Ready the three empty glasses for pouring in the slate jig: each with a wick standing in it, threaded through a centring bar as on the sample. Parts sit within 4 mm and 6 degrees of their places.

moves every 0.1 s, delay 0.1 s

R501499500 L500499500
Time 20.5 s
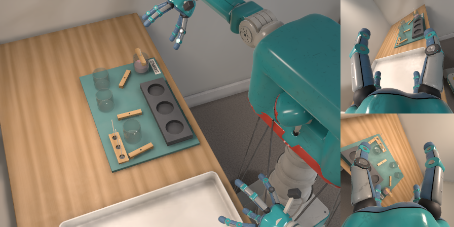C551 R492693486437565457438491578126t500427623i572500623m500572623r428500623e520703565 L544729371434518573571482569126t500573623i573500623m500427623r427500623e632768338

B500500494
B500500481
R501499501 B500500462
L501498502 B500499447
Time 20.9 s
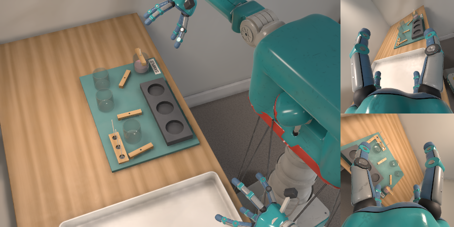C551 R495693491435565461442491581126t500427623i572500623m500572623r428500623e526703570 L540729374438518576574482565126t500573623i573500623m500427623r427500623e627768337

R500499502 B500498439
B500497438
B500495447
B500493462
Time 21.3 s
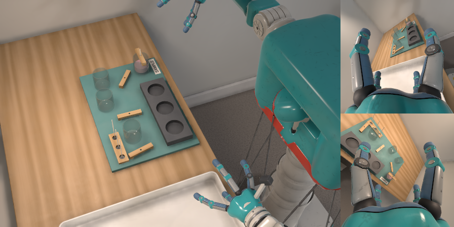C551 R504693510430565472456491589126t500427623i572500623m500572623r428500623e548704581 L530729386451518585584482552126t500573623i573500623m500427623r427500623e608768335

B500492480
R500499499
R500498499 L502499499
R501498500
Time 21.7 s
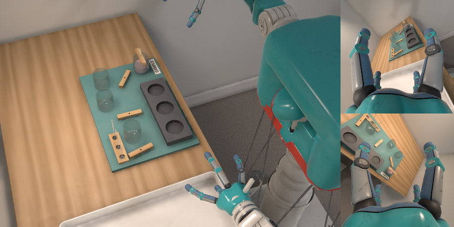C551 R506693513429565474459491591126t500427623i572500623m500572623r428500623e553703583 L527729388454518587586482549126t500573623i573500623m500427623r427500623e605768335

hold
hold
B500500500
Re495505499
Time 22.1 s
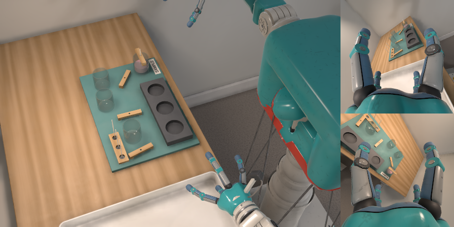C551 R506693513429565474459491591126t500427623i572500623m500572623r428500623e553703583 L528729388454518587586482549126t500573623i573500623m500427623r427500623e605768335

Re491506497
Re490506495
R497501500499502499500t500508500i492500500m500492500r508500500
R492506500498504498500t500512500i488500500m500488500r512500500
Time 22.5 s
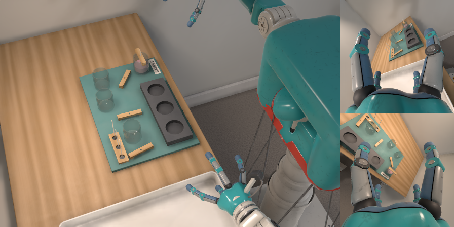C551 R506694513429566475460492591126t500429623i571500624m500571624r429500624e550705581 L528729388454518587586482549126t500573623i573500623m500427623r427500623e605768335

R483512500497508496500t500511500i489500500m500489500r511500500
R474519500495512494500t500509499i490500499m500490499r510500499
R469524500493515493500t500506500i490500500m500490500r510500500
R467525500493516492500t500505500i489500500m500489500r511500500
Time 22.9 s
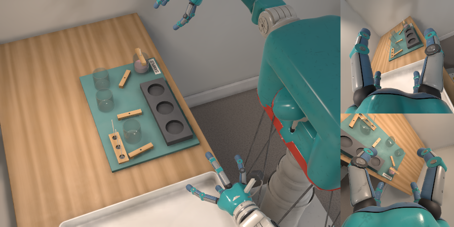C551 R495702513431570482475501597099t500443623i556500623m500556623r444500623e550703582 L528729388454518587586482549126t500573623i573500623m500427623r427500623e605768335

R467525499493516492500t500505500i489500500m500489500r511500500
R466525499493516493500t500506500i496500500m500496500r504500500e493477494
R469523499494515493500t500508500i496500500m500496500r504500500e491474492
R473519500494513494500t500503500i499500500m500499500r501500500e491478492
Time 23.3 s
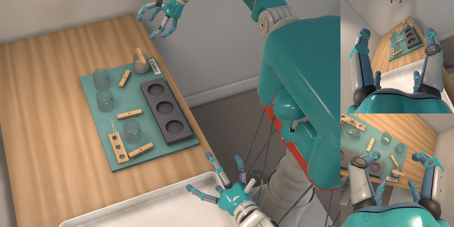C551 R482712513436576490497511599085t500449623i548500623m500548623r452500623e549695580 L528729388454518587585482549126t500573623i573500623m500427623r427500623e605768335

R477516501495511495500i492500499m500492499r508500499e485497492
R475518500495512495500t500500499i498500500m500498500r502500500e473521490
R470522499494514493500t500504500
R467525499493515492500t500504500i496500500m500496500r504500500
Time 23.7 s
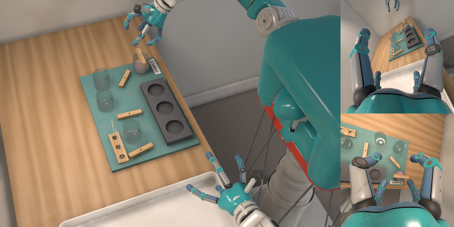C551 R471721513441581495517518597078t500451623i543500623m500543623r457500623e542693576 L528729388454518587586482549126t500573623i573500623m500427623r427500623e605768335

R466525500493516492500t500508500i489500499m500489499r511500499
R466525500494516493500t500501500i501500500m500501500r499500500e474522480
R466525500494516493500
R466525500493516493500t500498500
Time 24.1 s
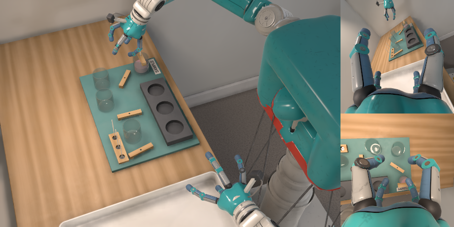C551 R454734513452588500544524586072t500456623i541500623m500541623r459500623e526708565 L528730388454518587585482549126t500573623i573500623m500427623r427500623e605768335

R467525500493516493500
R467527501494515493500
R467529500495512494500
R474528500497508497500
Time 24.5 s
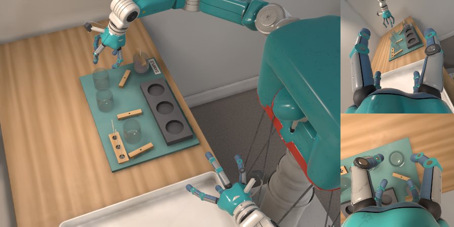C551 R442745513462592501563526573075t500455623i544500623m500544623r456500623e519713557 L528729388454518587585482549126t500573623i573500623m500427623r427500623e605768335

R485522500498505499500
R495514501
R499506501
hold
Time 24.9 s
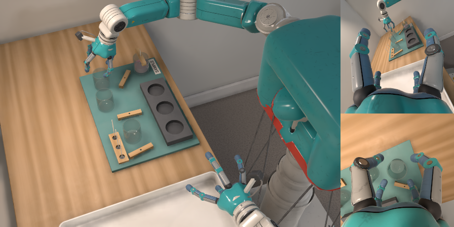C551 R436754513464593500568526569075t500455623i544500623m500544623r456500623e515718551 L528729388454518587586482549126t500573623i573500623m500427623r427500623e605768335

hold
hold
hold
hold
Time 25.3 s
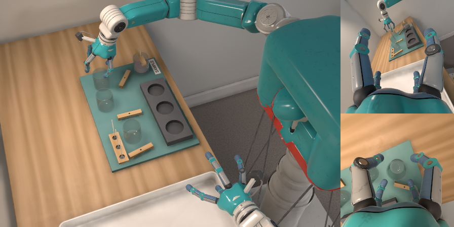C551 R436754513464593501568526569075t500455623i544500623m500544623r456500623e515718551 L528729388454518587586482549126t500573623i573500623m500427623r427500623e605768335

hold
R501497500
hold
hold
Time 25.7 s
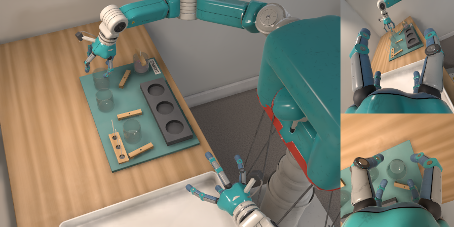C551 R436754513464593501568526569075t500455623i544500623m500544623r456500623e515718551 L528729388454518587586482549126t500573623i573500623m500427623r427500623e605768335

hold
R503504500
R505510499
R505519499
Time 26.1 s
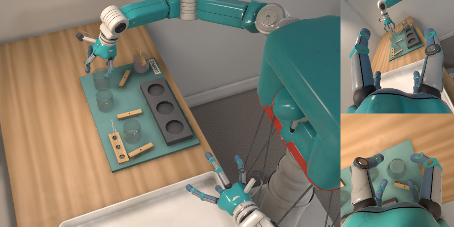C551 R436755513464593501568526569075t500455623i544500623m500544623r456500623e516718551 L528729388454518587586482549126t500573623i573500623m500427623r427500623e605768335

R504525499
R503523500
R502515500t500504500i496500500m500496500r504500500
R501508500500500501500t500512500i488500500m500488500r512500500
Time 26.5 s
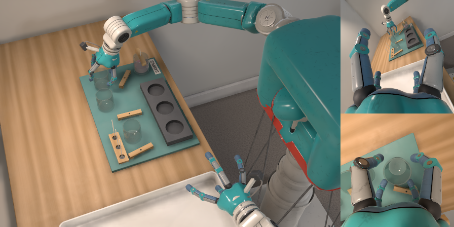C551 R437765512464593501568526569074t500456623i544500623m500544623r456500623e517723552 L528729388454518587586482549126t500573623i573500623m500427623r427500623e605768335

R500504500t500512500i488500500m500488500r512500500
Rt500511500i488500500m500488500r512500500
Rt500503499i495500499m500495499r505500499
Rt500507498i488500497m500490497r510500497
Rt500511496i482500494m500484494r515500494
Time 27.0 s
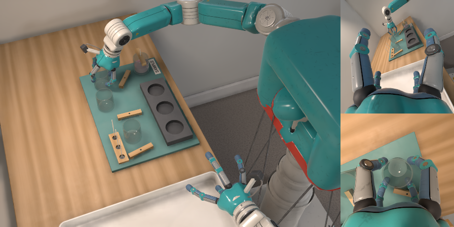C551 R437767512463593501567526569056t500465623i536500624m500535624r466500624e518724552 L528729388454518587586482549126t500573623i573500623m500427623r427500623e605768335

Rr515500495
hold
R501497500i484500495m500486496r514500496
R501492500
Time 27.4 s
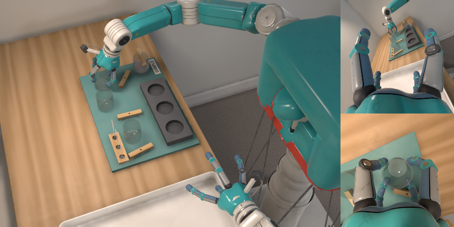C551 R437767512463593501567526569054t500466623i535500623m500534623r467500623e518724552 L528729388454518587586482549126t500573623i573500623m500427623r427500623e605768335

R503485500
R511479499
R521477496500499500500
R534484494500498500500
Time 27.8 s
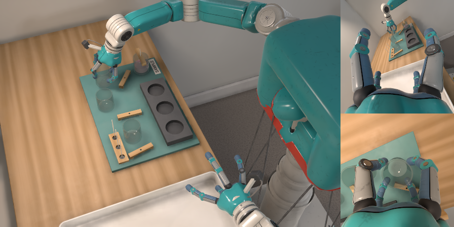C551 R442760511463593500567526569054t500466623i535500623m500534623r467500623e519721555 L528729388454518587586482549126t500573623i573500623m500427623r427500623e605768335

R544493492500497499500
R549497491500497499500
R550497490500497499500e518498519
R550497491500497499500
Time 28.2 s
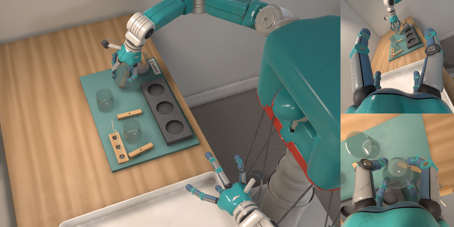C551 R462758508463593499564526572054t500466623i535500623m500534623r467500623e526719564 L528729388454518587586482549126t500573623i573500623m500427623r427500623e605768335

R549497491500497499500
R548497491500498499500
R544498491500498499500
R531501494
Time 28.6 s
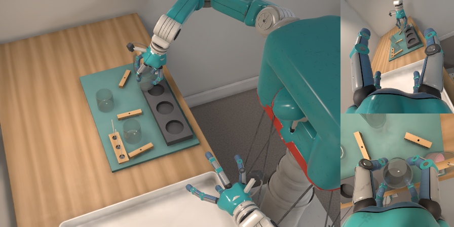C551 R480758504464593498562525574054t500466623i535500623m500534623r467500623e531717569 L528729388454518587586482549126t500573623i573500623m500427623r427500623e605768335

R518502497
R509501499
R503500499
hold
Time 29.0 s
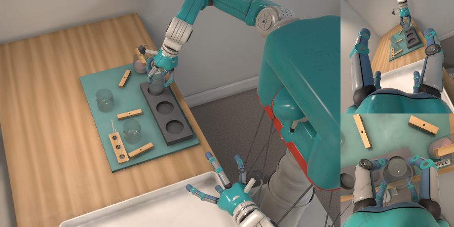C551 R487759503465593498562525575054t500466623i535500623m500534623r467500623e534717571 L528729388454518587586482549126t500573623i573500623m500427623r427500623e605768335

hold
R501498500
hold
hold
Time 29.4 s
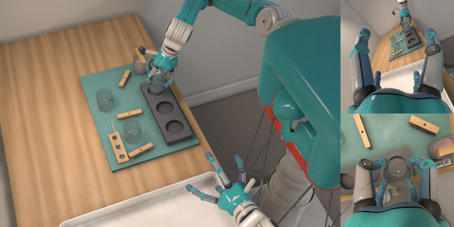C551 R487759503465594498562525575054t500466623i535500623m500534623r467500623e533717571 L528729388454518587586482549126t500573623i573500623m500427623r427500623e605768335

R500501500
R499505500499500500500
R500507500
R500508500
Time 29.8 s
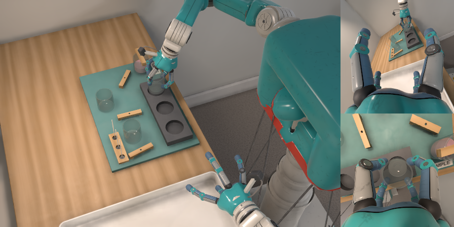C551 R486761502465594497562526575054t500466623i535500623m500534623r467500623e534717571 L528729388454518587586482549126t500573623i573500623m500427623r427500623e605768335

R501508500
R501507500
R501504500
R500503500t500508498i488499497m501489497r510499497
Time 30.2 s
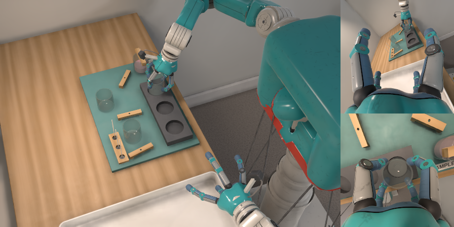C551 R486764502465594497562526575054t500466623i535500623m500534623r467500623e534719571 L528729388454518587586482549126t500573623i573500623m500427623r427500623e605768335

Rt500503499i496500499m500496499r504500499
Rt500499500i501500500m500501500r499500500
Rt500498500i502500500m500502500r498500500
Rt500497500i503500500m500503500r497500500
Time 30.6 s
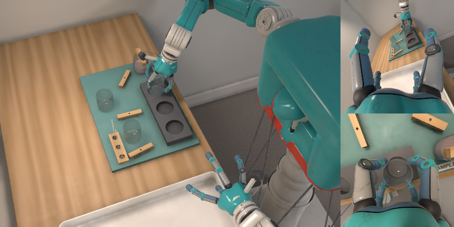C551 R486765502465594497561526575058t500464623i537500623m500535623r465500623e534720571 L528729388454518587586482549126t500573623i573500623m500427623r427500623e605768335

Rt500496500i504500500m500504500r496500500
Rt500494500i505500500m500506500r493500500
hold
Ri503500500
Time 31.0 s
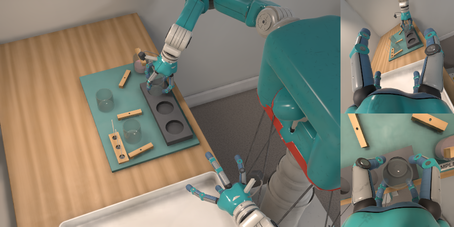C551 R486765502465594497561526575069t500459623i541500623m500541623r459500623e534720571 L528729388454518587586482549126t500573623i573500623m500427623r427500623e605768335

hold
hold
hold
R501491500
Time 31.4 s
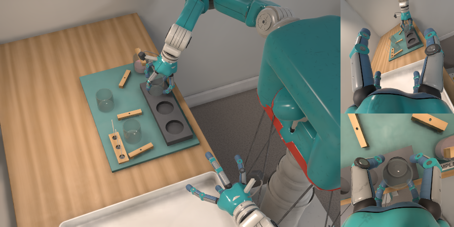C551 R486765502465594497562526575071t500458623i542500623m500542623r458500623e534720571 L528729388454518587586482549126t500573623i573500623m500427623r427500623e605768335

R500482500t500498500i502500500m500503500r498500500
R497470499
R493463497i502500500
R480470493
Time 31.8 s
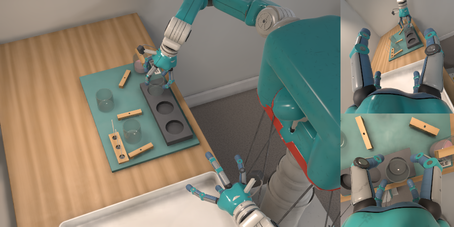C551 R485756502465593497561526575074t500456623i544500623m500544623r456500623e533717570 L528729388454518587586482549126t500573623i573500623m500427623r427500623e605768335

R467484489
R458496485499500501500
R453502484
R452504483499499501500
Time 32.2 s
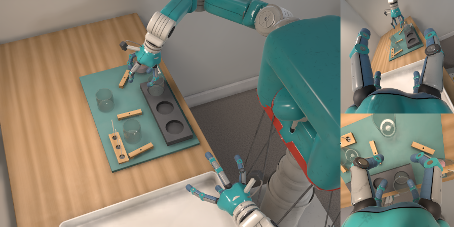C551 R468751496464593496561527574075t500456623i544500623m500544623r456500623e522718559 L528729388454518587585482549126t500573623i573500623m500427623r427500623e605768335

R451505483
R452505483
R456505485
R470506489
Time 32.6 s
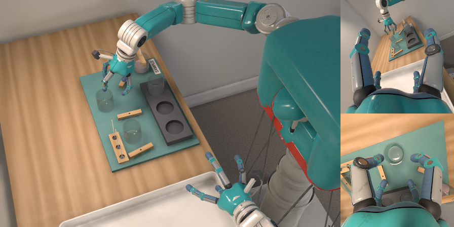C551 R450753489465593495561527575075t500456623i544500623m500544623r456500623e514720549 L528729388454518587585482549126t500573623i573500623m500427623r427500623e605768335

R483507494499500502500
R493505498
R498502500
hold
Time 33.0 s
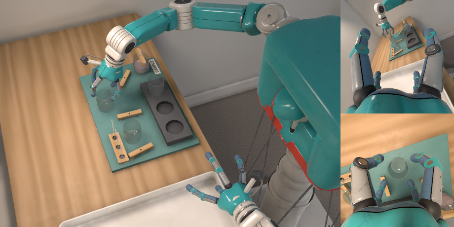C551 R443756487463593495560528575075t500456623i544500623m500544623r456500623e511722542 L528729388454518587586482549126t500573623i573500623m500427623r427500623e605768335

hold
hold
R501502501
R501508501
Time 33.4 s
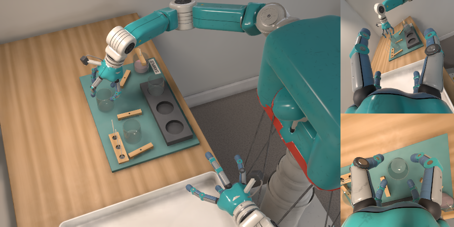C551 R443756487463593495560528575075t500456623i544500623m500544623r456500623e511722542 L528729388454518587586482549126t500573623i573500623m500427623r427500623e605768335

R501516501500500499500
R501521501
R501519501
R501512500t500504500i496500500m500496500r504500500
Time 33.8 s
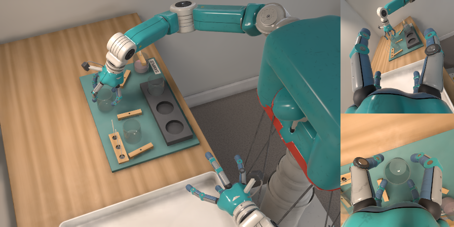C551 R443764487464593495561527575075t500456623i544500623m500544623r456500623e512725542 L528730388454518587586482549126t500573623i573500623m500427623r427500623e605768335

R501506500t500512500i488500500m500488500r512500500
R501503500t500512500i488500500
Rt500511500i488500500m500488500r512500500
Rt500501500i498500500m500498500r502500500
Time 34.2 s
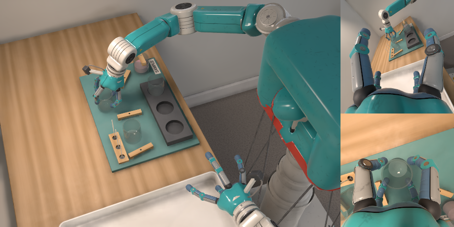C551 R443767487464593495561528575057t500465623i535500623m500536623r465500623e512726542 L528729388454518587586482549126t500573623i573500623m500427623r427500623e605768335

Rt500505498i492500498m500492498r508500498
Rt500510496i486500495m500486495r514500495
Ri485500495m500485495r515500495
R501499500m500486496
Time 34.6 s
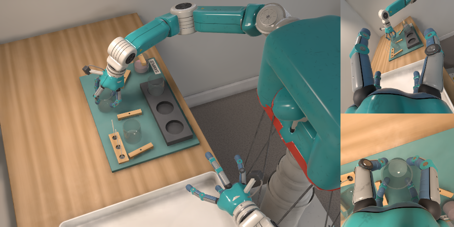C551 R443767487464593495561527575055t500466622i534500623m500534622r466500623e512726542 L528729388454518587586482549126t500573623i573500623m500427623r427500623e605768335

R501498500
R501492500r514500496
R504485500
R515482498500499501500
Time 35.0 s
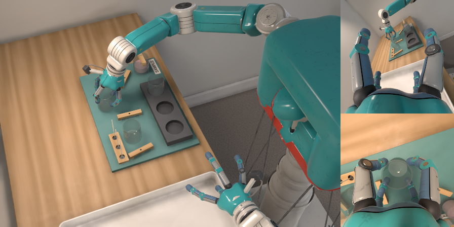C551 R443764487464593495561528575055t500466622i534500623m500534622r466500623e512725542 L528730388454518587586482549126t500573623i573500623m500427623r427500623e605768335

R528485498500498500500
R540488497500497500500e511502517
R548490495500496499500
R553491495501495499500
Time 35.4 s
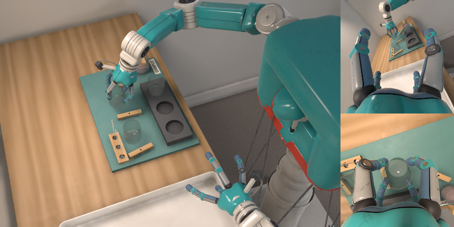C551 R459760486464593493557528577055t500466622i534500623m500534622r466500623e516725549 L528729388454518587586482549126t500573623i573500623m500427623r427500623e605768335

R553490495501495499500
R553491495500496499500
R552491495500496499500
R549494495500496499500
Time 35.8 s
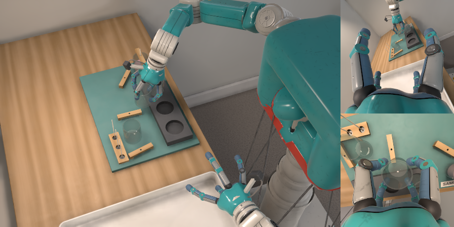C551 R482756483465593491552527581054t500466622i534500623m500534622r466500623e520724556 L528730388454518587586482549126t500573623i573500623m500427623r427500623e605768335

R543499495500497499500
R528505497
R514509499500499499500
R505507499
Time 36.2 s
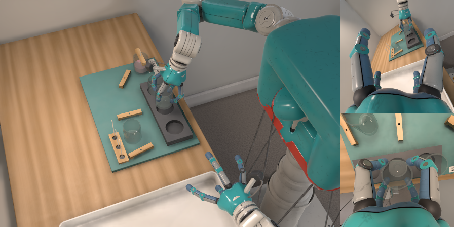C551 R494758482466594491550526582054t500466622i534500623m500534622r466500623e522725557 L528729388454518587586482549126t500573623i573500623m500427623r427500623e605768335

R502502499
R501499500
hold
hold
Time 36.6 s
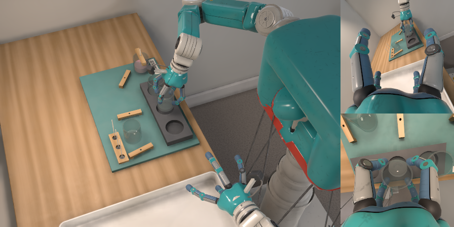C551 R495760482467594490550526583054t500466622i534500623m500534622r466500623e522726557 L528729388454518587586482549126t500573623i573500623m500427623r427500623e605768335

hold
R499501500
R499504499500500499500
R500506499
R500507500
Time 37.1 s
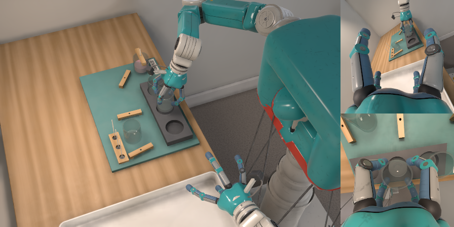C551 R494761482468594490550526583054t500466622i534500623m500534622r466500623e523727557 L528729388454518587586482549126t500573623i573500623m500427623r427500623e605768335

R500507500
R501507500
R501505500
R500503500t500507498i490499497m500489497r511499497
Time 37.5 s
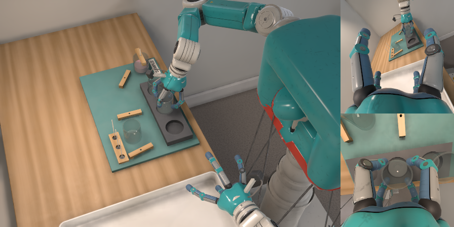C551 R494765481468594490550526583055t500466622i534500623m500534622r466500623e523729557 L528729388454518587586482549126t500573623i573500623m500427623r427500623e605768335

Rt500502499i496500499m500496499r504500499
R501499500t500499500i501500500m500501500r499500500
Rt500498500i502500500m500502500r498500500
Rt500497500i503500500m500503500r497500500
Rt500496500i504500500m500504500r496500500
Rt500495500i506500500m500505500r494500500
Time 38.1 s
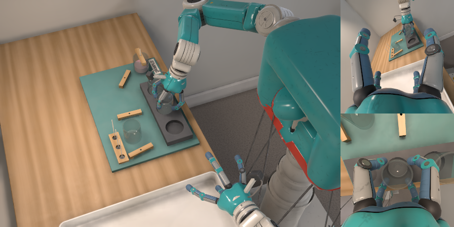C551 R494766481468594490550526583061t500463622i537500623m500537622r463500623e523729557 L528729388454518587586482549126t500573623i573500623m500427623r427500623e605768335

Rt500495501m500505501
hold
hold
hold
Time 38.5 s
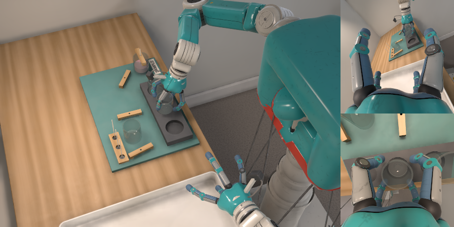C551 R494766481468594490550526583071t500457623i542500623m500542623r458500623e523729557 L528729388454518587586482549126t500573623i573500623m500427623r427500623e605768335

hold
R501492501
R500484500t500498500i503500501m500502500r497500501
R499472499
R496463496500499500500
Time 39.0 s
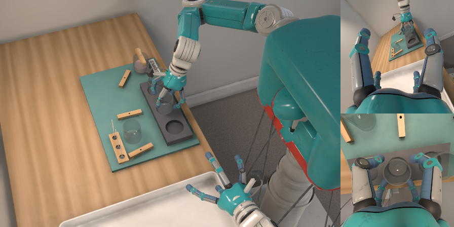C551 R494761481468594490550526583073t500457623i543500623m500543623r457500623e523728557 L528729388454518587586482549126t500573623i573500623m500427623r427500623e605768335

R488466487500497501500i501500500r499500500
R479476478501495501500e479484479
R472487470501494500500e478488473
R468493466500493500500e479494466
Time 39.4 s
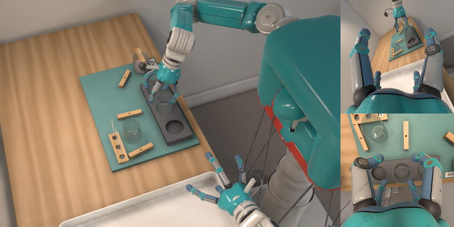C551 R486749473468594489544525586075t500456623i545500623m500544623r455500623e513720547 L528729388454518587585482549126t500573623i573500623m500427623r427500623e605768335

R467497464500493501500
R468499465500493501500
R472507469500494501500
R477515476
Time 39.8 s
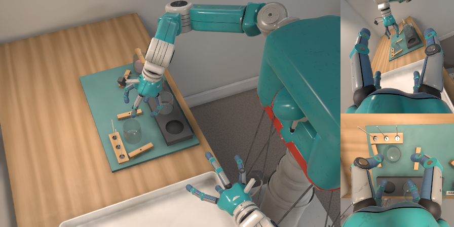C551 R472750458469594486536525590075t500456623i545500623m500544623r455500623e507720532 L528729388454518587585482549126t500573623i573500623m500427623r427500623e605768335

R486517486500499501500
R495514494500499501500
R500508499
R501502500
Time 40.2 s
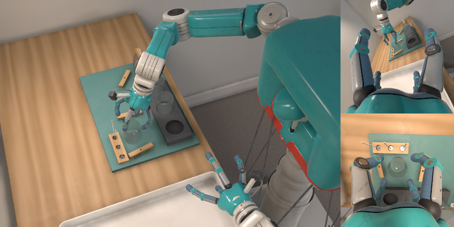C551 R468756454468594486534525591075t500456623i545500623m500544623r455500623e506723529 L528729388454518587586482549126t500573623i573500623m500427623r427500623e605768335

hold
hold
R501503501499500500500
R501509501
R501516501
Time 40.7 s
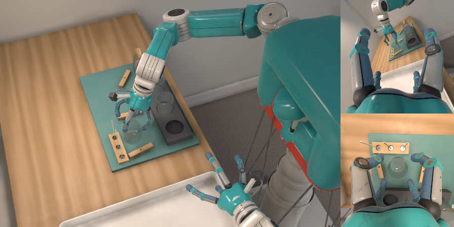C551 R468757454468594486534525591075t500456623i545500623m500544623r455500623e506723529 L528729388454518587586482549126t500573623i573500623m500427623r427500623e605768335

R501521500
R502518500
R501512500t500504500i496500500m500496500r504500500
R501506500499500500500t500512500i488500500m500488500r512500500
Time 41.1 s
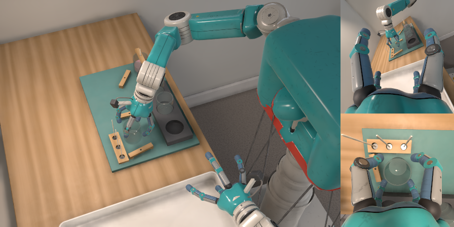C551 R468765454468594485534526591075t500456623i545500623m500544623r455500623e508728530 L528730388454518587586482549126t500573623i573500623m500427623r427500623e605768335

R501503501t500512500i488500500m500488500r512500500
R500500501t500511500i488500500m500488500r512500500
Rt500502499i496500499m500496499r504500499
Rt500506498i491500497m500490497r508500497
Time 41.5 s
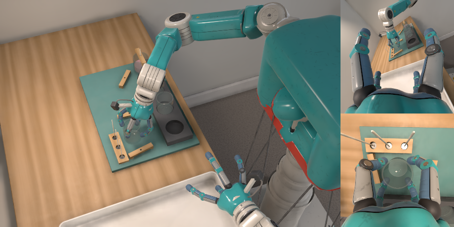C551 R468767454468594485534526590057t500465624i535500624m500535624r466500624e508728530 L528729388454518587586482549126t500573623i573500623m500427623r427500623e605768335

Rt500511496i485500495m500484494r514500495
Ri484500495m500483494r514500495
Rt500511497m500484495
R501497500
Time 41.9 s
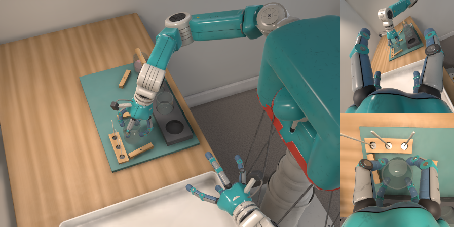C551 R468767454468594485534526590055t500466623i534500623m500534623r467500622e508728530 L528729388454518587586482549126t500573623i573500623m500427623r427500623e605768335

R501490500
R504482501
R516479504500499500500
R530480506501498500500
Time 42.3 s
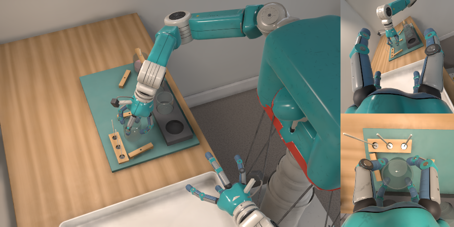C551 R471762454468594484533526591055t500466623i534500623m500534623r467500622e508726531 L528730388454518587586482549126t500573623i573500623m500427623r427500623e605768335

R543486509501496499500
R551492510500496499500
R554496511500496499500
R551497510501496499500
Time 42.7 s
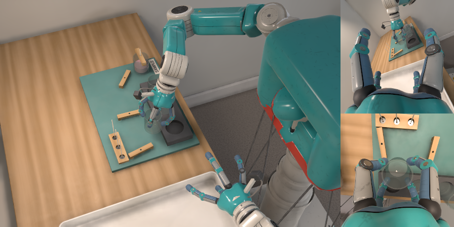C551 R488758458470594483529526592055t500466623i534500623m500534623r467500622e509725536 L528729388454518587586482549126t500573623i573500623m500427623r427500623e605768335

R538500508e505508506
R523503505
R512503502
hold
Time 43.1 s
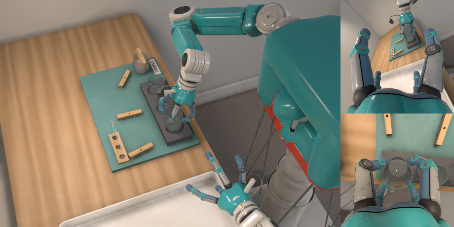C551 R502759461471594484527525593055t500466623i534500623m500534623r467500622e512728539 L528729388454518587586482549126t500573623i573500623m500427623r427500623e605768335

hold
hold
R502502500
R503506499
R502508499
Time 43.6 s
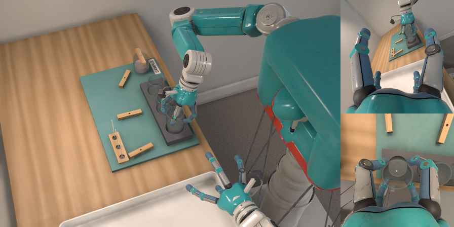C551 R503760461471594484527524593055t500466623i534500623m500534623r467500622e512729539 L528729388454518587586482549126t500573623i573500623m500427623r427500623e605768335

R501508500
R501507501
R501509501500499499500
R501510501r512500498
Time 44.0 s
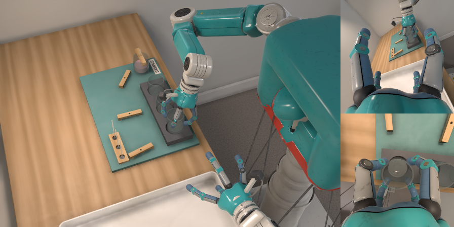C551 R503763460471594483526525593054t500466623i535500623m500534622r468500621e513730540 L528729388454518587586482549126t500573623i573500623m500427623r427500623e605768335

R502510501t500508498i487500497m500489498r508500499
R502510500t500503499i495500499m500496499r502500500
Rt500499500i499500500m500501501r499500500
R503505500500500500500t500498500i499500500m500502501r497500501
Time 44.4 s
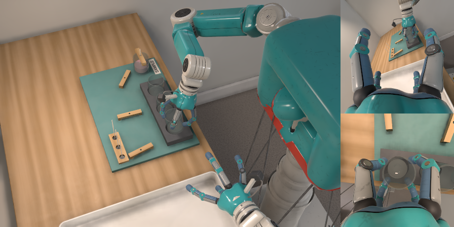C551 R503765460472594483526524593056t500465623i540500623m500534622r468500621e513731540 L528730388454518587586482549126t500573623i573500623m500427623r427500623e605768335

Rt500497500i499500500m500504501r496500501
Rt500496500i501500500m500504500r495500500
Rt500494500i503500500m500506500r493500501
Rm500505500r493500501
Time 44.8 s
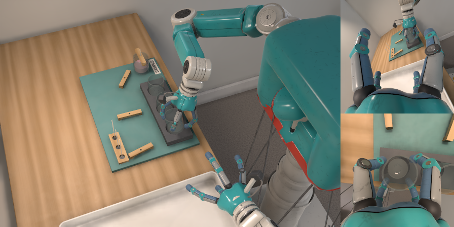C551 R503766460471594483526525593063t500461623i542500623m500538623r464500622e514732540 L528729388454518587586482549126t500573623i573500623m500427623r427500623e605768335

Ri502500499m500504500
hold
Rr498500500
hold
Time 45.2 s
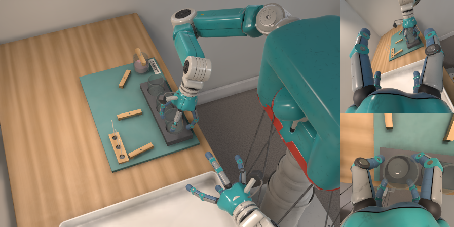C551 R503766460471594483526525593071t500458623i544500623m500542623r459500623e514732540 L528729388454518587586482549126t500573623i573500623m500427623r427500623e605768335

Ri499500500
hold
Ri499500501
R501497501i499500501
R501491501
R500482500i498500500
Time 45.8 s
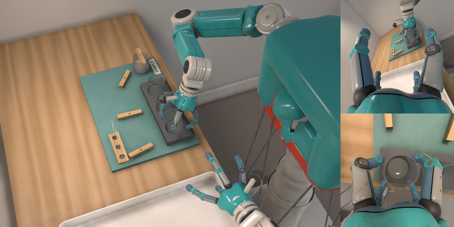C551 R503766461471594483526525593071t500458623i544500623m500542623r458500623e514732540 L528729388454518587586482549126t500573623i573500623m500427623r427500623e605768335

R497469498
R491460494t500504500i495500500m500496500r504500500e487475490
R479467486t500512500i488500499m500488500r512500500e486476485
R467480479500500501500i488500500
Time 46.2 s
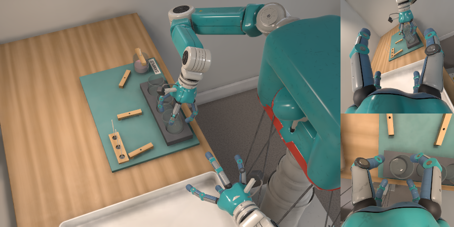C551 R501754459471594483526525593070t500458623i542500623m500542623r458500623e510725538 L528729388454518587586482549126t500573623i573500623m500427623r427500623e605768335

R459490474t500512500i488500500m500488500r512500500
R455494471499500501500t500512500i488500500m500489500r512500500
R454496471499500502500t500512500i488500500m500489500r512500500
R455496471499500502500t500505500i493500500m500494500r506500500
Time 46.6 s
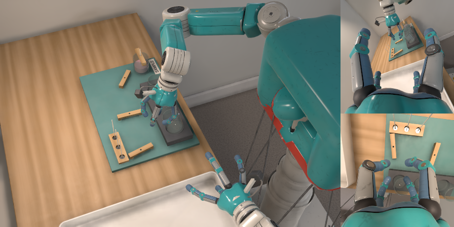C551 R482748447471594483526525593038t500475623i527500623m500527623r474500623e504719524 L528730388454518587585482549126t500573623i573500623m500427623r427500623e605768335

R456496472499500502500t500504499i493500498m500493498r507500498
R459498474t500503500i497500500m500497500r503500500
R470501481t500502499i497500499m500497499r503500499
R483504489t500506498i491500497m500492497r508500497
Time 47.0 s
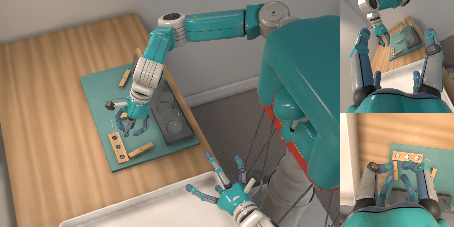C551 R466747437469593482526526593026t500481623i520500622m500520622r480500622e502716513 L528729388454518587585482549126t500573623i573500623m500427623r427500623e605768335

R493503495499500501500t500501500i499500500m500499500r501500500
R497500498t500503499i495500498m500495498r505500498
R500499500t500498502i503500502m500502502r498500502
Rt500501500i498500500m500499500r502500500
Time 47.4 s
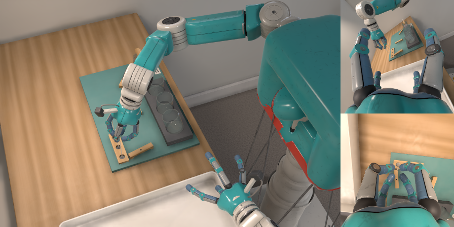C551 R460749433469593482526527593018t500484622i515500621m500516621r485500621e502716510 L528729388454518587586482549126t500573623i573500623m500427623r427500623e605768335

Rt500498501i503500502m500502502r497500502
Rr498500501
Ri502500501
R503494502
R507489505500500499500t500495500i505500500m500505500r495500500
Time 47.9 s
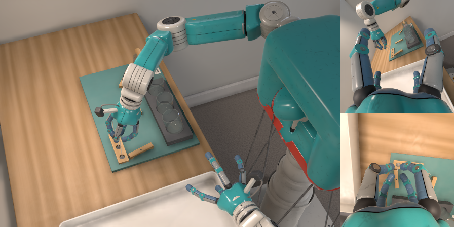C551 R461749434469593481526527593021t500483623i517500623m500518623r483500623e502716510 L528729388454518587586482549126t500573623i573500623m500427623r427500623e605768335

R518491513501502496500t500487500i513500500m500513500r487500500
R528497522502503493500t500480500i521500500m500521500r479500500
R536502529503504491500t500478500i523500500m500523500r477500500
R540502531503504489500
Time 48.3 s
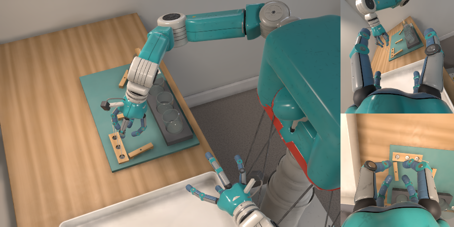C551 R469747440475595484530524592051t500467623i532500623m500532623r468500623e502717518 L528729388454518587586482549126t500573623i573500623m500427623r427500623e605768335

R541502532503504488500e505499530
R541503533503504488500r496500500e506497531
R540503532502504490500e507492530
R538504528502504491500e508491530
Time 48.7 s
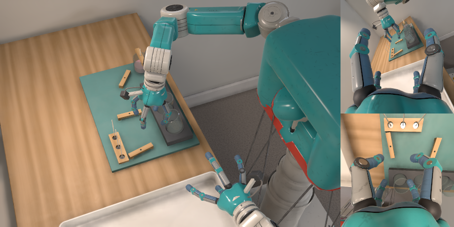C551 R485748453488599488538515591075t500456623i544500623m500544623r456500623e504716527 L528730388454518587586482549126t500573623i573500623m500427623r427500623e605768335

R527507520e507496521
R514509511501501497500
R506506504
hold
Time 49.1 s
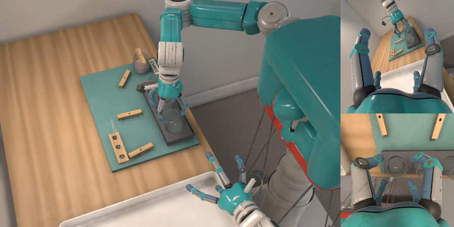C551 R497752461496599491543510590075t500456623i544500623m500544623r456500623e507715537 L528729388454518587586482549126t500573623i573500623m500427623r427500623e605768335

R501499500
hold
hold
R502504500
R504509499499500499500
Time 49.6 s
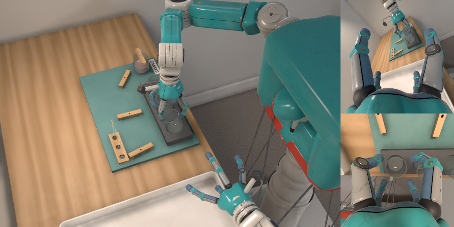C551 R497752462496600491543510590075t500456623i544500623m500544623r456500623e507715537 L528729388454518587586482549126t500573623i573500623m500427623r427500623e605768335

R506516499
R507521499
R506519499
R505513499t500504500i496500500m500496500r504500500
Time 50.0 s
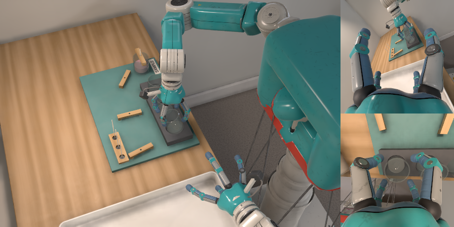C551 R499761461497599490543510590075t500456623i544500623m500544623r456500623e509720538 L528729388454518587586482549126t500573623i573500623m500427623r427500623e605768335

R503507499t500512500i488500500m500488500r512500500
R502503500t500512500i488500500m500488500r512500500
Rt500511500i488500500m500488500r512500500
Rt500502499i496500499m500496499r504500499
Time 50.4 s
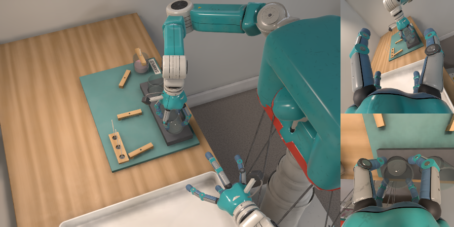C551 R500764461497599490543510590058t500465623i536500623m500536623r464500623e509721538 L528729388454518587586482549126t500573623i573500623m500427623r427500623e605768335

Rt500506498i490500497m500491497r509500497
Rt500511496i483500494m500485495r515500495
R501499500
hold
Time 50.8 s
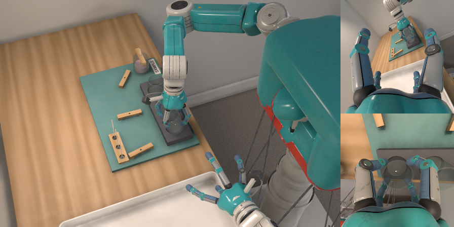C551 R500764461497599490543510590053t500467623i534500623m500533622r467500623e509721538 L528729388454518587586482549126t500573623i573500623m500427623r427500623e605768335

R501498500i485500496
R502493500500500502500
R504489500501500504500
R506489499502500510500
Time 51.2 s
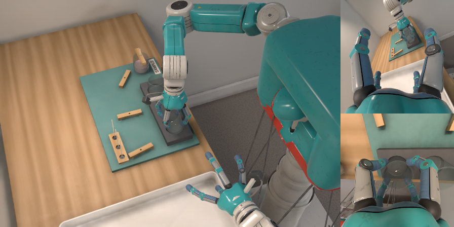C551 R500763461496599490543510590053t500467622i534500623m500533622r467500623e509721538 L528730388454518587586482549126t500573623i573500623m500427623r427500623e605768335

R507492499503500515500
R506494499503500516500
R505496499502500513500
R504497500501500507500
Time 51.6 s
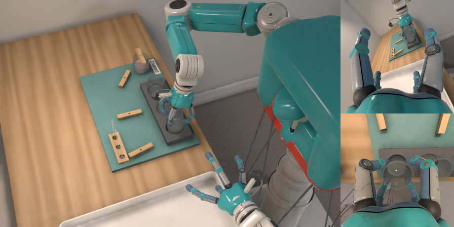C551 R502760461478597494540515590053t500467622i534500623m500533622r467500623e507719535 L528729388454518587586482549126t500573623i573500623m500427623r427500623e605768335

R502498500501500502500
hold
hold
hold
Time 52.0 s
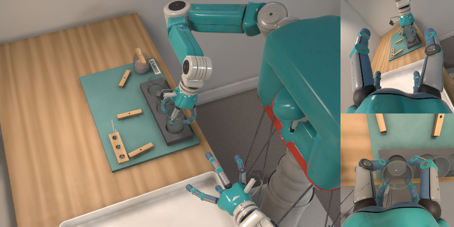C551 R503760460472596495539516590053t500467622i534500623m500533622r467500623e507719534 L528729388454518587586482549126t500573623i573500623m500427623r427500623e605768335

R501501500
R500504500500500499500
R500507500
R500507500
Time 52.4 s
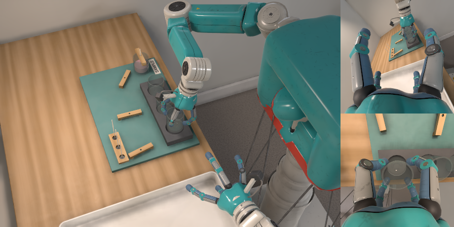C551 R503761460473596495540516590053t500467622i534500623m500533622r467500623e507720534 L528729388454518587586482549126t500573623i573500623m500427623r427500623e605768335

R501507500
R501506501
R501505501
R500503501t500507498i488499497m500489497r511499497
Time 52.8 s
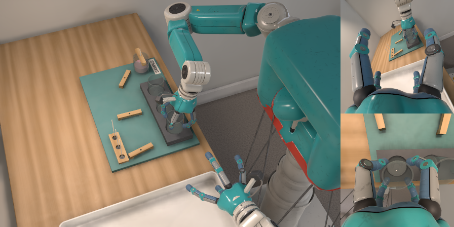C551 R503765460473596495540516590053t500467622i534500623m500533622r467500623e508722534 L528729388454518587586482549126t500573623i573500623m500427623r427500623e605768335

R500501500t500502499i496500499m500496499r504500499
Rt500499500i501500500m500501500r499500500
Rt500498500i502500500m500502500r498500500
Rt500497500i503500500m500503500r497500500
Rt500496500i504500500m500504500r496500500
Rt500494500i506500500m500507500r493500500
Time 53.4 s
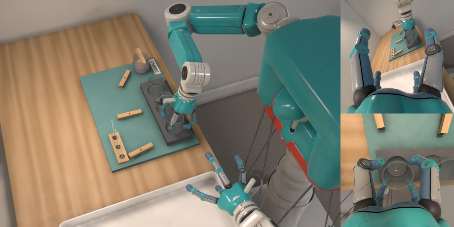C551 R502766460473596495540516590060t500463622i537500623m500537623r463500623e508722534 L528729388454518587586482549126t500573623i573500623m500427623r427500623e605768335

hold
Rt500496500
hold
Rt500499501
Rm500501501
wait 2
R501492500
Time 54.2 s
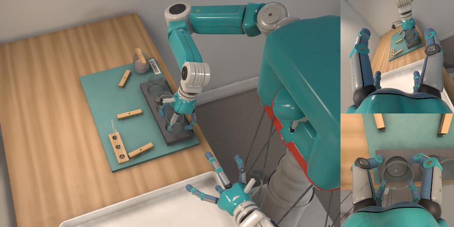C551 R502766460473596495540516590072t500458623i542500623m500543623r458500623e508722534 L528729388454518587586482549126t500573623i573500623m500427623r427500623e605768335

R501483500
R499470500500499501500
R496460498e493470497
R489457492499498501500e492463494
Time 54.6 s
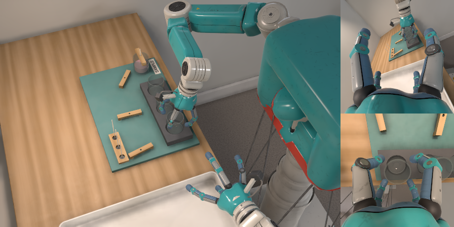C551 R502757460472596495539516591072t500458623i542500623m500543623r458500623e506715533 L528729388454518587586482549126t500573623i573500623m500427623r427500623e605768335

R479461486499497501500t500504500i496500501m500496500r504500501e493470490
R469475481498496501500t500512500i488500501m500488500r512500501
R462487476498495502500t500512499m500488499r512500500
R459495474498494502500t500513500i488500500m500488500r513500500
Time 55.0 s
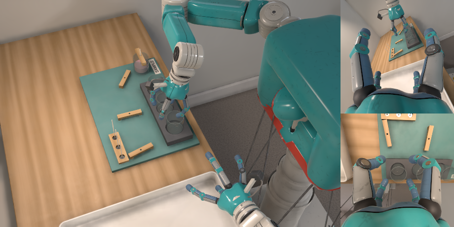C551 R491743453471595492534519592059t500465624i536500624m500537624r464500624e503706528 L528729388454518587586482549126t500573623i573500623m500427623r427500623e605768335

R459499473497493502500t500512500i487500500m500487500r513500500
R459501473496493503500t500512500i487500500m500488500r513500500
R459502474497494503500t500502499i496500499m500497499r503500499
R461504475498495503500t500506498i491500497m500491497r509500497
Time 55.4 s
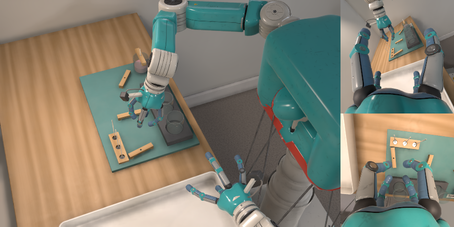C551 R473743442469594485524523594030t500479623i522500624m500523623r478500624e501707518 L528729388454518587585482549126t500573623i573500623m500427623r427500623e605768335

R467507478498496502500t500501500i498500499m500498499r502500499
R479510486t500505499i492500498m500493498r508500498
R491511494t500507497i488500495m500489496r511500495
R498507499499500501500t500501501i500500501m500500501r500500501
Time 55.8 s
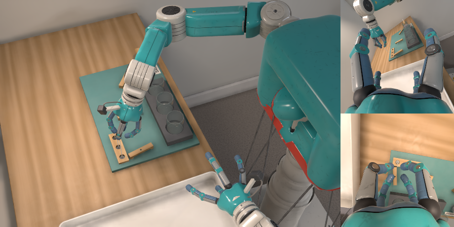C551 R461747434469593482520525595022t500483622i516500622m500518621r484500622e501709511 L528730388454518587585482549126t500573623i573500623m500427623r427500623e605768335

R500503500t500500501i501500501m500501501r499500501
Rt500503499i497500499m500497499r504500499
Rt500498501i504500502m500502502r497500502
hold
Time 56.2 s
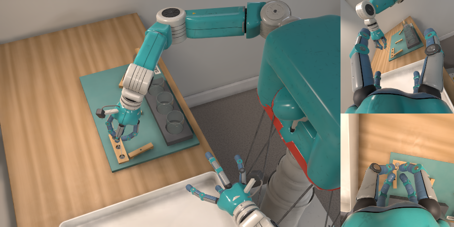C551 R461749433468593481519526595015t500486621i512500621m500514621r487500621e501710512 L528729388454518587586482549126t500573623i573500623m500427623r427500623e605768335

hold
R501505500
R502512501
R502515501
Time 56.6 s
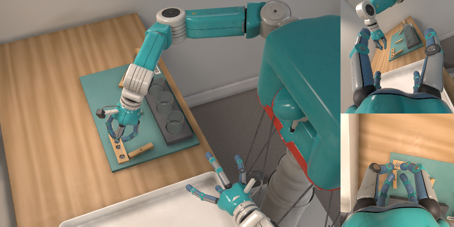C551 R461750433468593481519526595022t500482623i517500623m500518623r483500623e501710512 L528729388454518587586482549126t500573623i573500623m500427623r427500623e605768335

R501514501t500505500i495500500m500496500r504500500
R501510500m500495500r505500500
R501504500t500505500i494500500m500494500r505500500
Rt500505500i494500500m500494500r506500500
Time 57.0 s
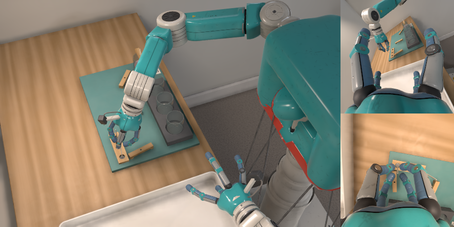C551 R461756434468593481519526595015t500486623i514500624m500515623r486500623e501714512 L528730388454518587586482549126t500573623i573500623m500427623r427500623e605768335

Rt500505500i494500500m500494500r506500500
Rt500505500i494500500m500494500r506500500
Rt500505499i494500499m500494499r506500499
Rt500506499i494500499m500494499r506500499
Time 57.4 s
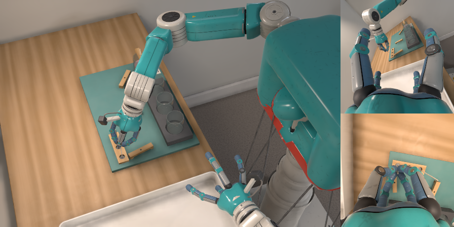C551 R461756434468593481519526595004t500492624i508500624m500509624r491500624e501714512 L528729388454518587586482549126t500573623i573500623m500427623r427500623e605768335

Rt500501499i497500498m500497498r503500498
R500497500
R500491500
R502482501t500501499m500498499r502500499
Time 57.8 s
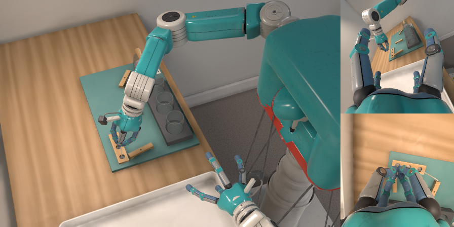C551 R461756434468593481519526595001t500492623i507500623m500507623r493500623e501713512 L528729388454518587586482549126t500573623i573500623m500427623r427500623e605768335

R508468505
R515459510501500499500
R526461517502500497500
R535469522503500496500
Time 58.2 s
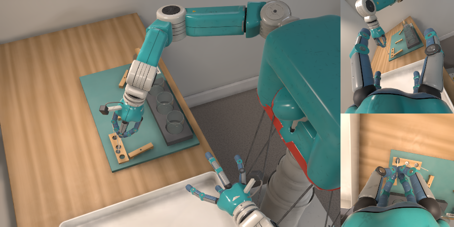C551 R464745436468593482520525595001t500493623i507500623m500507623r493500623e501707514 L528729388454518587586482549126t500573623i573500623m500427623r427500623e605768335

R539473526503500495500
R540474527503500495500
R541474527503501495500
R541476526503501495500e506480521
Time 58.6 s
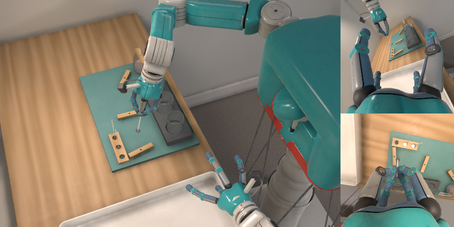C551 R480733446474596485521520596001t500493623i507500623m500507623r493500623e502701523 L528729388454518587586482549126t500573623i573500623m500427623r427500623e605768335

R541483526503500495500e507478522 Le500501500
R539493525503500495500e507487521
R531514520e506504516
R520530513501500497500i498500500e504515513
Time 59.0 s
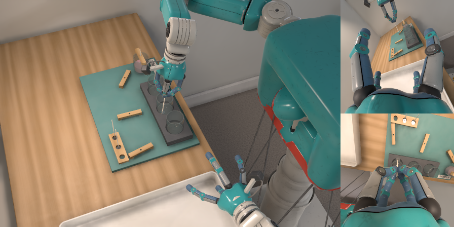C551 R497726457480597489523515596001t500493623i507500623m500507623r493500623e505694533 L528730388454518587586482549126t500573623i573500623m500427623r427500623e605768335

R511543507502500497500e502522508 Le501499500
R504544502
R502534500501500499500i498500499
R502521500
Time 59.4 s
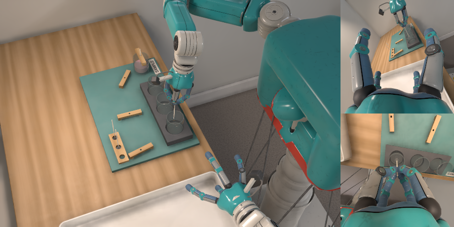C551 R502745461484598492524512596001t500493623i507500624m500507623r493500623e506704537 L528729388454518587586482549126t500573623i573500623m500427623r427500623e605768335

R500509500500500499500
R501504500
hold
R500499500
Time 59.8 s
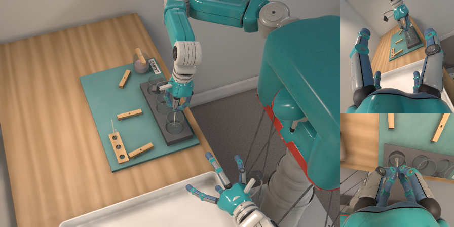C551 R503749461485599492524511596001t500493623i507500624m500507623r493500623e506706537 L528729388454518587586482549126t500573623i573500623m500427623r427500623e605768335

R500499501
hold
hold
hold
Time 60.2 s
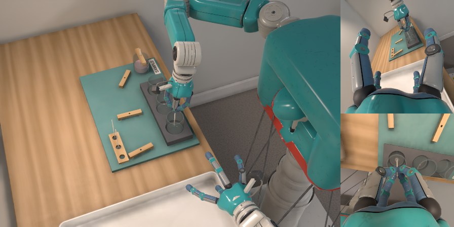C551 R502749461485599492524511596001t500493623i507500624m500507623r493500623e506706537 L528729388454518587586482549126t500573623i573500623m500427623r427500623e605768335

R500503499501500499500
R500508499502500497500
R500509499
R501507499501500499500
R501506500
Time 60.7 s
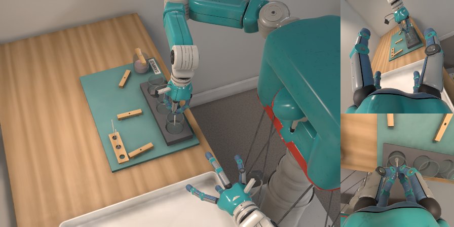C551 R502753461488599494524509597001t500493623i507500624m500507623r493500623e506708536 L528730388454518587586482549126t500573623i573500623m500427623r427500623e605768335

R501505500m500499499
Ri499500500m500499500r501500500
R501501501t500499500i501500500m500501500r499500500
Rt500497500i502500500m500503500r497500500
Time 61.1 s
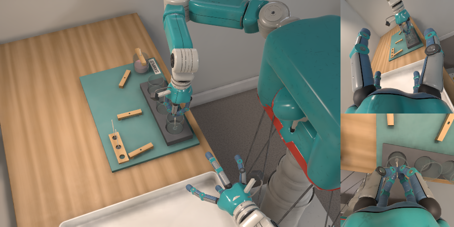C551 R502755460488599494524508597001t500493623i507500624m500507623r493500624e506708536 L528729388454518587586482549126t500573623i573500623m500427623r427500623e605768335

Rt500496500i504500500m500504500r496500500
Rt500495500i505500500m500505500r495500500
Rt500497500i505500500m500505500
Rm500503500r497500500
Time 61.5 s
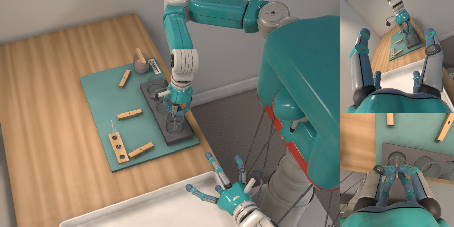C551 R502755461488599494524508597010t500488623i511500624m500511623r489500623e506709536 L528729388454518587586482549126t500573623i573500623m500427623r427500623e605768335

hold
hold
R500491500
R500483500t500496500i504500499m500504500r496500500
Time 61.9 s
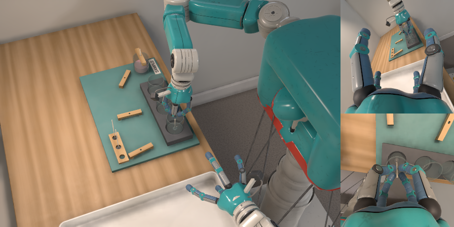C551 R502755461488599494524508597012t500487623i513500624m500513623r487500623e506709536 L528729388454518587586482549126t500573623i573500623m500427623r427500623e605768335

R497477499t500495501m500505500
R491477496499500501500t500496500i504500500m500504500r496500500
R478485491498500504500t500498500
R465494486497500506500
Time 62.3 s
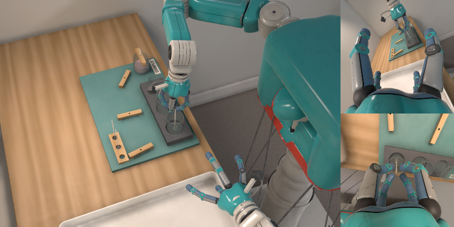C551 R497746459485599493524511597021t500483623i517500623m500517623r483500623e505704534 L528729388454518587586482549126t500573623i573500623m500427623r427500623e605768335

R457500483497500507500
R453501481496500507500
R452500481496500508500
R452500481496500508500
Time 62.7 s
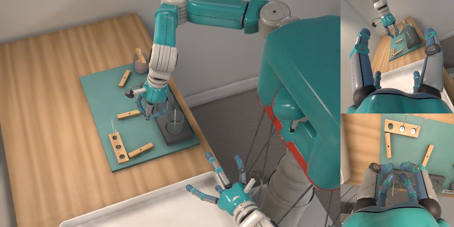C551 R477746451476596488523518596022t500482623i517500623m500518623r482500623e503705528 L528729388454518587585482549126t500573623i573500623m500427623r427500623e605768335

R453500481496500508500
R457501483496500507500
R469503488
R482505493499500502500
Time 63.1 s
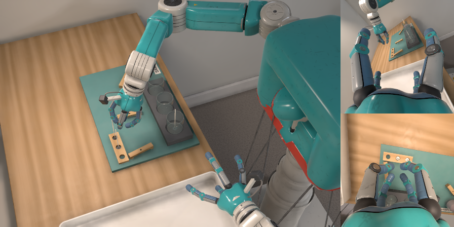C551 R459747444468593484521524595022t500482623i517500623m500518623r482500623e501707520 L528730388454518587585482549126t500573623i573500623m500427623r427500623e605768335

R493504496
R498501499
hold
hold
R502506501
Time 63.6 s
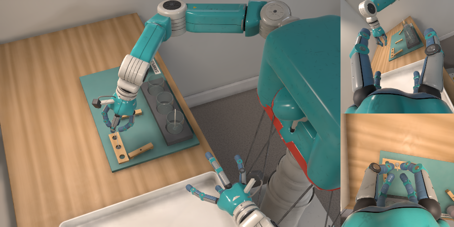C551 R457748443467593484521524595022t500482623i517500623m500518623r482500623e501707518 L528729388454518587586482549126t500573623i573500623m500427623r427500623e605768335

R503513501500500501500
R502516501
R501515500t500504500i495500500m500496500r505500500
R501510501t500505500m500495500
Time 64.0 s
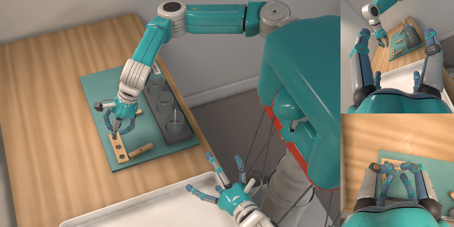C551 R457753443467593484520524595022t500482623i517500623m500518623r482500623e502710519 L528729388454518587586482549126t500573623i573500623m500427623r427500623e605768335

R501504501i494500500m500495500r506500500
Rt500505500i494500500m500495500r506500500
Rt500505500i494500500m500495500r506500500
Rt500505500i494500499m500495500r506500499
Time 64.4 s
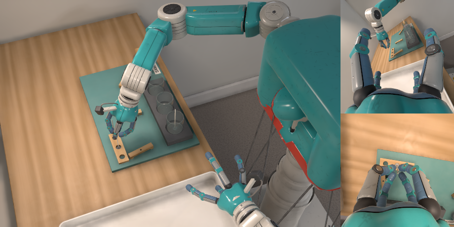C551 R457757443466593484520524595011t500488623i512500624m500513623r488500624e502711519 L528729388454518587586482549126t500573623i573500623m500427623r427500623e605768335

Rt500505500i494500499m500494500r507500499
Rt500505500i494500500m500494500
Rt500505500i499500499m500494499r501500499
R501497500t500501499i497500498m500498498r502500498
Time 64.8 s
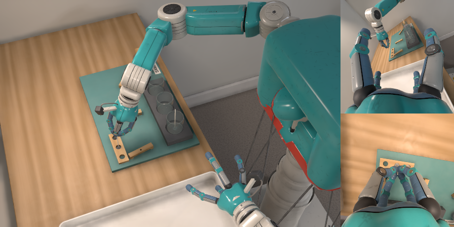C551 R457757443467593484520524595001t500493624i507500625m500508625r493500624e502711519 L528729388454518587586482549126t500573623i573500623m500427623r427500623e605768335

R501490500
R500480500
R500465500500501499500r502500499
R501452501501502498500
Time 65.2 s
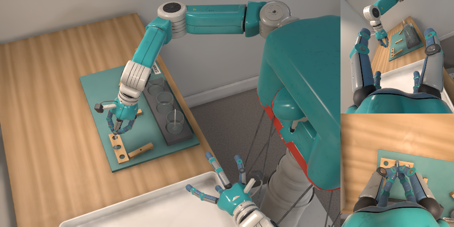C551 R457753443467593484521524595001t500493623i507500624m500508623r493500623e502710519 L528730388454518587586482549126t500573623i573500623m500427623r427500623e605768335

R504446504501502498500
R509447509501502498500
R518454519501502498500
R527464528501503497500
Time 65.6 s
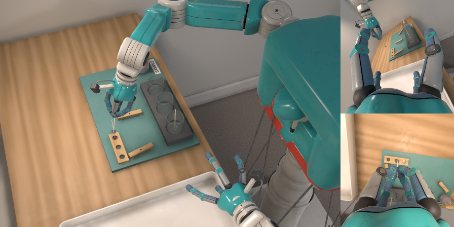C551 R459732445469594485524523594001t500493623i507500624m500508623r493500623e501699519 L528729388454518587586482549126t500573623i573500623m500427623r427500623e605768335

R534478535502504496500
R537488539502504495500
R538494540502504495500
R539496540502504495500
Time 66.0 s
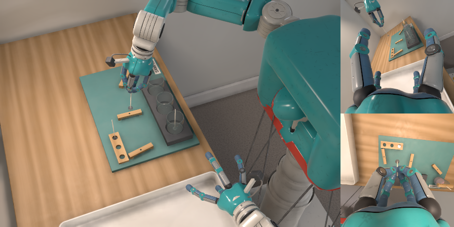C551 R472721459473596489530519593001t500493623i507500624m500508623r493500623e505693532 L528730388454518587586482549126t500573623i573500623m500427623r427500623e605768335

R539502540502504495500
R537511538502504495500
R529527530502503496500
R521541520501502497500
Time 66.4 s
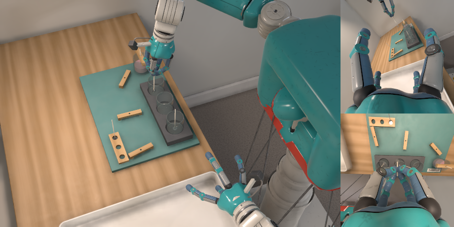C551 R490724478479598493537515592001t500493623i507500624m500508623r493500623e514693551 L528729388454518587586482549126t500573623i573500623m500427623r427500623e605768335

R511548510501502497500
R504548504
R502536501500501499500e501515501
R502521500500501499500e500508500
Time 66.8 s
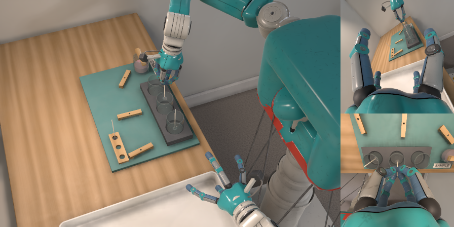C551 R494745482482598495540512591001t500493623i507500624m500508623r493500623e517701555 L528730388454518587586482549126t500573623i573500623m500427623r427500623e605768335

R501510500e500503500
R500504500
hold
R501500500
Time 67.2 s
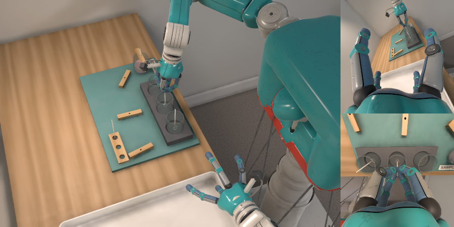C551 R494749482483598495541512591001t500493623i507500624m500508623r493500623e517701556 L528729388454518587586482549126t500573623i573500623m500427623r427500623e605768335

hold
hold
hold
R500503500
R500507499499500501500
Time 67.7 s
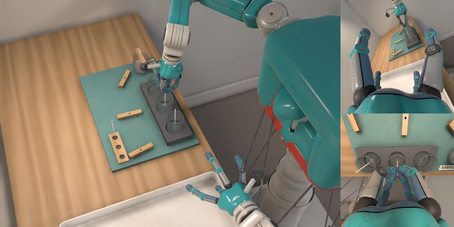C551 R494750481483598495540512591001t500493623i507500624m500508623r493500623e517702555 L528729388454518587586482549126t500573623i573500623m500427623r427500623e605768335

R500508499
R501506500
R501506501
R501505501i498500499m500499500
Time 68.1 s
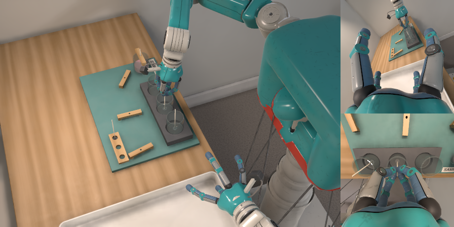C551 R494754481482598494540513591001t500493623i507500624m500508623r493500623e517704556 L528729388454518587586482549126t500573623i573500623m500427623r427500623e605768335

R501502500i499500500r501500500
Rt500499500i501500500m500501500r499500500
R500500500t500497500i502500500m500502500r497500500
Rt500496500i504500500m500504500r496500500
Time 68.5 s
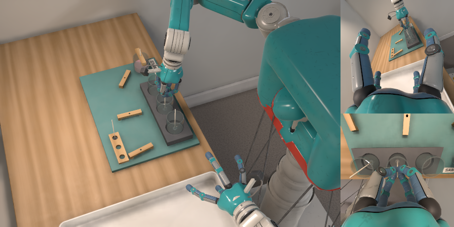C551 R494755481482598494540513591003t500492623i508500624m500508623r492500623e517704556 L528729388454518587586482549126t500573623i573500623m500427623r427500623e605768335

Rt500495500i505500500m500505500r495500500
Rt500496500i505500500r496500500
hold
hold
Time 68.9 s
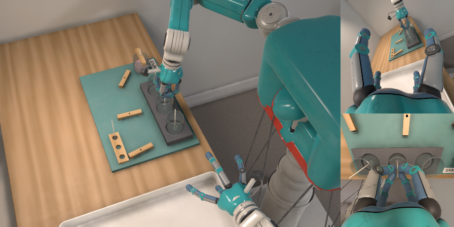C551 R494755481482598494540513591012t500487623i513500624m500513623r488500623e517704556 L528729388454518587586482549126t500573623i573500623m500427623r427500623e605768335

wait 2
R501491500
R500483500t500496500i504500500m500504500r496500500
R497477498t500495500r495500500
R492477494499500501500t500496500m500504500
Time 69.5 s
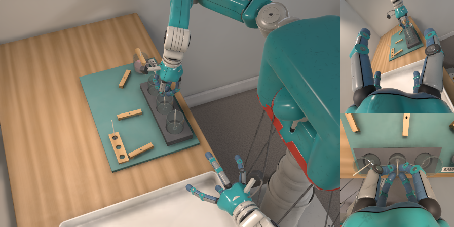C551 R494750481482598494540513591016t500485623i515500624m500515623r486500623e516702555 L528729388454518587586482549126t500573623i573500623m500427623r427500623e605768335

R480485485498500503500
R468495477498500504500
R461500472498500505500
R458501470497500506500
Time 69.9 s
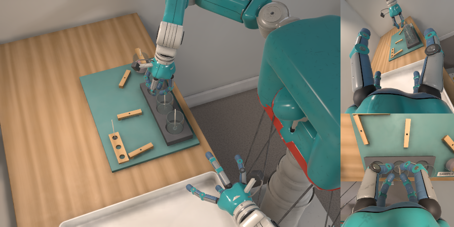C551 R485745475479597492540516590022t500482623i517500624m500517623r482500623e513702550 L528729388454518587586482549126t500573623i573500623m500427623r427500623e605768335

R458501469497500506500
R458500469497499506500
R458501469497499506500
R461501472497500506500
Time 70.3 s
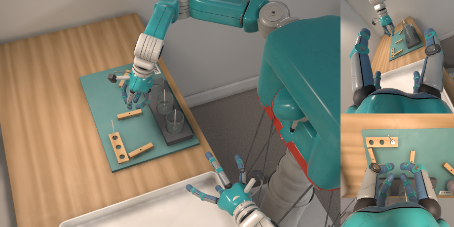C551 R464746460470595488537523590022t500482623i517500624m500518623r482500623e504707532 L528729388454518587585482549126t500573623i573500623m500427623r427500623e605768335

R473504480
R484505488499500502500
R493503495
hold
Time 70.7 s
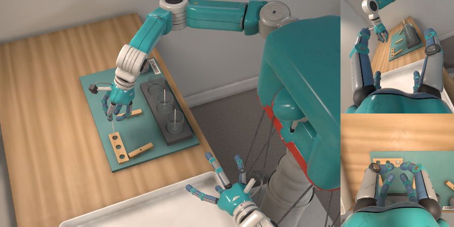C551 R454748453467593486537526589022t500482623i517500624m500518623r482500623e503708525 L528730388454518587585482549126t500573623i573500623m500427623r427500623e605768335

hold
hold
R500506501
R500513502500500501500
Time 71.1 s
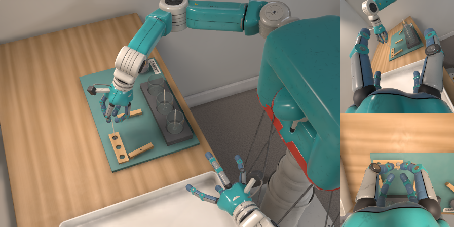C551 R454748452466593486536527589022t500482623i517500624m500518623r482500623e502708525 L528729388454518587586482549126t500573623i573500623m500427623r427500623e605768335

R501516501
R501514500t500504500i495500500m500495500r504500500
R501509500t500505500i494500500r505500500
R501504501t500505500i494500500m500494500r505500500
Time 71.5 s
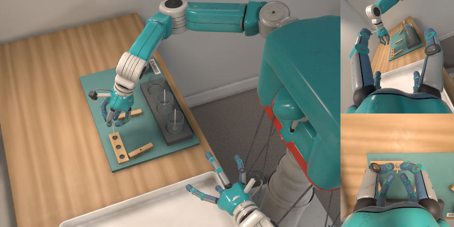C551 R453755452466593486536527589018t500484623i516500624m500516624r484500623e503712525 L528729388454518587586482549126t500573623i573500623m500427623r427500623e605768335

Rt500505500i493500499m500494500r505500500
R501499500t500505500i493500499m500494500r505500500
Rt500505500i494500499m500494499r505500500
Rt500505500i494500500m500494499r506500500
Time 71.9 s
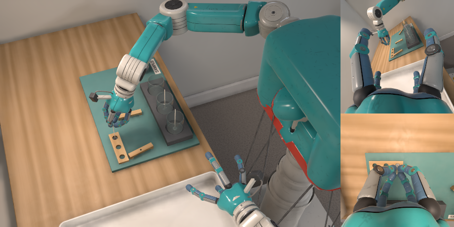C551 R453756453466593486536527589006t500490623i508500623m500510624r489500623e503712526 L528729388454518587586482549126t500573623i573500623m500427623r427500623e605768335

Rt500505500m500494500r506500500
Rt500505499m500495499r506500499
R501497500t500501499i497500498m500498498r503500498
R501490500
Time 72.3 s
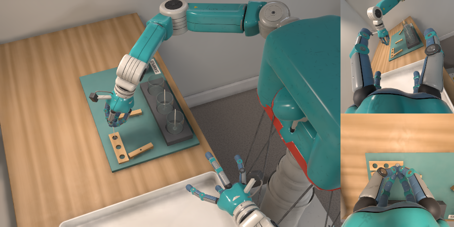C551 R453756452466593486536527589000t500493624i506500625m500507625r493500625e503712525 L528729388454518587586482549126t500573623i573500623m500427623r427500623e605768335

R500480500r502500498
R500465500500502499500i498500498
R500452501500503498500
R501445502501503498500
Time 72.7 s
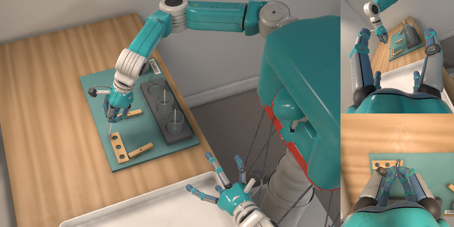C551 R453746452466593486538527588001t500493623i506500623m500507623r492500624e502705524 L528729388454518587586482549126t500573623i573500623m500427623r427500623e605768335

R502444504501503498500
R508448512501504498500
R515454523500504498500
R523470535501505497500
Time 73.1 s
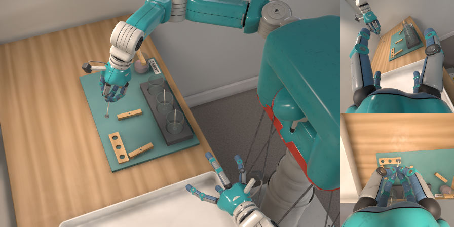C551 R456723456469594489543525587001t500493623i506500623m500507623r492500624e503694526 L528730388454518587586482549126t500573623i573500623m500427623r427500623e605768335

R528484543501507496500
R530495546501507496500t500501499
R531499547501507495500
R532501547501507495500
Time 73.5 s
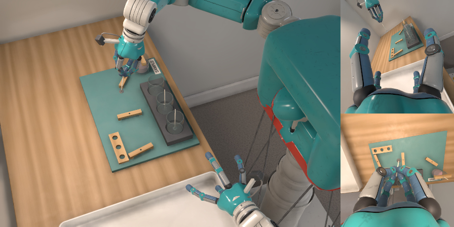C551 R467718474473596492552522582001t500493623i506500623m500507623r492500624e510692544 L528730388454518587586482549126t500573623i573500623m500427623r427500623e605768335

R531502546502507495500
R530508545502507496500
R528516542501506496500
R522530533500505496500
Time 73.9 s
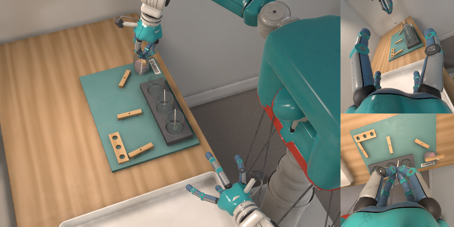C551 R480721494478597496562517577001t500493623i506500623m500507623r492500624e523690561 L528729388454518587586482549126t500573623i573500623m500427623r427500623e605768335

R515542522500503497500
R508549511501502498500
R504548504501502499500e503511504
R502536501500502499500
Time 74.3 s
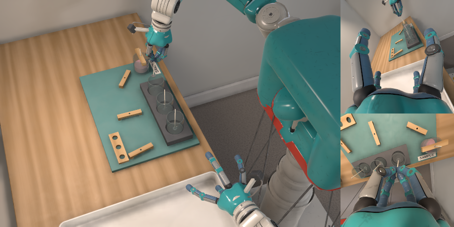C551 R486737502481598498566514574001t500493623i506500623m500507623r492500624e529692567 L528729388454518587586482549126t500573623i573500623m500427623r427500623e605768335

R501521501
R500510500
R500504500
R500501500
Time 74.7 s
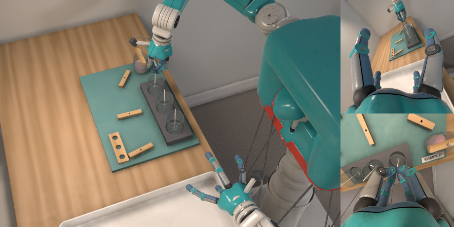C551 R486748503482598498567514573001t500493623i506500623m500507623r492500624e529695568 L528729388454518587586482549126t500573623i573500623m500427623r427500623e605768335

R501500500
hold
hold
R500503500497501497500
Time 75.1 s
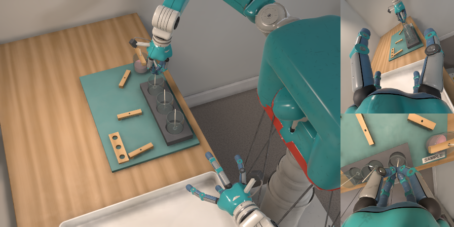C551 R486749503482598498567514573001t500493623i506500623m500507623r492500624e529696568 L528729388454518587586482549126t500573623i573500623m500427623r427500623e605768335

R500508501495501494500
R500509502497500495500
R500507501
R501506499
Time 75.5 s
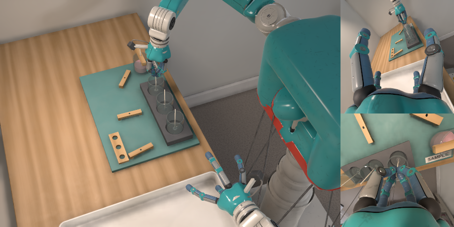C551 R486752503488599494568512572001t500493623i506500623m500507623r492500624e529697568 L528729388454518587586482549126t500573623i573500623m500427623r427500623e605768335

R501505500i499500500r502500499
Rt500501500m500499500r501500500
R501501501t500499500i501500500m500501500r499500500
Rt500498500i502500500m500503500r497500500
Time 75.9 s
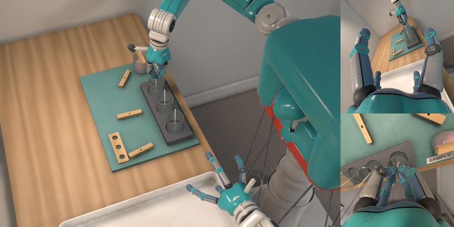C551 R486754503488599494568513572001t500493623i506500624m500507623r492500624e529698568 L528729388454518587586482549126t500573623i573500623m500427623r427500623e605768335

Rt500496500i504500500m500504500r496500500
Rt500495500i505500500m500505500r495500500
Ri505500500m500504500
Ri504500500m500503500
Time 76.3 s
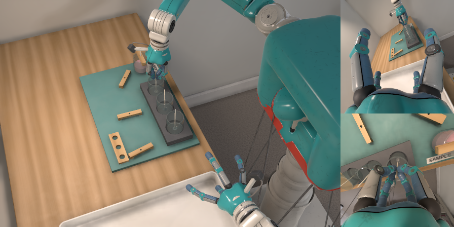C551 R486755503488599494568512572010t500488623i511500623m500511623r488500624e529698568 L528729388454518587586482549126t500573623i573500623m500427623r427500623e605768335

hold
hold
hold
R500491500
R500483500t500496500i504500500m500504500r496500499
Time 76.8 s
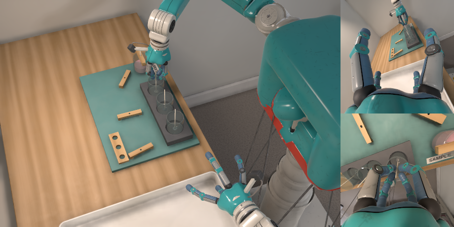C551 R486754503488599494568512572013t500487623i513500623m500513623r486500624e529697568 L528729388454518587586482549126t500573623i573500623m500427623r427500623e605768335

R498475502500501499500t500488500i512500500m500512500r488500499
R494474504500502498500
R484486508500505496500
R475503513500507493500
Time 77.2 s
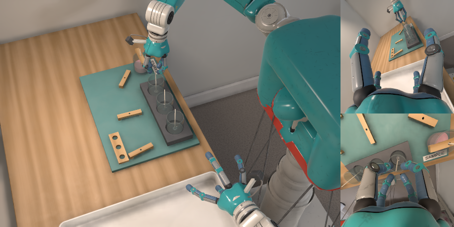C551 R484745504490599494570511570032t500477623i522500623m500522623r477500623e528695567 L528729388454518587586482549126t500573623i573500623m500427623r427500623e605768335

R467515518501510490500
R463521521501512489500
R462523521501513489500
R463524520501512489500
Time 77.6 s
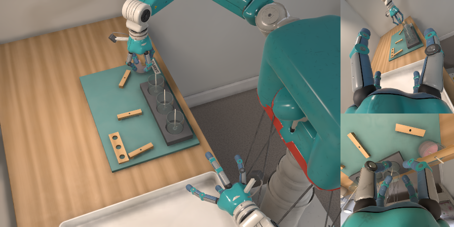C551 R469752512505600495581499558036t500475623i525500623m500525623r475500623e521702560 L528729388454518587585482549126t500573623i573500623m500427623r427500623e605768335

R467529518500509492500
R474533515500506496500
R485528510501503499500
R494519504501501500500
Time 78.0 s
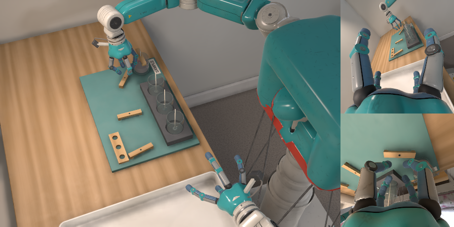C551 R458763518515599494587490549036t500475623i525500623m500525623r474500623e515709553 L528730388454518587585482549126t500573623i573500623m500427623r427500623e605768335

R499509501
R500503501
hold
hold
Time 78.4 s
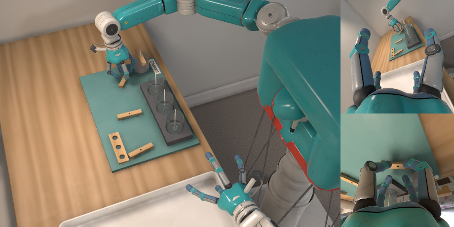C551 R456769519515599495587489548036t500475623i525500623m500525623r474500623e514711551 L528729388454518587586482549126t500573623i573500623m500427623r427500623e605768335

hold
R501503500
R502509501
R502512501
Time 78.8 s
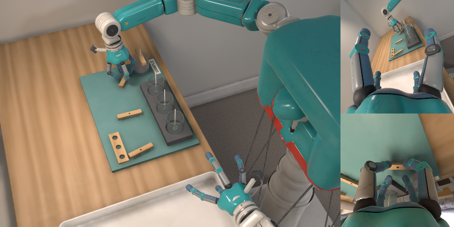C551 R456771519515599495587489548036t500475623i525500623m500525623r474500623e514712551 L528729388454518587586482549126t500573623i573500623m500427623r427500623e605768335

R501510500t500504500i495500500m500496500r503500500
R501507500500501500500t500512500i488500500m500488500r511500500
R501503500t500512500i487500500
Rt500505500i494500499m500495500r511500500
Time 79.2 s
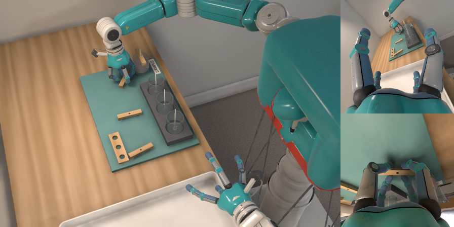C551 R456775519515599495588489547024t500482623i519500624m500520624r479500623e514714551 L528729388454518587586482549126t500573623i573500623m500427623r427500623e605768335

R501500500t500502498i495500497m500496497r503500498
R501501500t500505496i490500494m500490494r508500495
Rt500507496i489500494m500489494r509500494
hold
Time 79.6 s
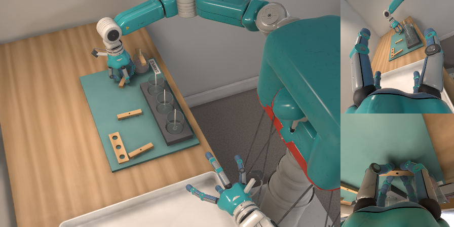C551 R456775519515599495588489547022t500483623i517500623m500518623r481500623e514714551 L528729388454518587586482549126t500573623i573500623m500427623r427500623e605768335

Ri490500496
R501498500m500491496
R501492500
R501483500500499500500
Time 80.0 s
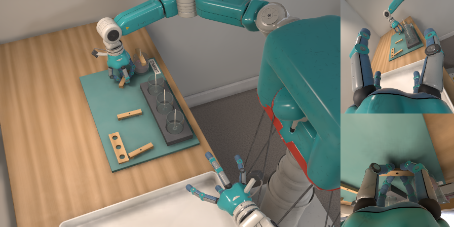C551 R456774519515599495588489547021t500483623i517500623m500518623r481500622e514714551 L528730388454518587586482549126t500573623i573500623m500427623r427500623e605768335

R503469498500495501500
R507460496500492501500
R514458493500490501500
R521464489500488501500
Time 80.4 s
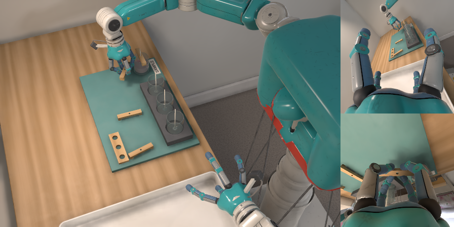C551 R459760518514599497582490556021t500483623i517500623m500518623r481500622e516707554 L528729388454518587586482549126t500573623i573500623m500427623r427500623e605768335

R523472488500486502500
R523479488500484502500
R524484487500483502500
R525487486500483502500
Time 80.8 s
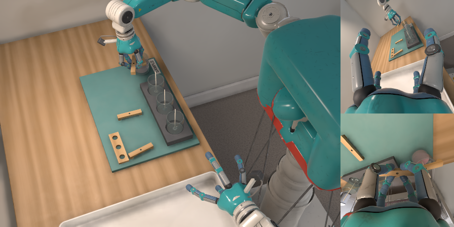C551 R468751513512599500570492571021t500483623i517500623m500518623r481500622e518703558 L528729388454518587586482549126t500573623i573500623m500427623r427500623e605768335

R525488486500483502500
R525488487500483501500
R526488487500484501500
R525489487500486502500
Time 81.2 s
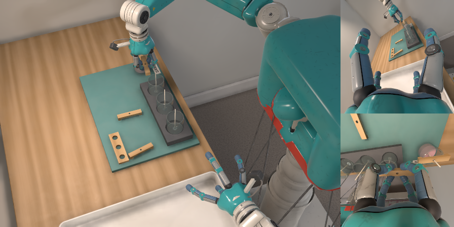C551 R480746506508600503547494588021t500483623i517500623m500518623r481500622e521699561 L528729388454518587586482549126t500573623i573500623m500427623r427500623e605768335

R520491489500491501500
R515494492
R508498496
R503501499
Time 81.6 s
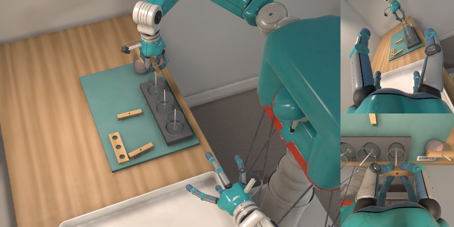C551 R486744503507600504540494591021t500483623i517500623m500518623r481500622e522698561 L528729388454518587586482549126t500573623i573500623m500427623r427500623e605768335

hold
hold
hold
R499504499499500501500
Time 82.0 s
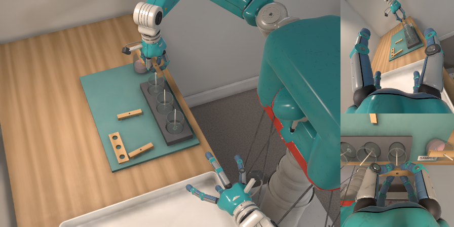C551 R486744503507600504540494591021t500483623i517500623m500518623r481500622e522698561 L528729388454518587586482549126t500573623i573500623m500427623r427500623e605768335

R499509498499499502500
R499511499499499502500
R500511500
R501513500
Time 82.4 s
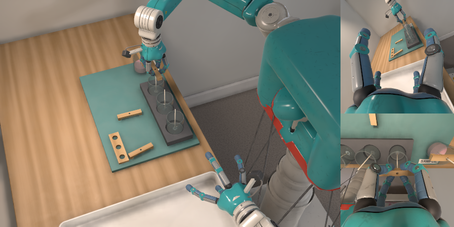C551 R485748502505600502540496592021t500483623i517500623m500518623r481500622e522699562 L528729388454518587586482549126t500573623i573500623m500427623r427500623e605768335

R501516500
R500518500
R500517501
R501512501
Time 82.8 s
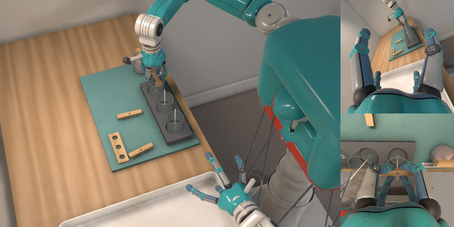C551 R485757502505600502540496592021t500483623i517500623m500518623r481500622e522703562 L528729388454518587586482549126t500573623i573500623m500427623r427500623e605768335

R501506500t500505498i492500497m501493498r506500498
Rt500502499i497500499m500498499r502500499
R501499500t500499500i501500500m500501500r499500500
R501497500t500498500i502500500m500502500r498500500
R501496501t500497500i503500500m500503500r497500500
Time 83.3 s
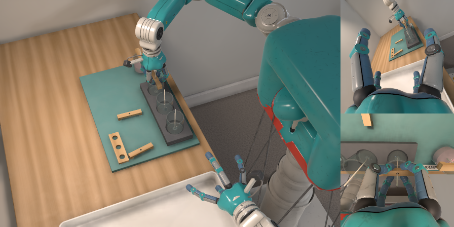C551 R486759502505600502540496592024t500482623i518500623m500519623r480500623e522704562 L528729388454518587586482549126t500573623i573500623m500427623r427500623e605768335

R500496501t500496500i504500500m500504500r496500500
Rt500493500i508500500m500507500r493500500
Ri506500499m500505500r495500500
Ri505500500r498500500
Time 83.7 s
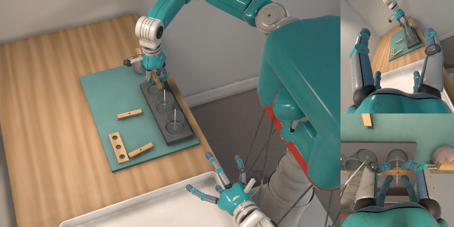C551 R485758502505600502540496592034t500477623i523500623m500524623r475500623e522703562 L528729388454518587586482549126t500573623i573500623m500427623r427500623e605768335

Rt500497500i504500500
Rt500497501
R501498500t500496501i503500501
R501492500i503500501
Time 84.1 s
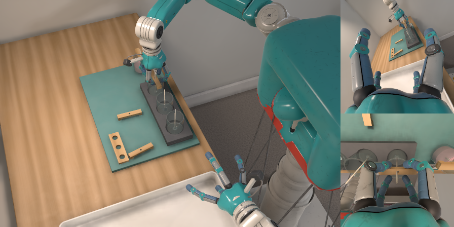C551 R485758502505600502540496592037t500475622i526500622m500525623r474500623e522703562 L528729388454518587586482549126t500573623i573500623m500427623r427500623e605768335

R500483500t500495501i504500501m500502500r498500500
R499472499t500498500i502500500e499486499
R498466497500501501500t500501500i500500499
R492477490i499500500
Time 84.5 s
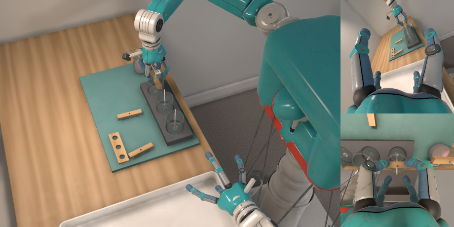C551 R485747502504600502540496592043t500471623i529500623m500527623r472500623e522698562 L528729388454518587586482549126t500573623i573500623m500427623r427500623e605768335

R485494482500501501500t500501500
R477510474499502501500
R473519468499502502500
R472524465499502503500
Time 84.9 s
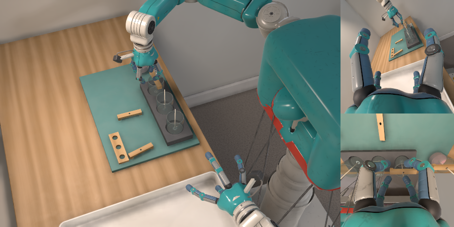C551 R476750491503600501542498591042t500472623i528500623m500528623r472500623e514704551 L528730388454518587585482549126t500573623i573500623m500427623r427500623e605768335

R473526465499503503500
R476530470
R481533476499501502500
R489528486
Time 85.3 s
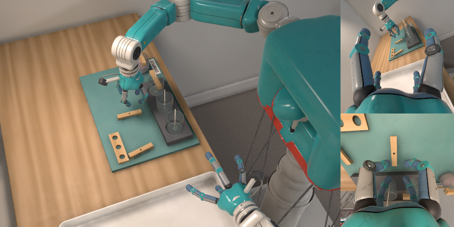C551 R465763478500600500545500589042t500472623i528500623m500528623r472500623e507712537 L528730388454518587585482549126t500573623i573500623m500427623r427500623e605768335

R496519495
R499509499
R500502500
hold
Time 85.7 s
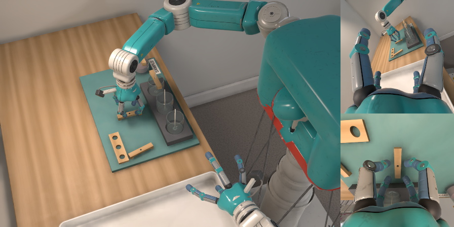C551 R464769476499600500545500589042t500472623i528500623m500528623r472500623e507715535 L528729388454518587586482549126t500573623i573500623m500427623r427500623e605768335

hold
R501504501500500501500
R500510501
R500512500
R501511500t500504500i496500500m500497500r503500500
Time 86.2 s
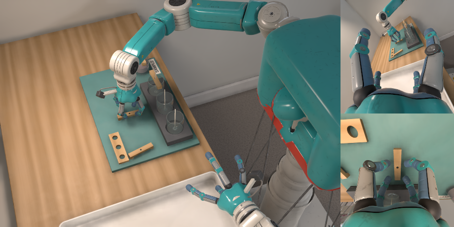C551 R464771477499600500545501589042t500472623i528500623m500528623r472500623e507716536 L528729388454518587586482549126t500573623i573500623m500427623r427500623e605768335

R501507500t500512500i488500500m500489500r511500500
R501503500t500512500i488500500
Rt500512500i487500500m500488500r511500500
Rt500501499i499500499m500495500r505500500
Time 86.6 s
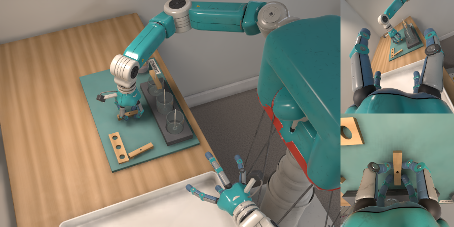C551 R464775476498600500545501589024t500482624i519500624m500520623r480500623e507718535 L528729388454518587586482549126t500573623i573500623m500427623r427500623e605768335

Rt500503498i495500497m500497498r502500499
Rt500507496i489500494m500492495r507500496
Rt500509496i487500494m500490494r509500495
Ri488500495m500490496
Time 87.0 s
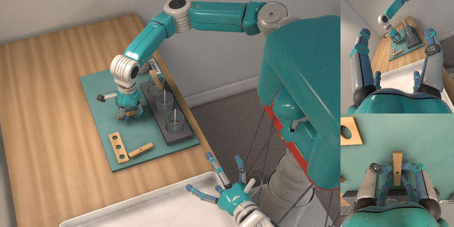C551 R464775477499600500545501589022t500483623i518500623m500518623r482500623e507718535 L528730388454518587586482549126t500573623i573500623m500427623r427500623e605768335

R500498501m500491496
R500491501
R501482500500501500500
R505472500500507500500
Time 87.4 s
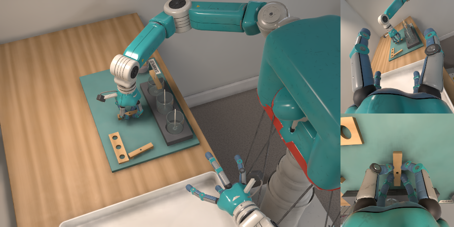C551 R463774477499600500545501589021t500483623i518500623m500518623r482500622e507717535 L528730388454518587586482549126t500573623i573500623m500427623r427500623e605768335

R509467502500514500500
R512471503500517500500
R514479502500517500500
R513485502500518500500
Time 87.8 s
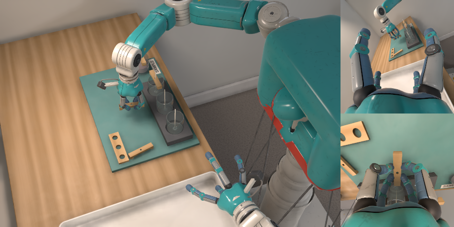C551 R467761477498600500562501579021t500483623i518500623m500518623r482500622e507711539 L528729388454518587586482549126t500573623i573500623m500427623r427500623e605768335

R512489502500518500500
R511491503500518500500
R512491502500519500500
R512491502500519500500
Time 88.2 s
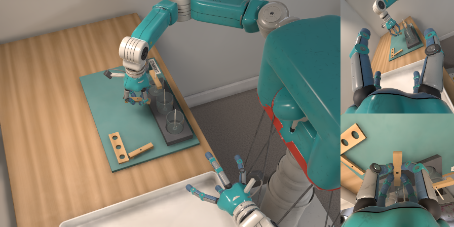C551 R472758478498600500579501562021t500483623i518500623m500518623r482500622e508710541 L528729388454518587586482549126t500573623i573500623m500427623r427500623e605768335

R512491502500518500500
R512491502500518499500
R512491502500518499500
R511491502500518500500
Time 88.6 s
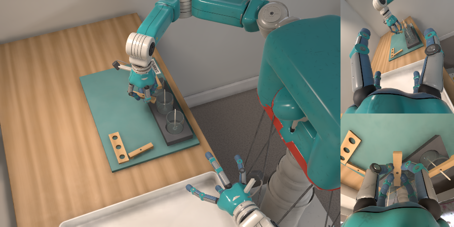C551 R477754479499600500594501534021t500483623i518500623m500518623r482500622e510708544 L528729388454518587586482549126t500573623i573500623m500427623r427500623e605768335

R511492502500519500500
R512492502499519500500
R512491502500518500500
R511491502500518500500
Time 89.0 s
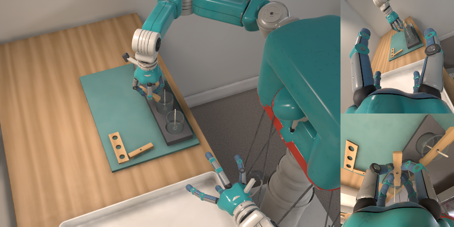C551 R482751480498600500600502507021t500483623i518500623m500518623r482500622e511707546 L528729388454518587586482549126t500573623i573500623m500427623r427500623e605768335

R511491502500518500500
R512491502500518500500
R512491502500518500500i489499496m501491497r508499497
R513491502500518500500
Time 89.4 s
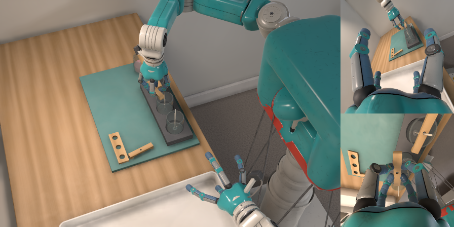C551 R487748480498600500598502480021t500483623i518500623m500518623r482500622e512705548 L528729388454518587586482549126t500573623i573500623m500427623r427500623e605768335

R513490503500516500500i489499495m501491496r508499496
R514491503500511500500
R514492502500506500500i489499495m501491496r508499496
R509496501i489499495m501491496r508499496
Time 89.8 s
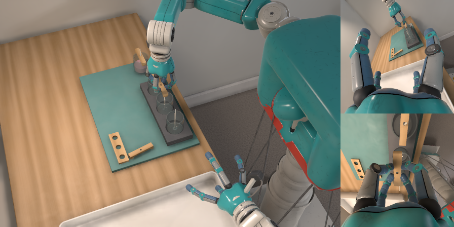C551 R493744481498600501592502461021t500483623i518500623m500518623r482500622e513703550 L528729388454518587586482549126t500573623i573500623m500427623r427500623e605768335

R503500500i489499495m501491496r508499496
Ri489499495m501491496r508499496
Ri489499495m501491496r508499497
Ri489499495m501491496r508499497
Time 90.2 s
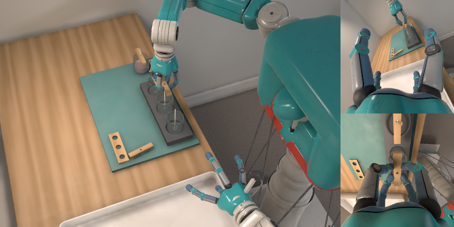C551 R494744482498600501592502460021t500483623i518500623m500518623r482500622e513703550 L528729388454518587586482549126t500573623i573500623m500427623r427500623e605768335

Ri489499495m501491496r508499497
Ri489499495m501492496r508499496
Ri489498495m501492496r508499496
R501500501i489498495m501492496r508498496
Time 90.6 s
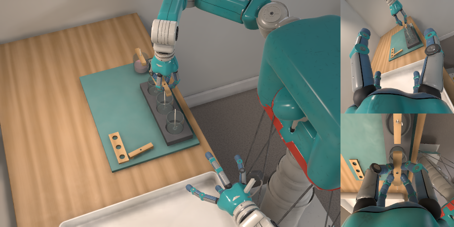C551 R494744482498600501592502460021t500483623i518500623m500518623r482500622e513703550 L528729388454518587586482549126t500573623i573500623m500427623r427500623e605768335

R501504500i489498495m501491496r507498497
R501507500501499501500i489498495m501492496r507498497
R501510500i489498495m501492496r507498497
R501511500i489498495m501492496r507498497
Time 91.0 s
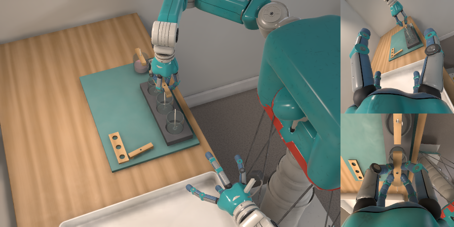C551 R494747481497600501592503461021t500483623i518500623m500518622r482500622e513705550 L528729388454518587586482549126t500573623i573500623m500427623r427500623e605768335

R501513500i489498495m501492497r507498497
R501515500i489498495m501492497r507498497
R501517500i489498495m501492497r507498497
R501517501i489498495m501492497r507498497
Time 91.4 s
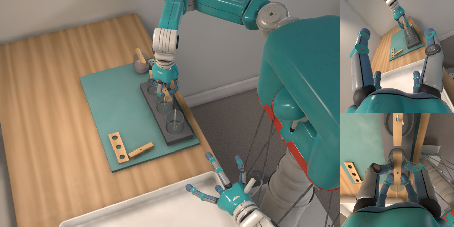C551 R494753481497600502592503461021t500483623i518500623m500518622r482500622e513708551 L528729388454518587586482549126t500573623i573500623m500427623r427500623e605768335

R501513500i489498495m501492497r507498497
R501507500t500506497i492499496m501494497r505499498
Rt500502499i497500499m500498499r502500499
R500498500t500499500i501500500m500501500r499500500
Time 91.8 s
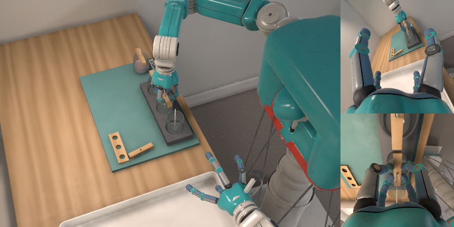C551 R494758481497600502592503461021t500483623i518500623m500518622r482500622e514710551 L528729388454518587586482549126t500573623i573500623m500427623r427500623e605768335

R500496500t500498500i502500500m500502500r498500500
R500495500t500497500i503500500m500503500r497500500
Rt500496500i504500500m500504500r496500500
Rt500492499i507500499m500507500r492500500
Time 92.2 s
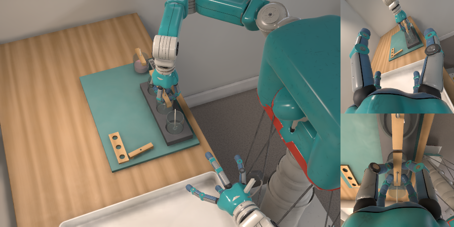C551 R494758481498600502592503461026t500480623i521500624m500520623r480500622e514710551 L528729388454518587586482549126t500573623i573500623m500427623r427500623e605768335

Rt500494500i505500500m500505501r495500501
Ri503500500
Rm500501500
hold
R501497501
R501491501
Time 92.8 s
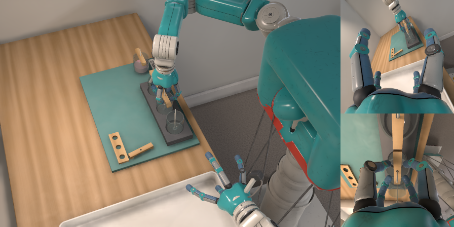C551 R494757481497600502592503461039t500473623i526500623m500526623r474500623e514710551 L528729388454518587586482549126t500573623i573500623m500427623r427500623e605768335

R501483500t500499500i502500500m500502500r499500500
R500472499
R499467497
R495476488500499500500r499500500
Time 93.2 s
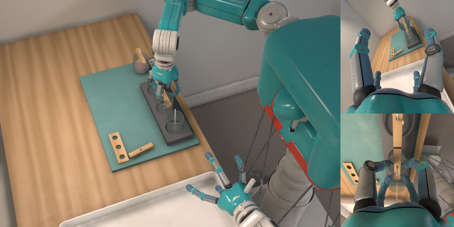C551 R494749481497600501592503461041t500473623i527500623m500527623r473500623e513705550 L528729388454518587586482549126t500573623i573500623m500427623r427500623e605768335

R491492478500497499500
R486508468500496499500
R483517461500496500500
R483521457500495500500
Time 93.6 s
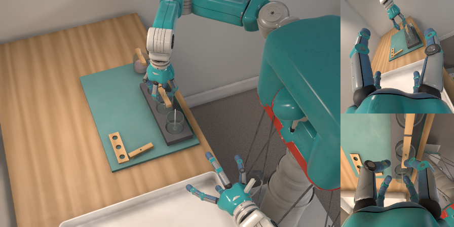C551 R490746473498600501593502464042t500472623i528500623m500528623r472500623e508706541 L528729388454518587586482549126t500573623i573500623m500427623r427500623e605768335

R482521457499494500500
R482521457499494500500
R482521457499495500500
R483523460500496500500
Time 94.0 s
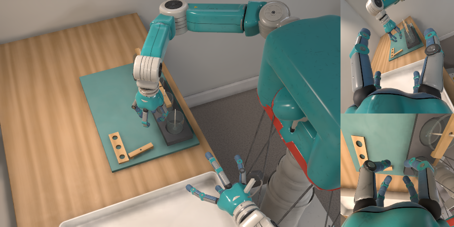C551 R482756454499600501596501472042t500472623i528500623m500528623r472500623e503712522 L528729388454518587585482549126t500573623i573500623m500427623r427500623e605768335

R485524465500497501500
R491520478499498501500
R497515490
R500509498
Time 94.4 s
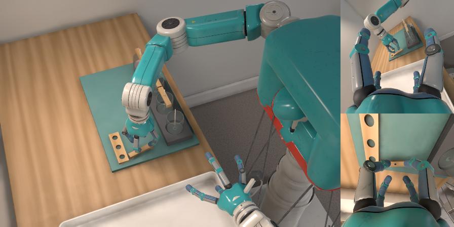C551 R475767439499600501597501477042t500472623i528500623m500528623r472500623e502717506 L528730388454518587585482549126t500573623i573500623m500427623r427500623e605768335

hold
hold
hold
R500504501
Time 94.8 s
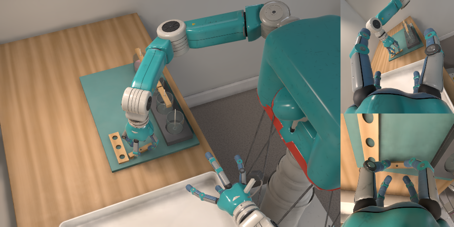C551 R475769439499600501597501477042t500472623i528500623m500528623r472500623e502718506 L528729388454518587586482549126t500573623i573500623m500427623r427500623e605768335

R500510501500499500500
R500513500
R500511500t500505500i495500500m500496500r505500500
R501507500t500513500i488500500m500489500r512500500
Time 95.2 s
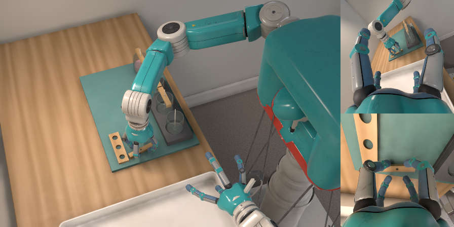C551 R475773439499600501597501478042t500473623i528500623m500528623r472500623e503720506 L528729388454518587586482549126t500573623i573500623m500427623r427500623e605768335

R501503500i488500500m500489500r512500500
R501501500t500509500i488500500m500488500r512500500
Rt500500499i496500499m500495500r501500499
Rt500505498i495500497m500496498r506500497
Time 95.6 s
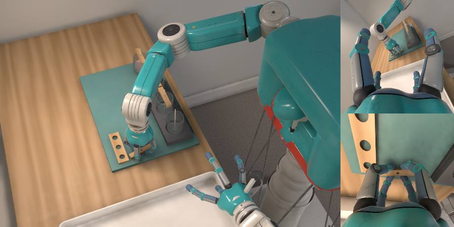C551 R475775439499600501597501477023t500483624i518500625m500519624r481500625e503721506 L528729388454518587586482549126t500573623i573500623m500427623r427500623e605768335

Rt500509496i490500494m500492495r511500494
Rt500509496i489500495m500491495r513500494
hold
R501497501r511500495
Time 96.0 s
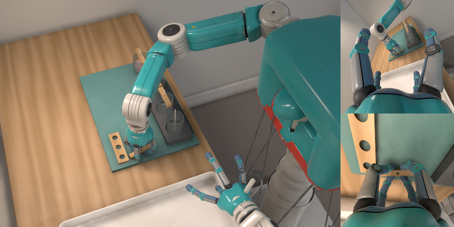C551 R475775439499600501597501477021t500484623i517500623m500518623r482500623e503721506 L528730388454518587586482549126t500573623i573500623m500427623r427500623e605768335

R501490501
R501481501500499500500
R505473504500494501500
R510470508500488500500
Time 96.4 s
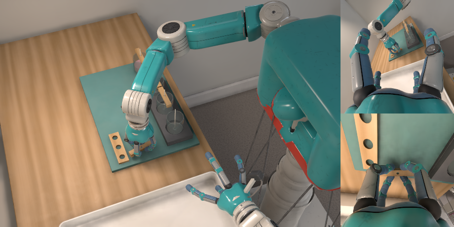C551 R475770439499600501598501479021t500484623i517500623m500518623r482500623e502719506 L528730388454518587586482549126t500573623i573500623m500427623r427500623e605768335

R512476510500483500500
R513484509500481500500
R512488509500481500500
R512489509500482500500
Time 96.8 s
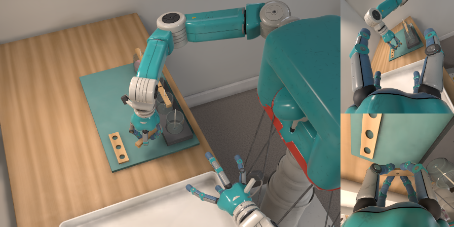C551 R480762443498600500600502504021t500484623i517500623m500518623r482500623e502714512 L528729388454518587586482549126t500573623i573500623m500427623r427500623e605768335

R512489509501482500500
R512489509501481499500
R512489509500481499500
R512489509500482500500
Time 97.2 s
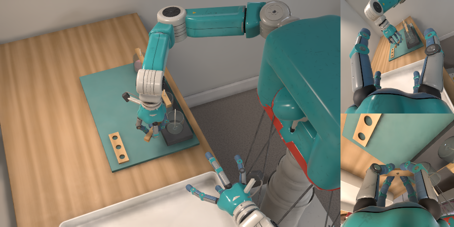C551 R486757447499600501594501535021t500484623i517500623m500518623r482500623e502711518 L528730388454518587586482549126t500573623i573500623m500427623r427500623e605768335

R512489509500482500500
R511489509500481500500
R511489510500481500500
R512489510500482500500
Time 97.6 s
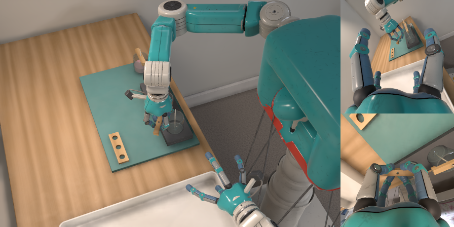C551 R490753451499600501580501560021t500484623i517500623m500518623r482500623e502709522 L528729388454518587586482549126t500573623i573500623m500427623r427500623e605768335

R512489509500482500500
R512489508500481500500
R512489509500481499500
R512489510501482500500i491499496m499491496r511499496
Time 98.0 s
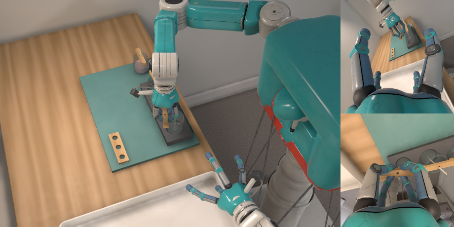C551 R495749454498600500563501577021t500484623i517500623m500518623r482500623e503707525 L528729388454518587586482549126t500573623i573500623m500427623r427500623e605768335

R513488510501483500500i491499496m499491496r511499496
R513488509500484500500i491499496m499491496r511499495
R512489509500489500500i491499496m499491496r511499495
R511492509500495500500i491499496m499491496r511499495
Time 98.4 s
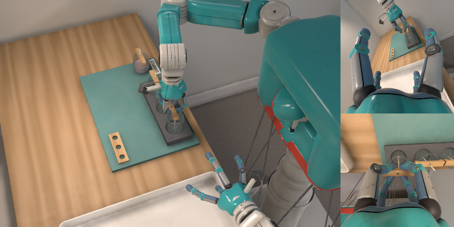C551 R501745459498600501542500591021t500484623i517500623m500518623r482500624e504704530 L528729388454518587586482549126t500573623i573500623m500427623r427500623e605768335

R507496506i491499496m499491496r511499495
R503500502i491499496m499491496r511499495
R501501500i491499496m499491496r511499495
Ri491499496m499491496r511499495
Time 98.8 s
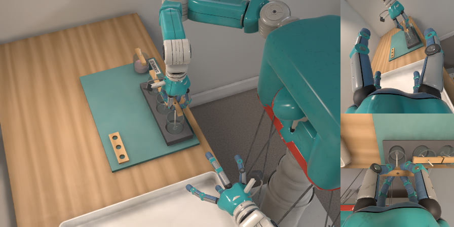C551 R502744460498600501541500591021t500484623i517500623m500518623r482500624e504704532 L528729388454518587586482549126t500573623i573500623m500427623r427500623e605768335

Ri491499496m499491496r511499495
Ri491499496m499491496r511499495
Ri491499496m499491496r511499495
Ri491499496m499491496r511499495
R501499500i491499496m499491496r511499495
R501503499499500500500i491499496m499491496r511499495
R501508499498501500500i491498496m498491496r511498495
R501510500i491498496m498491496r511498495
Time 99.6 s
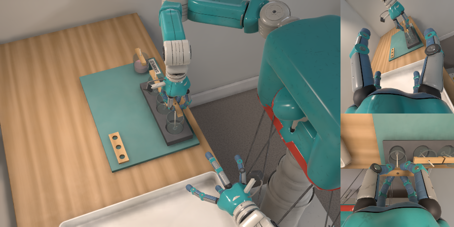C551 R502745460498600500541501591021t500484623i517500623m500518623r482500624e504705532 L528729388454518587586482549126t500573623i573500623m500427623r427500623e605768335

R500511500i491498496m498491496r511498495
R500513500i491498496m498491496r511498495
R500516500i491498496m498491496r511498495
R501518500i491498496m498491496r511498495
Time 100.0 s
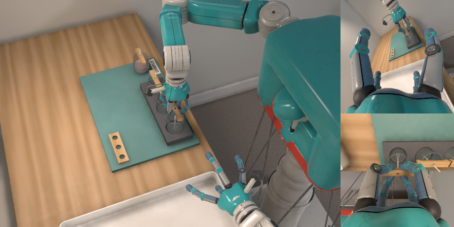C551 R502752460499600499542502591021t500484623i517500623m500518623r482500624e505709533 L528729388454518587586482549126t500573623i573500623m500427623r427500623e605768335

R501517500i491498496m498491496r511498495
R501512500i491498496m498491496r511498495
R500507500t500506497i493499497m499493497r509499496
R501501500t500502499i498500499m500498499r503500499
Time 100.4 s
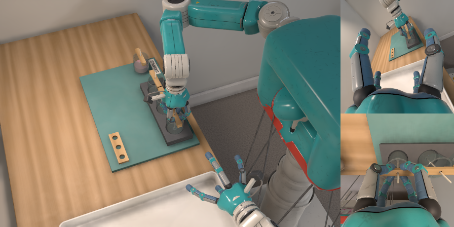C551 R502758460499600499541502591021t500484623i517500623m500518623r482500624e505712533 L528729388454518587586482549126t500573623i573500623m500427623r427500623e605768335

Rt500499500i501500500m500501500r499500500
R501496501t500498500i502500500m500502500r498500500
R500495501t500497500i503500500m500503500r497500500
R500495500t500496500i504500500m500504500r496500500
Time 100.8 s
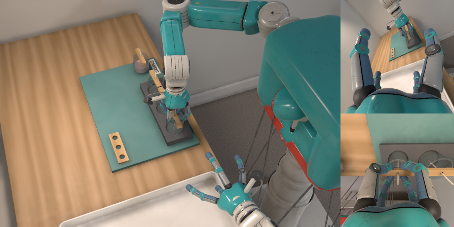C551 R502758460499600499541502591025t500481624i519500624m500520623r480500624e505712533 L528729388454518587586482549126t500573623i573500623m500427623r427500623e605768335

R501497500t500492500i508500500m500508500r493500500
Rt500494500i506500500m500505500r495500500
hold
hold
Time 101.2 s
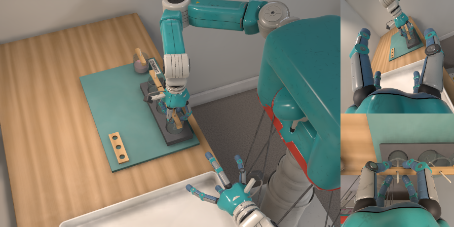C551 R502757460498600499541502591039t500474624i526500624m500526623r474500624e505711533 L528729388454518587586482549126t500573623i573500623m500427623r427500623e605768335

hold
R500491500
R500481500t500497499i503500499m500503500r497500499
R500466501t500488499i511500499m500512500r489500499
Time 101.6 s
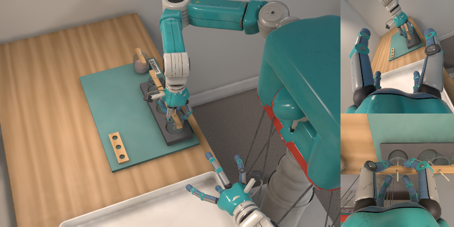C551 R502755460499600499541502591040t500474624i527500624m500527623r473500624e505711533 L528729388454518587586482549126t500573623i573500623m500427623r427500623e605768335

R500455504500500501500t500481500i519500500m500519500r481500500
R498454510499500505500t500484500i517500500m500517500r483500500
R495461517497500509500
R493470525495500513500t500496500
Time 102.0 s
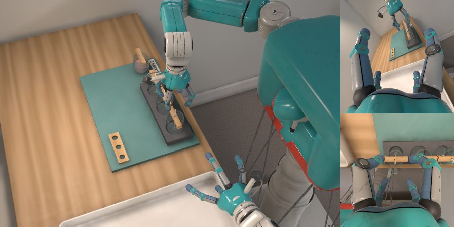C551 R501738463493600497541505591074t500456623i543500623m500543623r457500624e505702534 L528729388454518587586482549126t500573623i573500623m500427623r427500623e605768335

R493478528495500515500
R495485523496500513500
R496490515497500509500
R498495508498500505500
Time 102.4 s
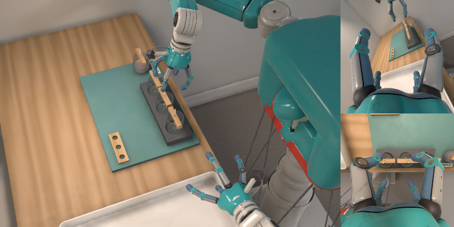C551 R498729473473596490539520590080t500453623i546500623m500546623r454500623e513695549 L528729388454518587586482549126t500573623i573500623m500427623r427500623e605768335

R499497504
hold
hold
R501499500
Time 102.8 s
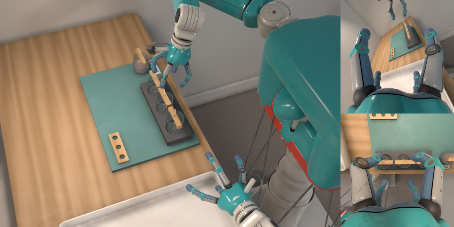C551 R497728474472595489538521590080t500453623i546500623m500546623r454500623e513695550 L528729388454518587586482549126t500573623i573500623m500427623r427500623e605768335

hold
hold
hold
hold
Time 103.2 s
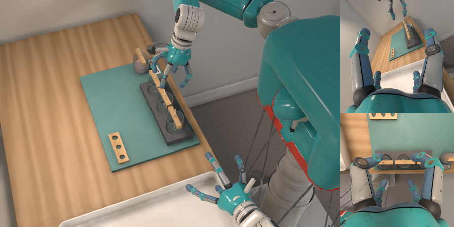C551 R497729474472595489538521590080t500453623i546500623m500546623r454500623e513695550 L528729388454518587586482549126t500573623i573500623m500427623r427500623e605768335

hold
hold
hold
hold
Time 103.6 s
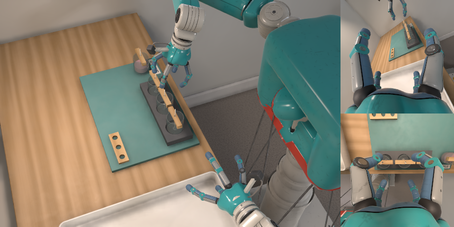C551 R497729474472595489538521590080t500453623i546500623m500546623r454500623e513695550 L528729388454518587586482549126t500573623i573500623m500427623r427500623e605768335

done
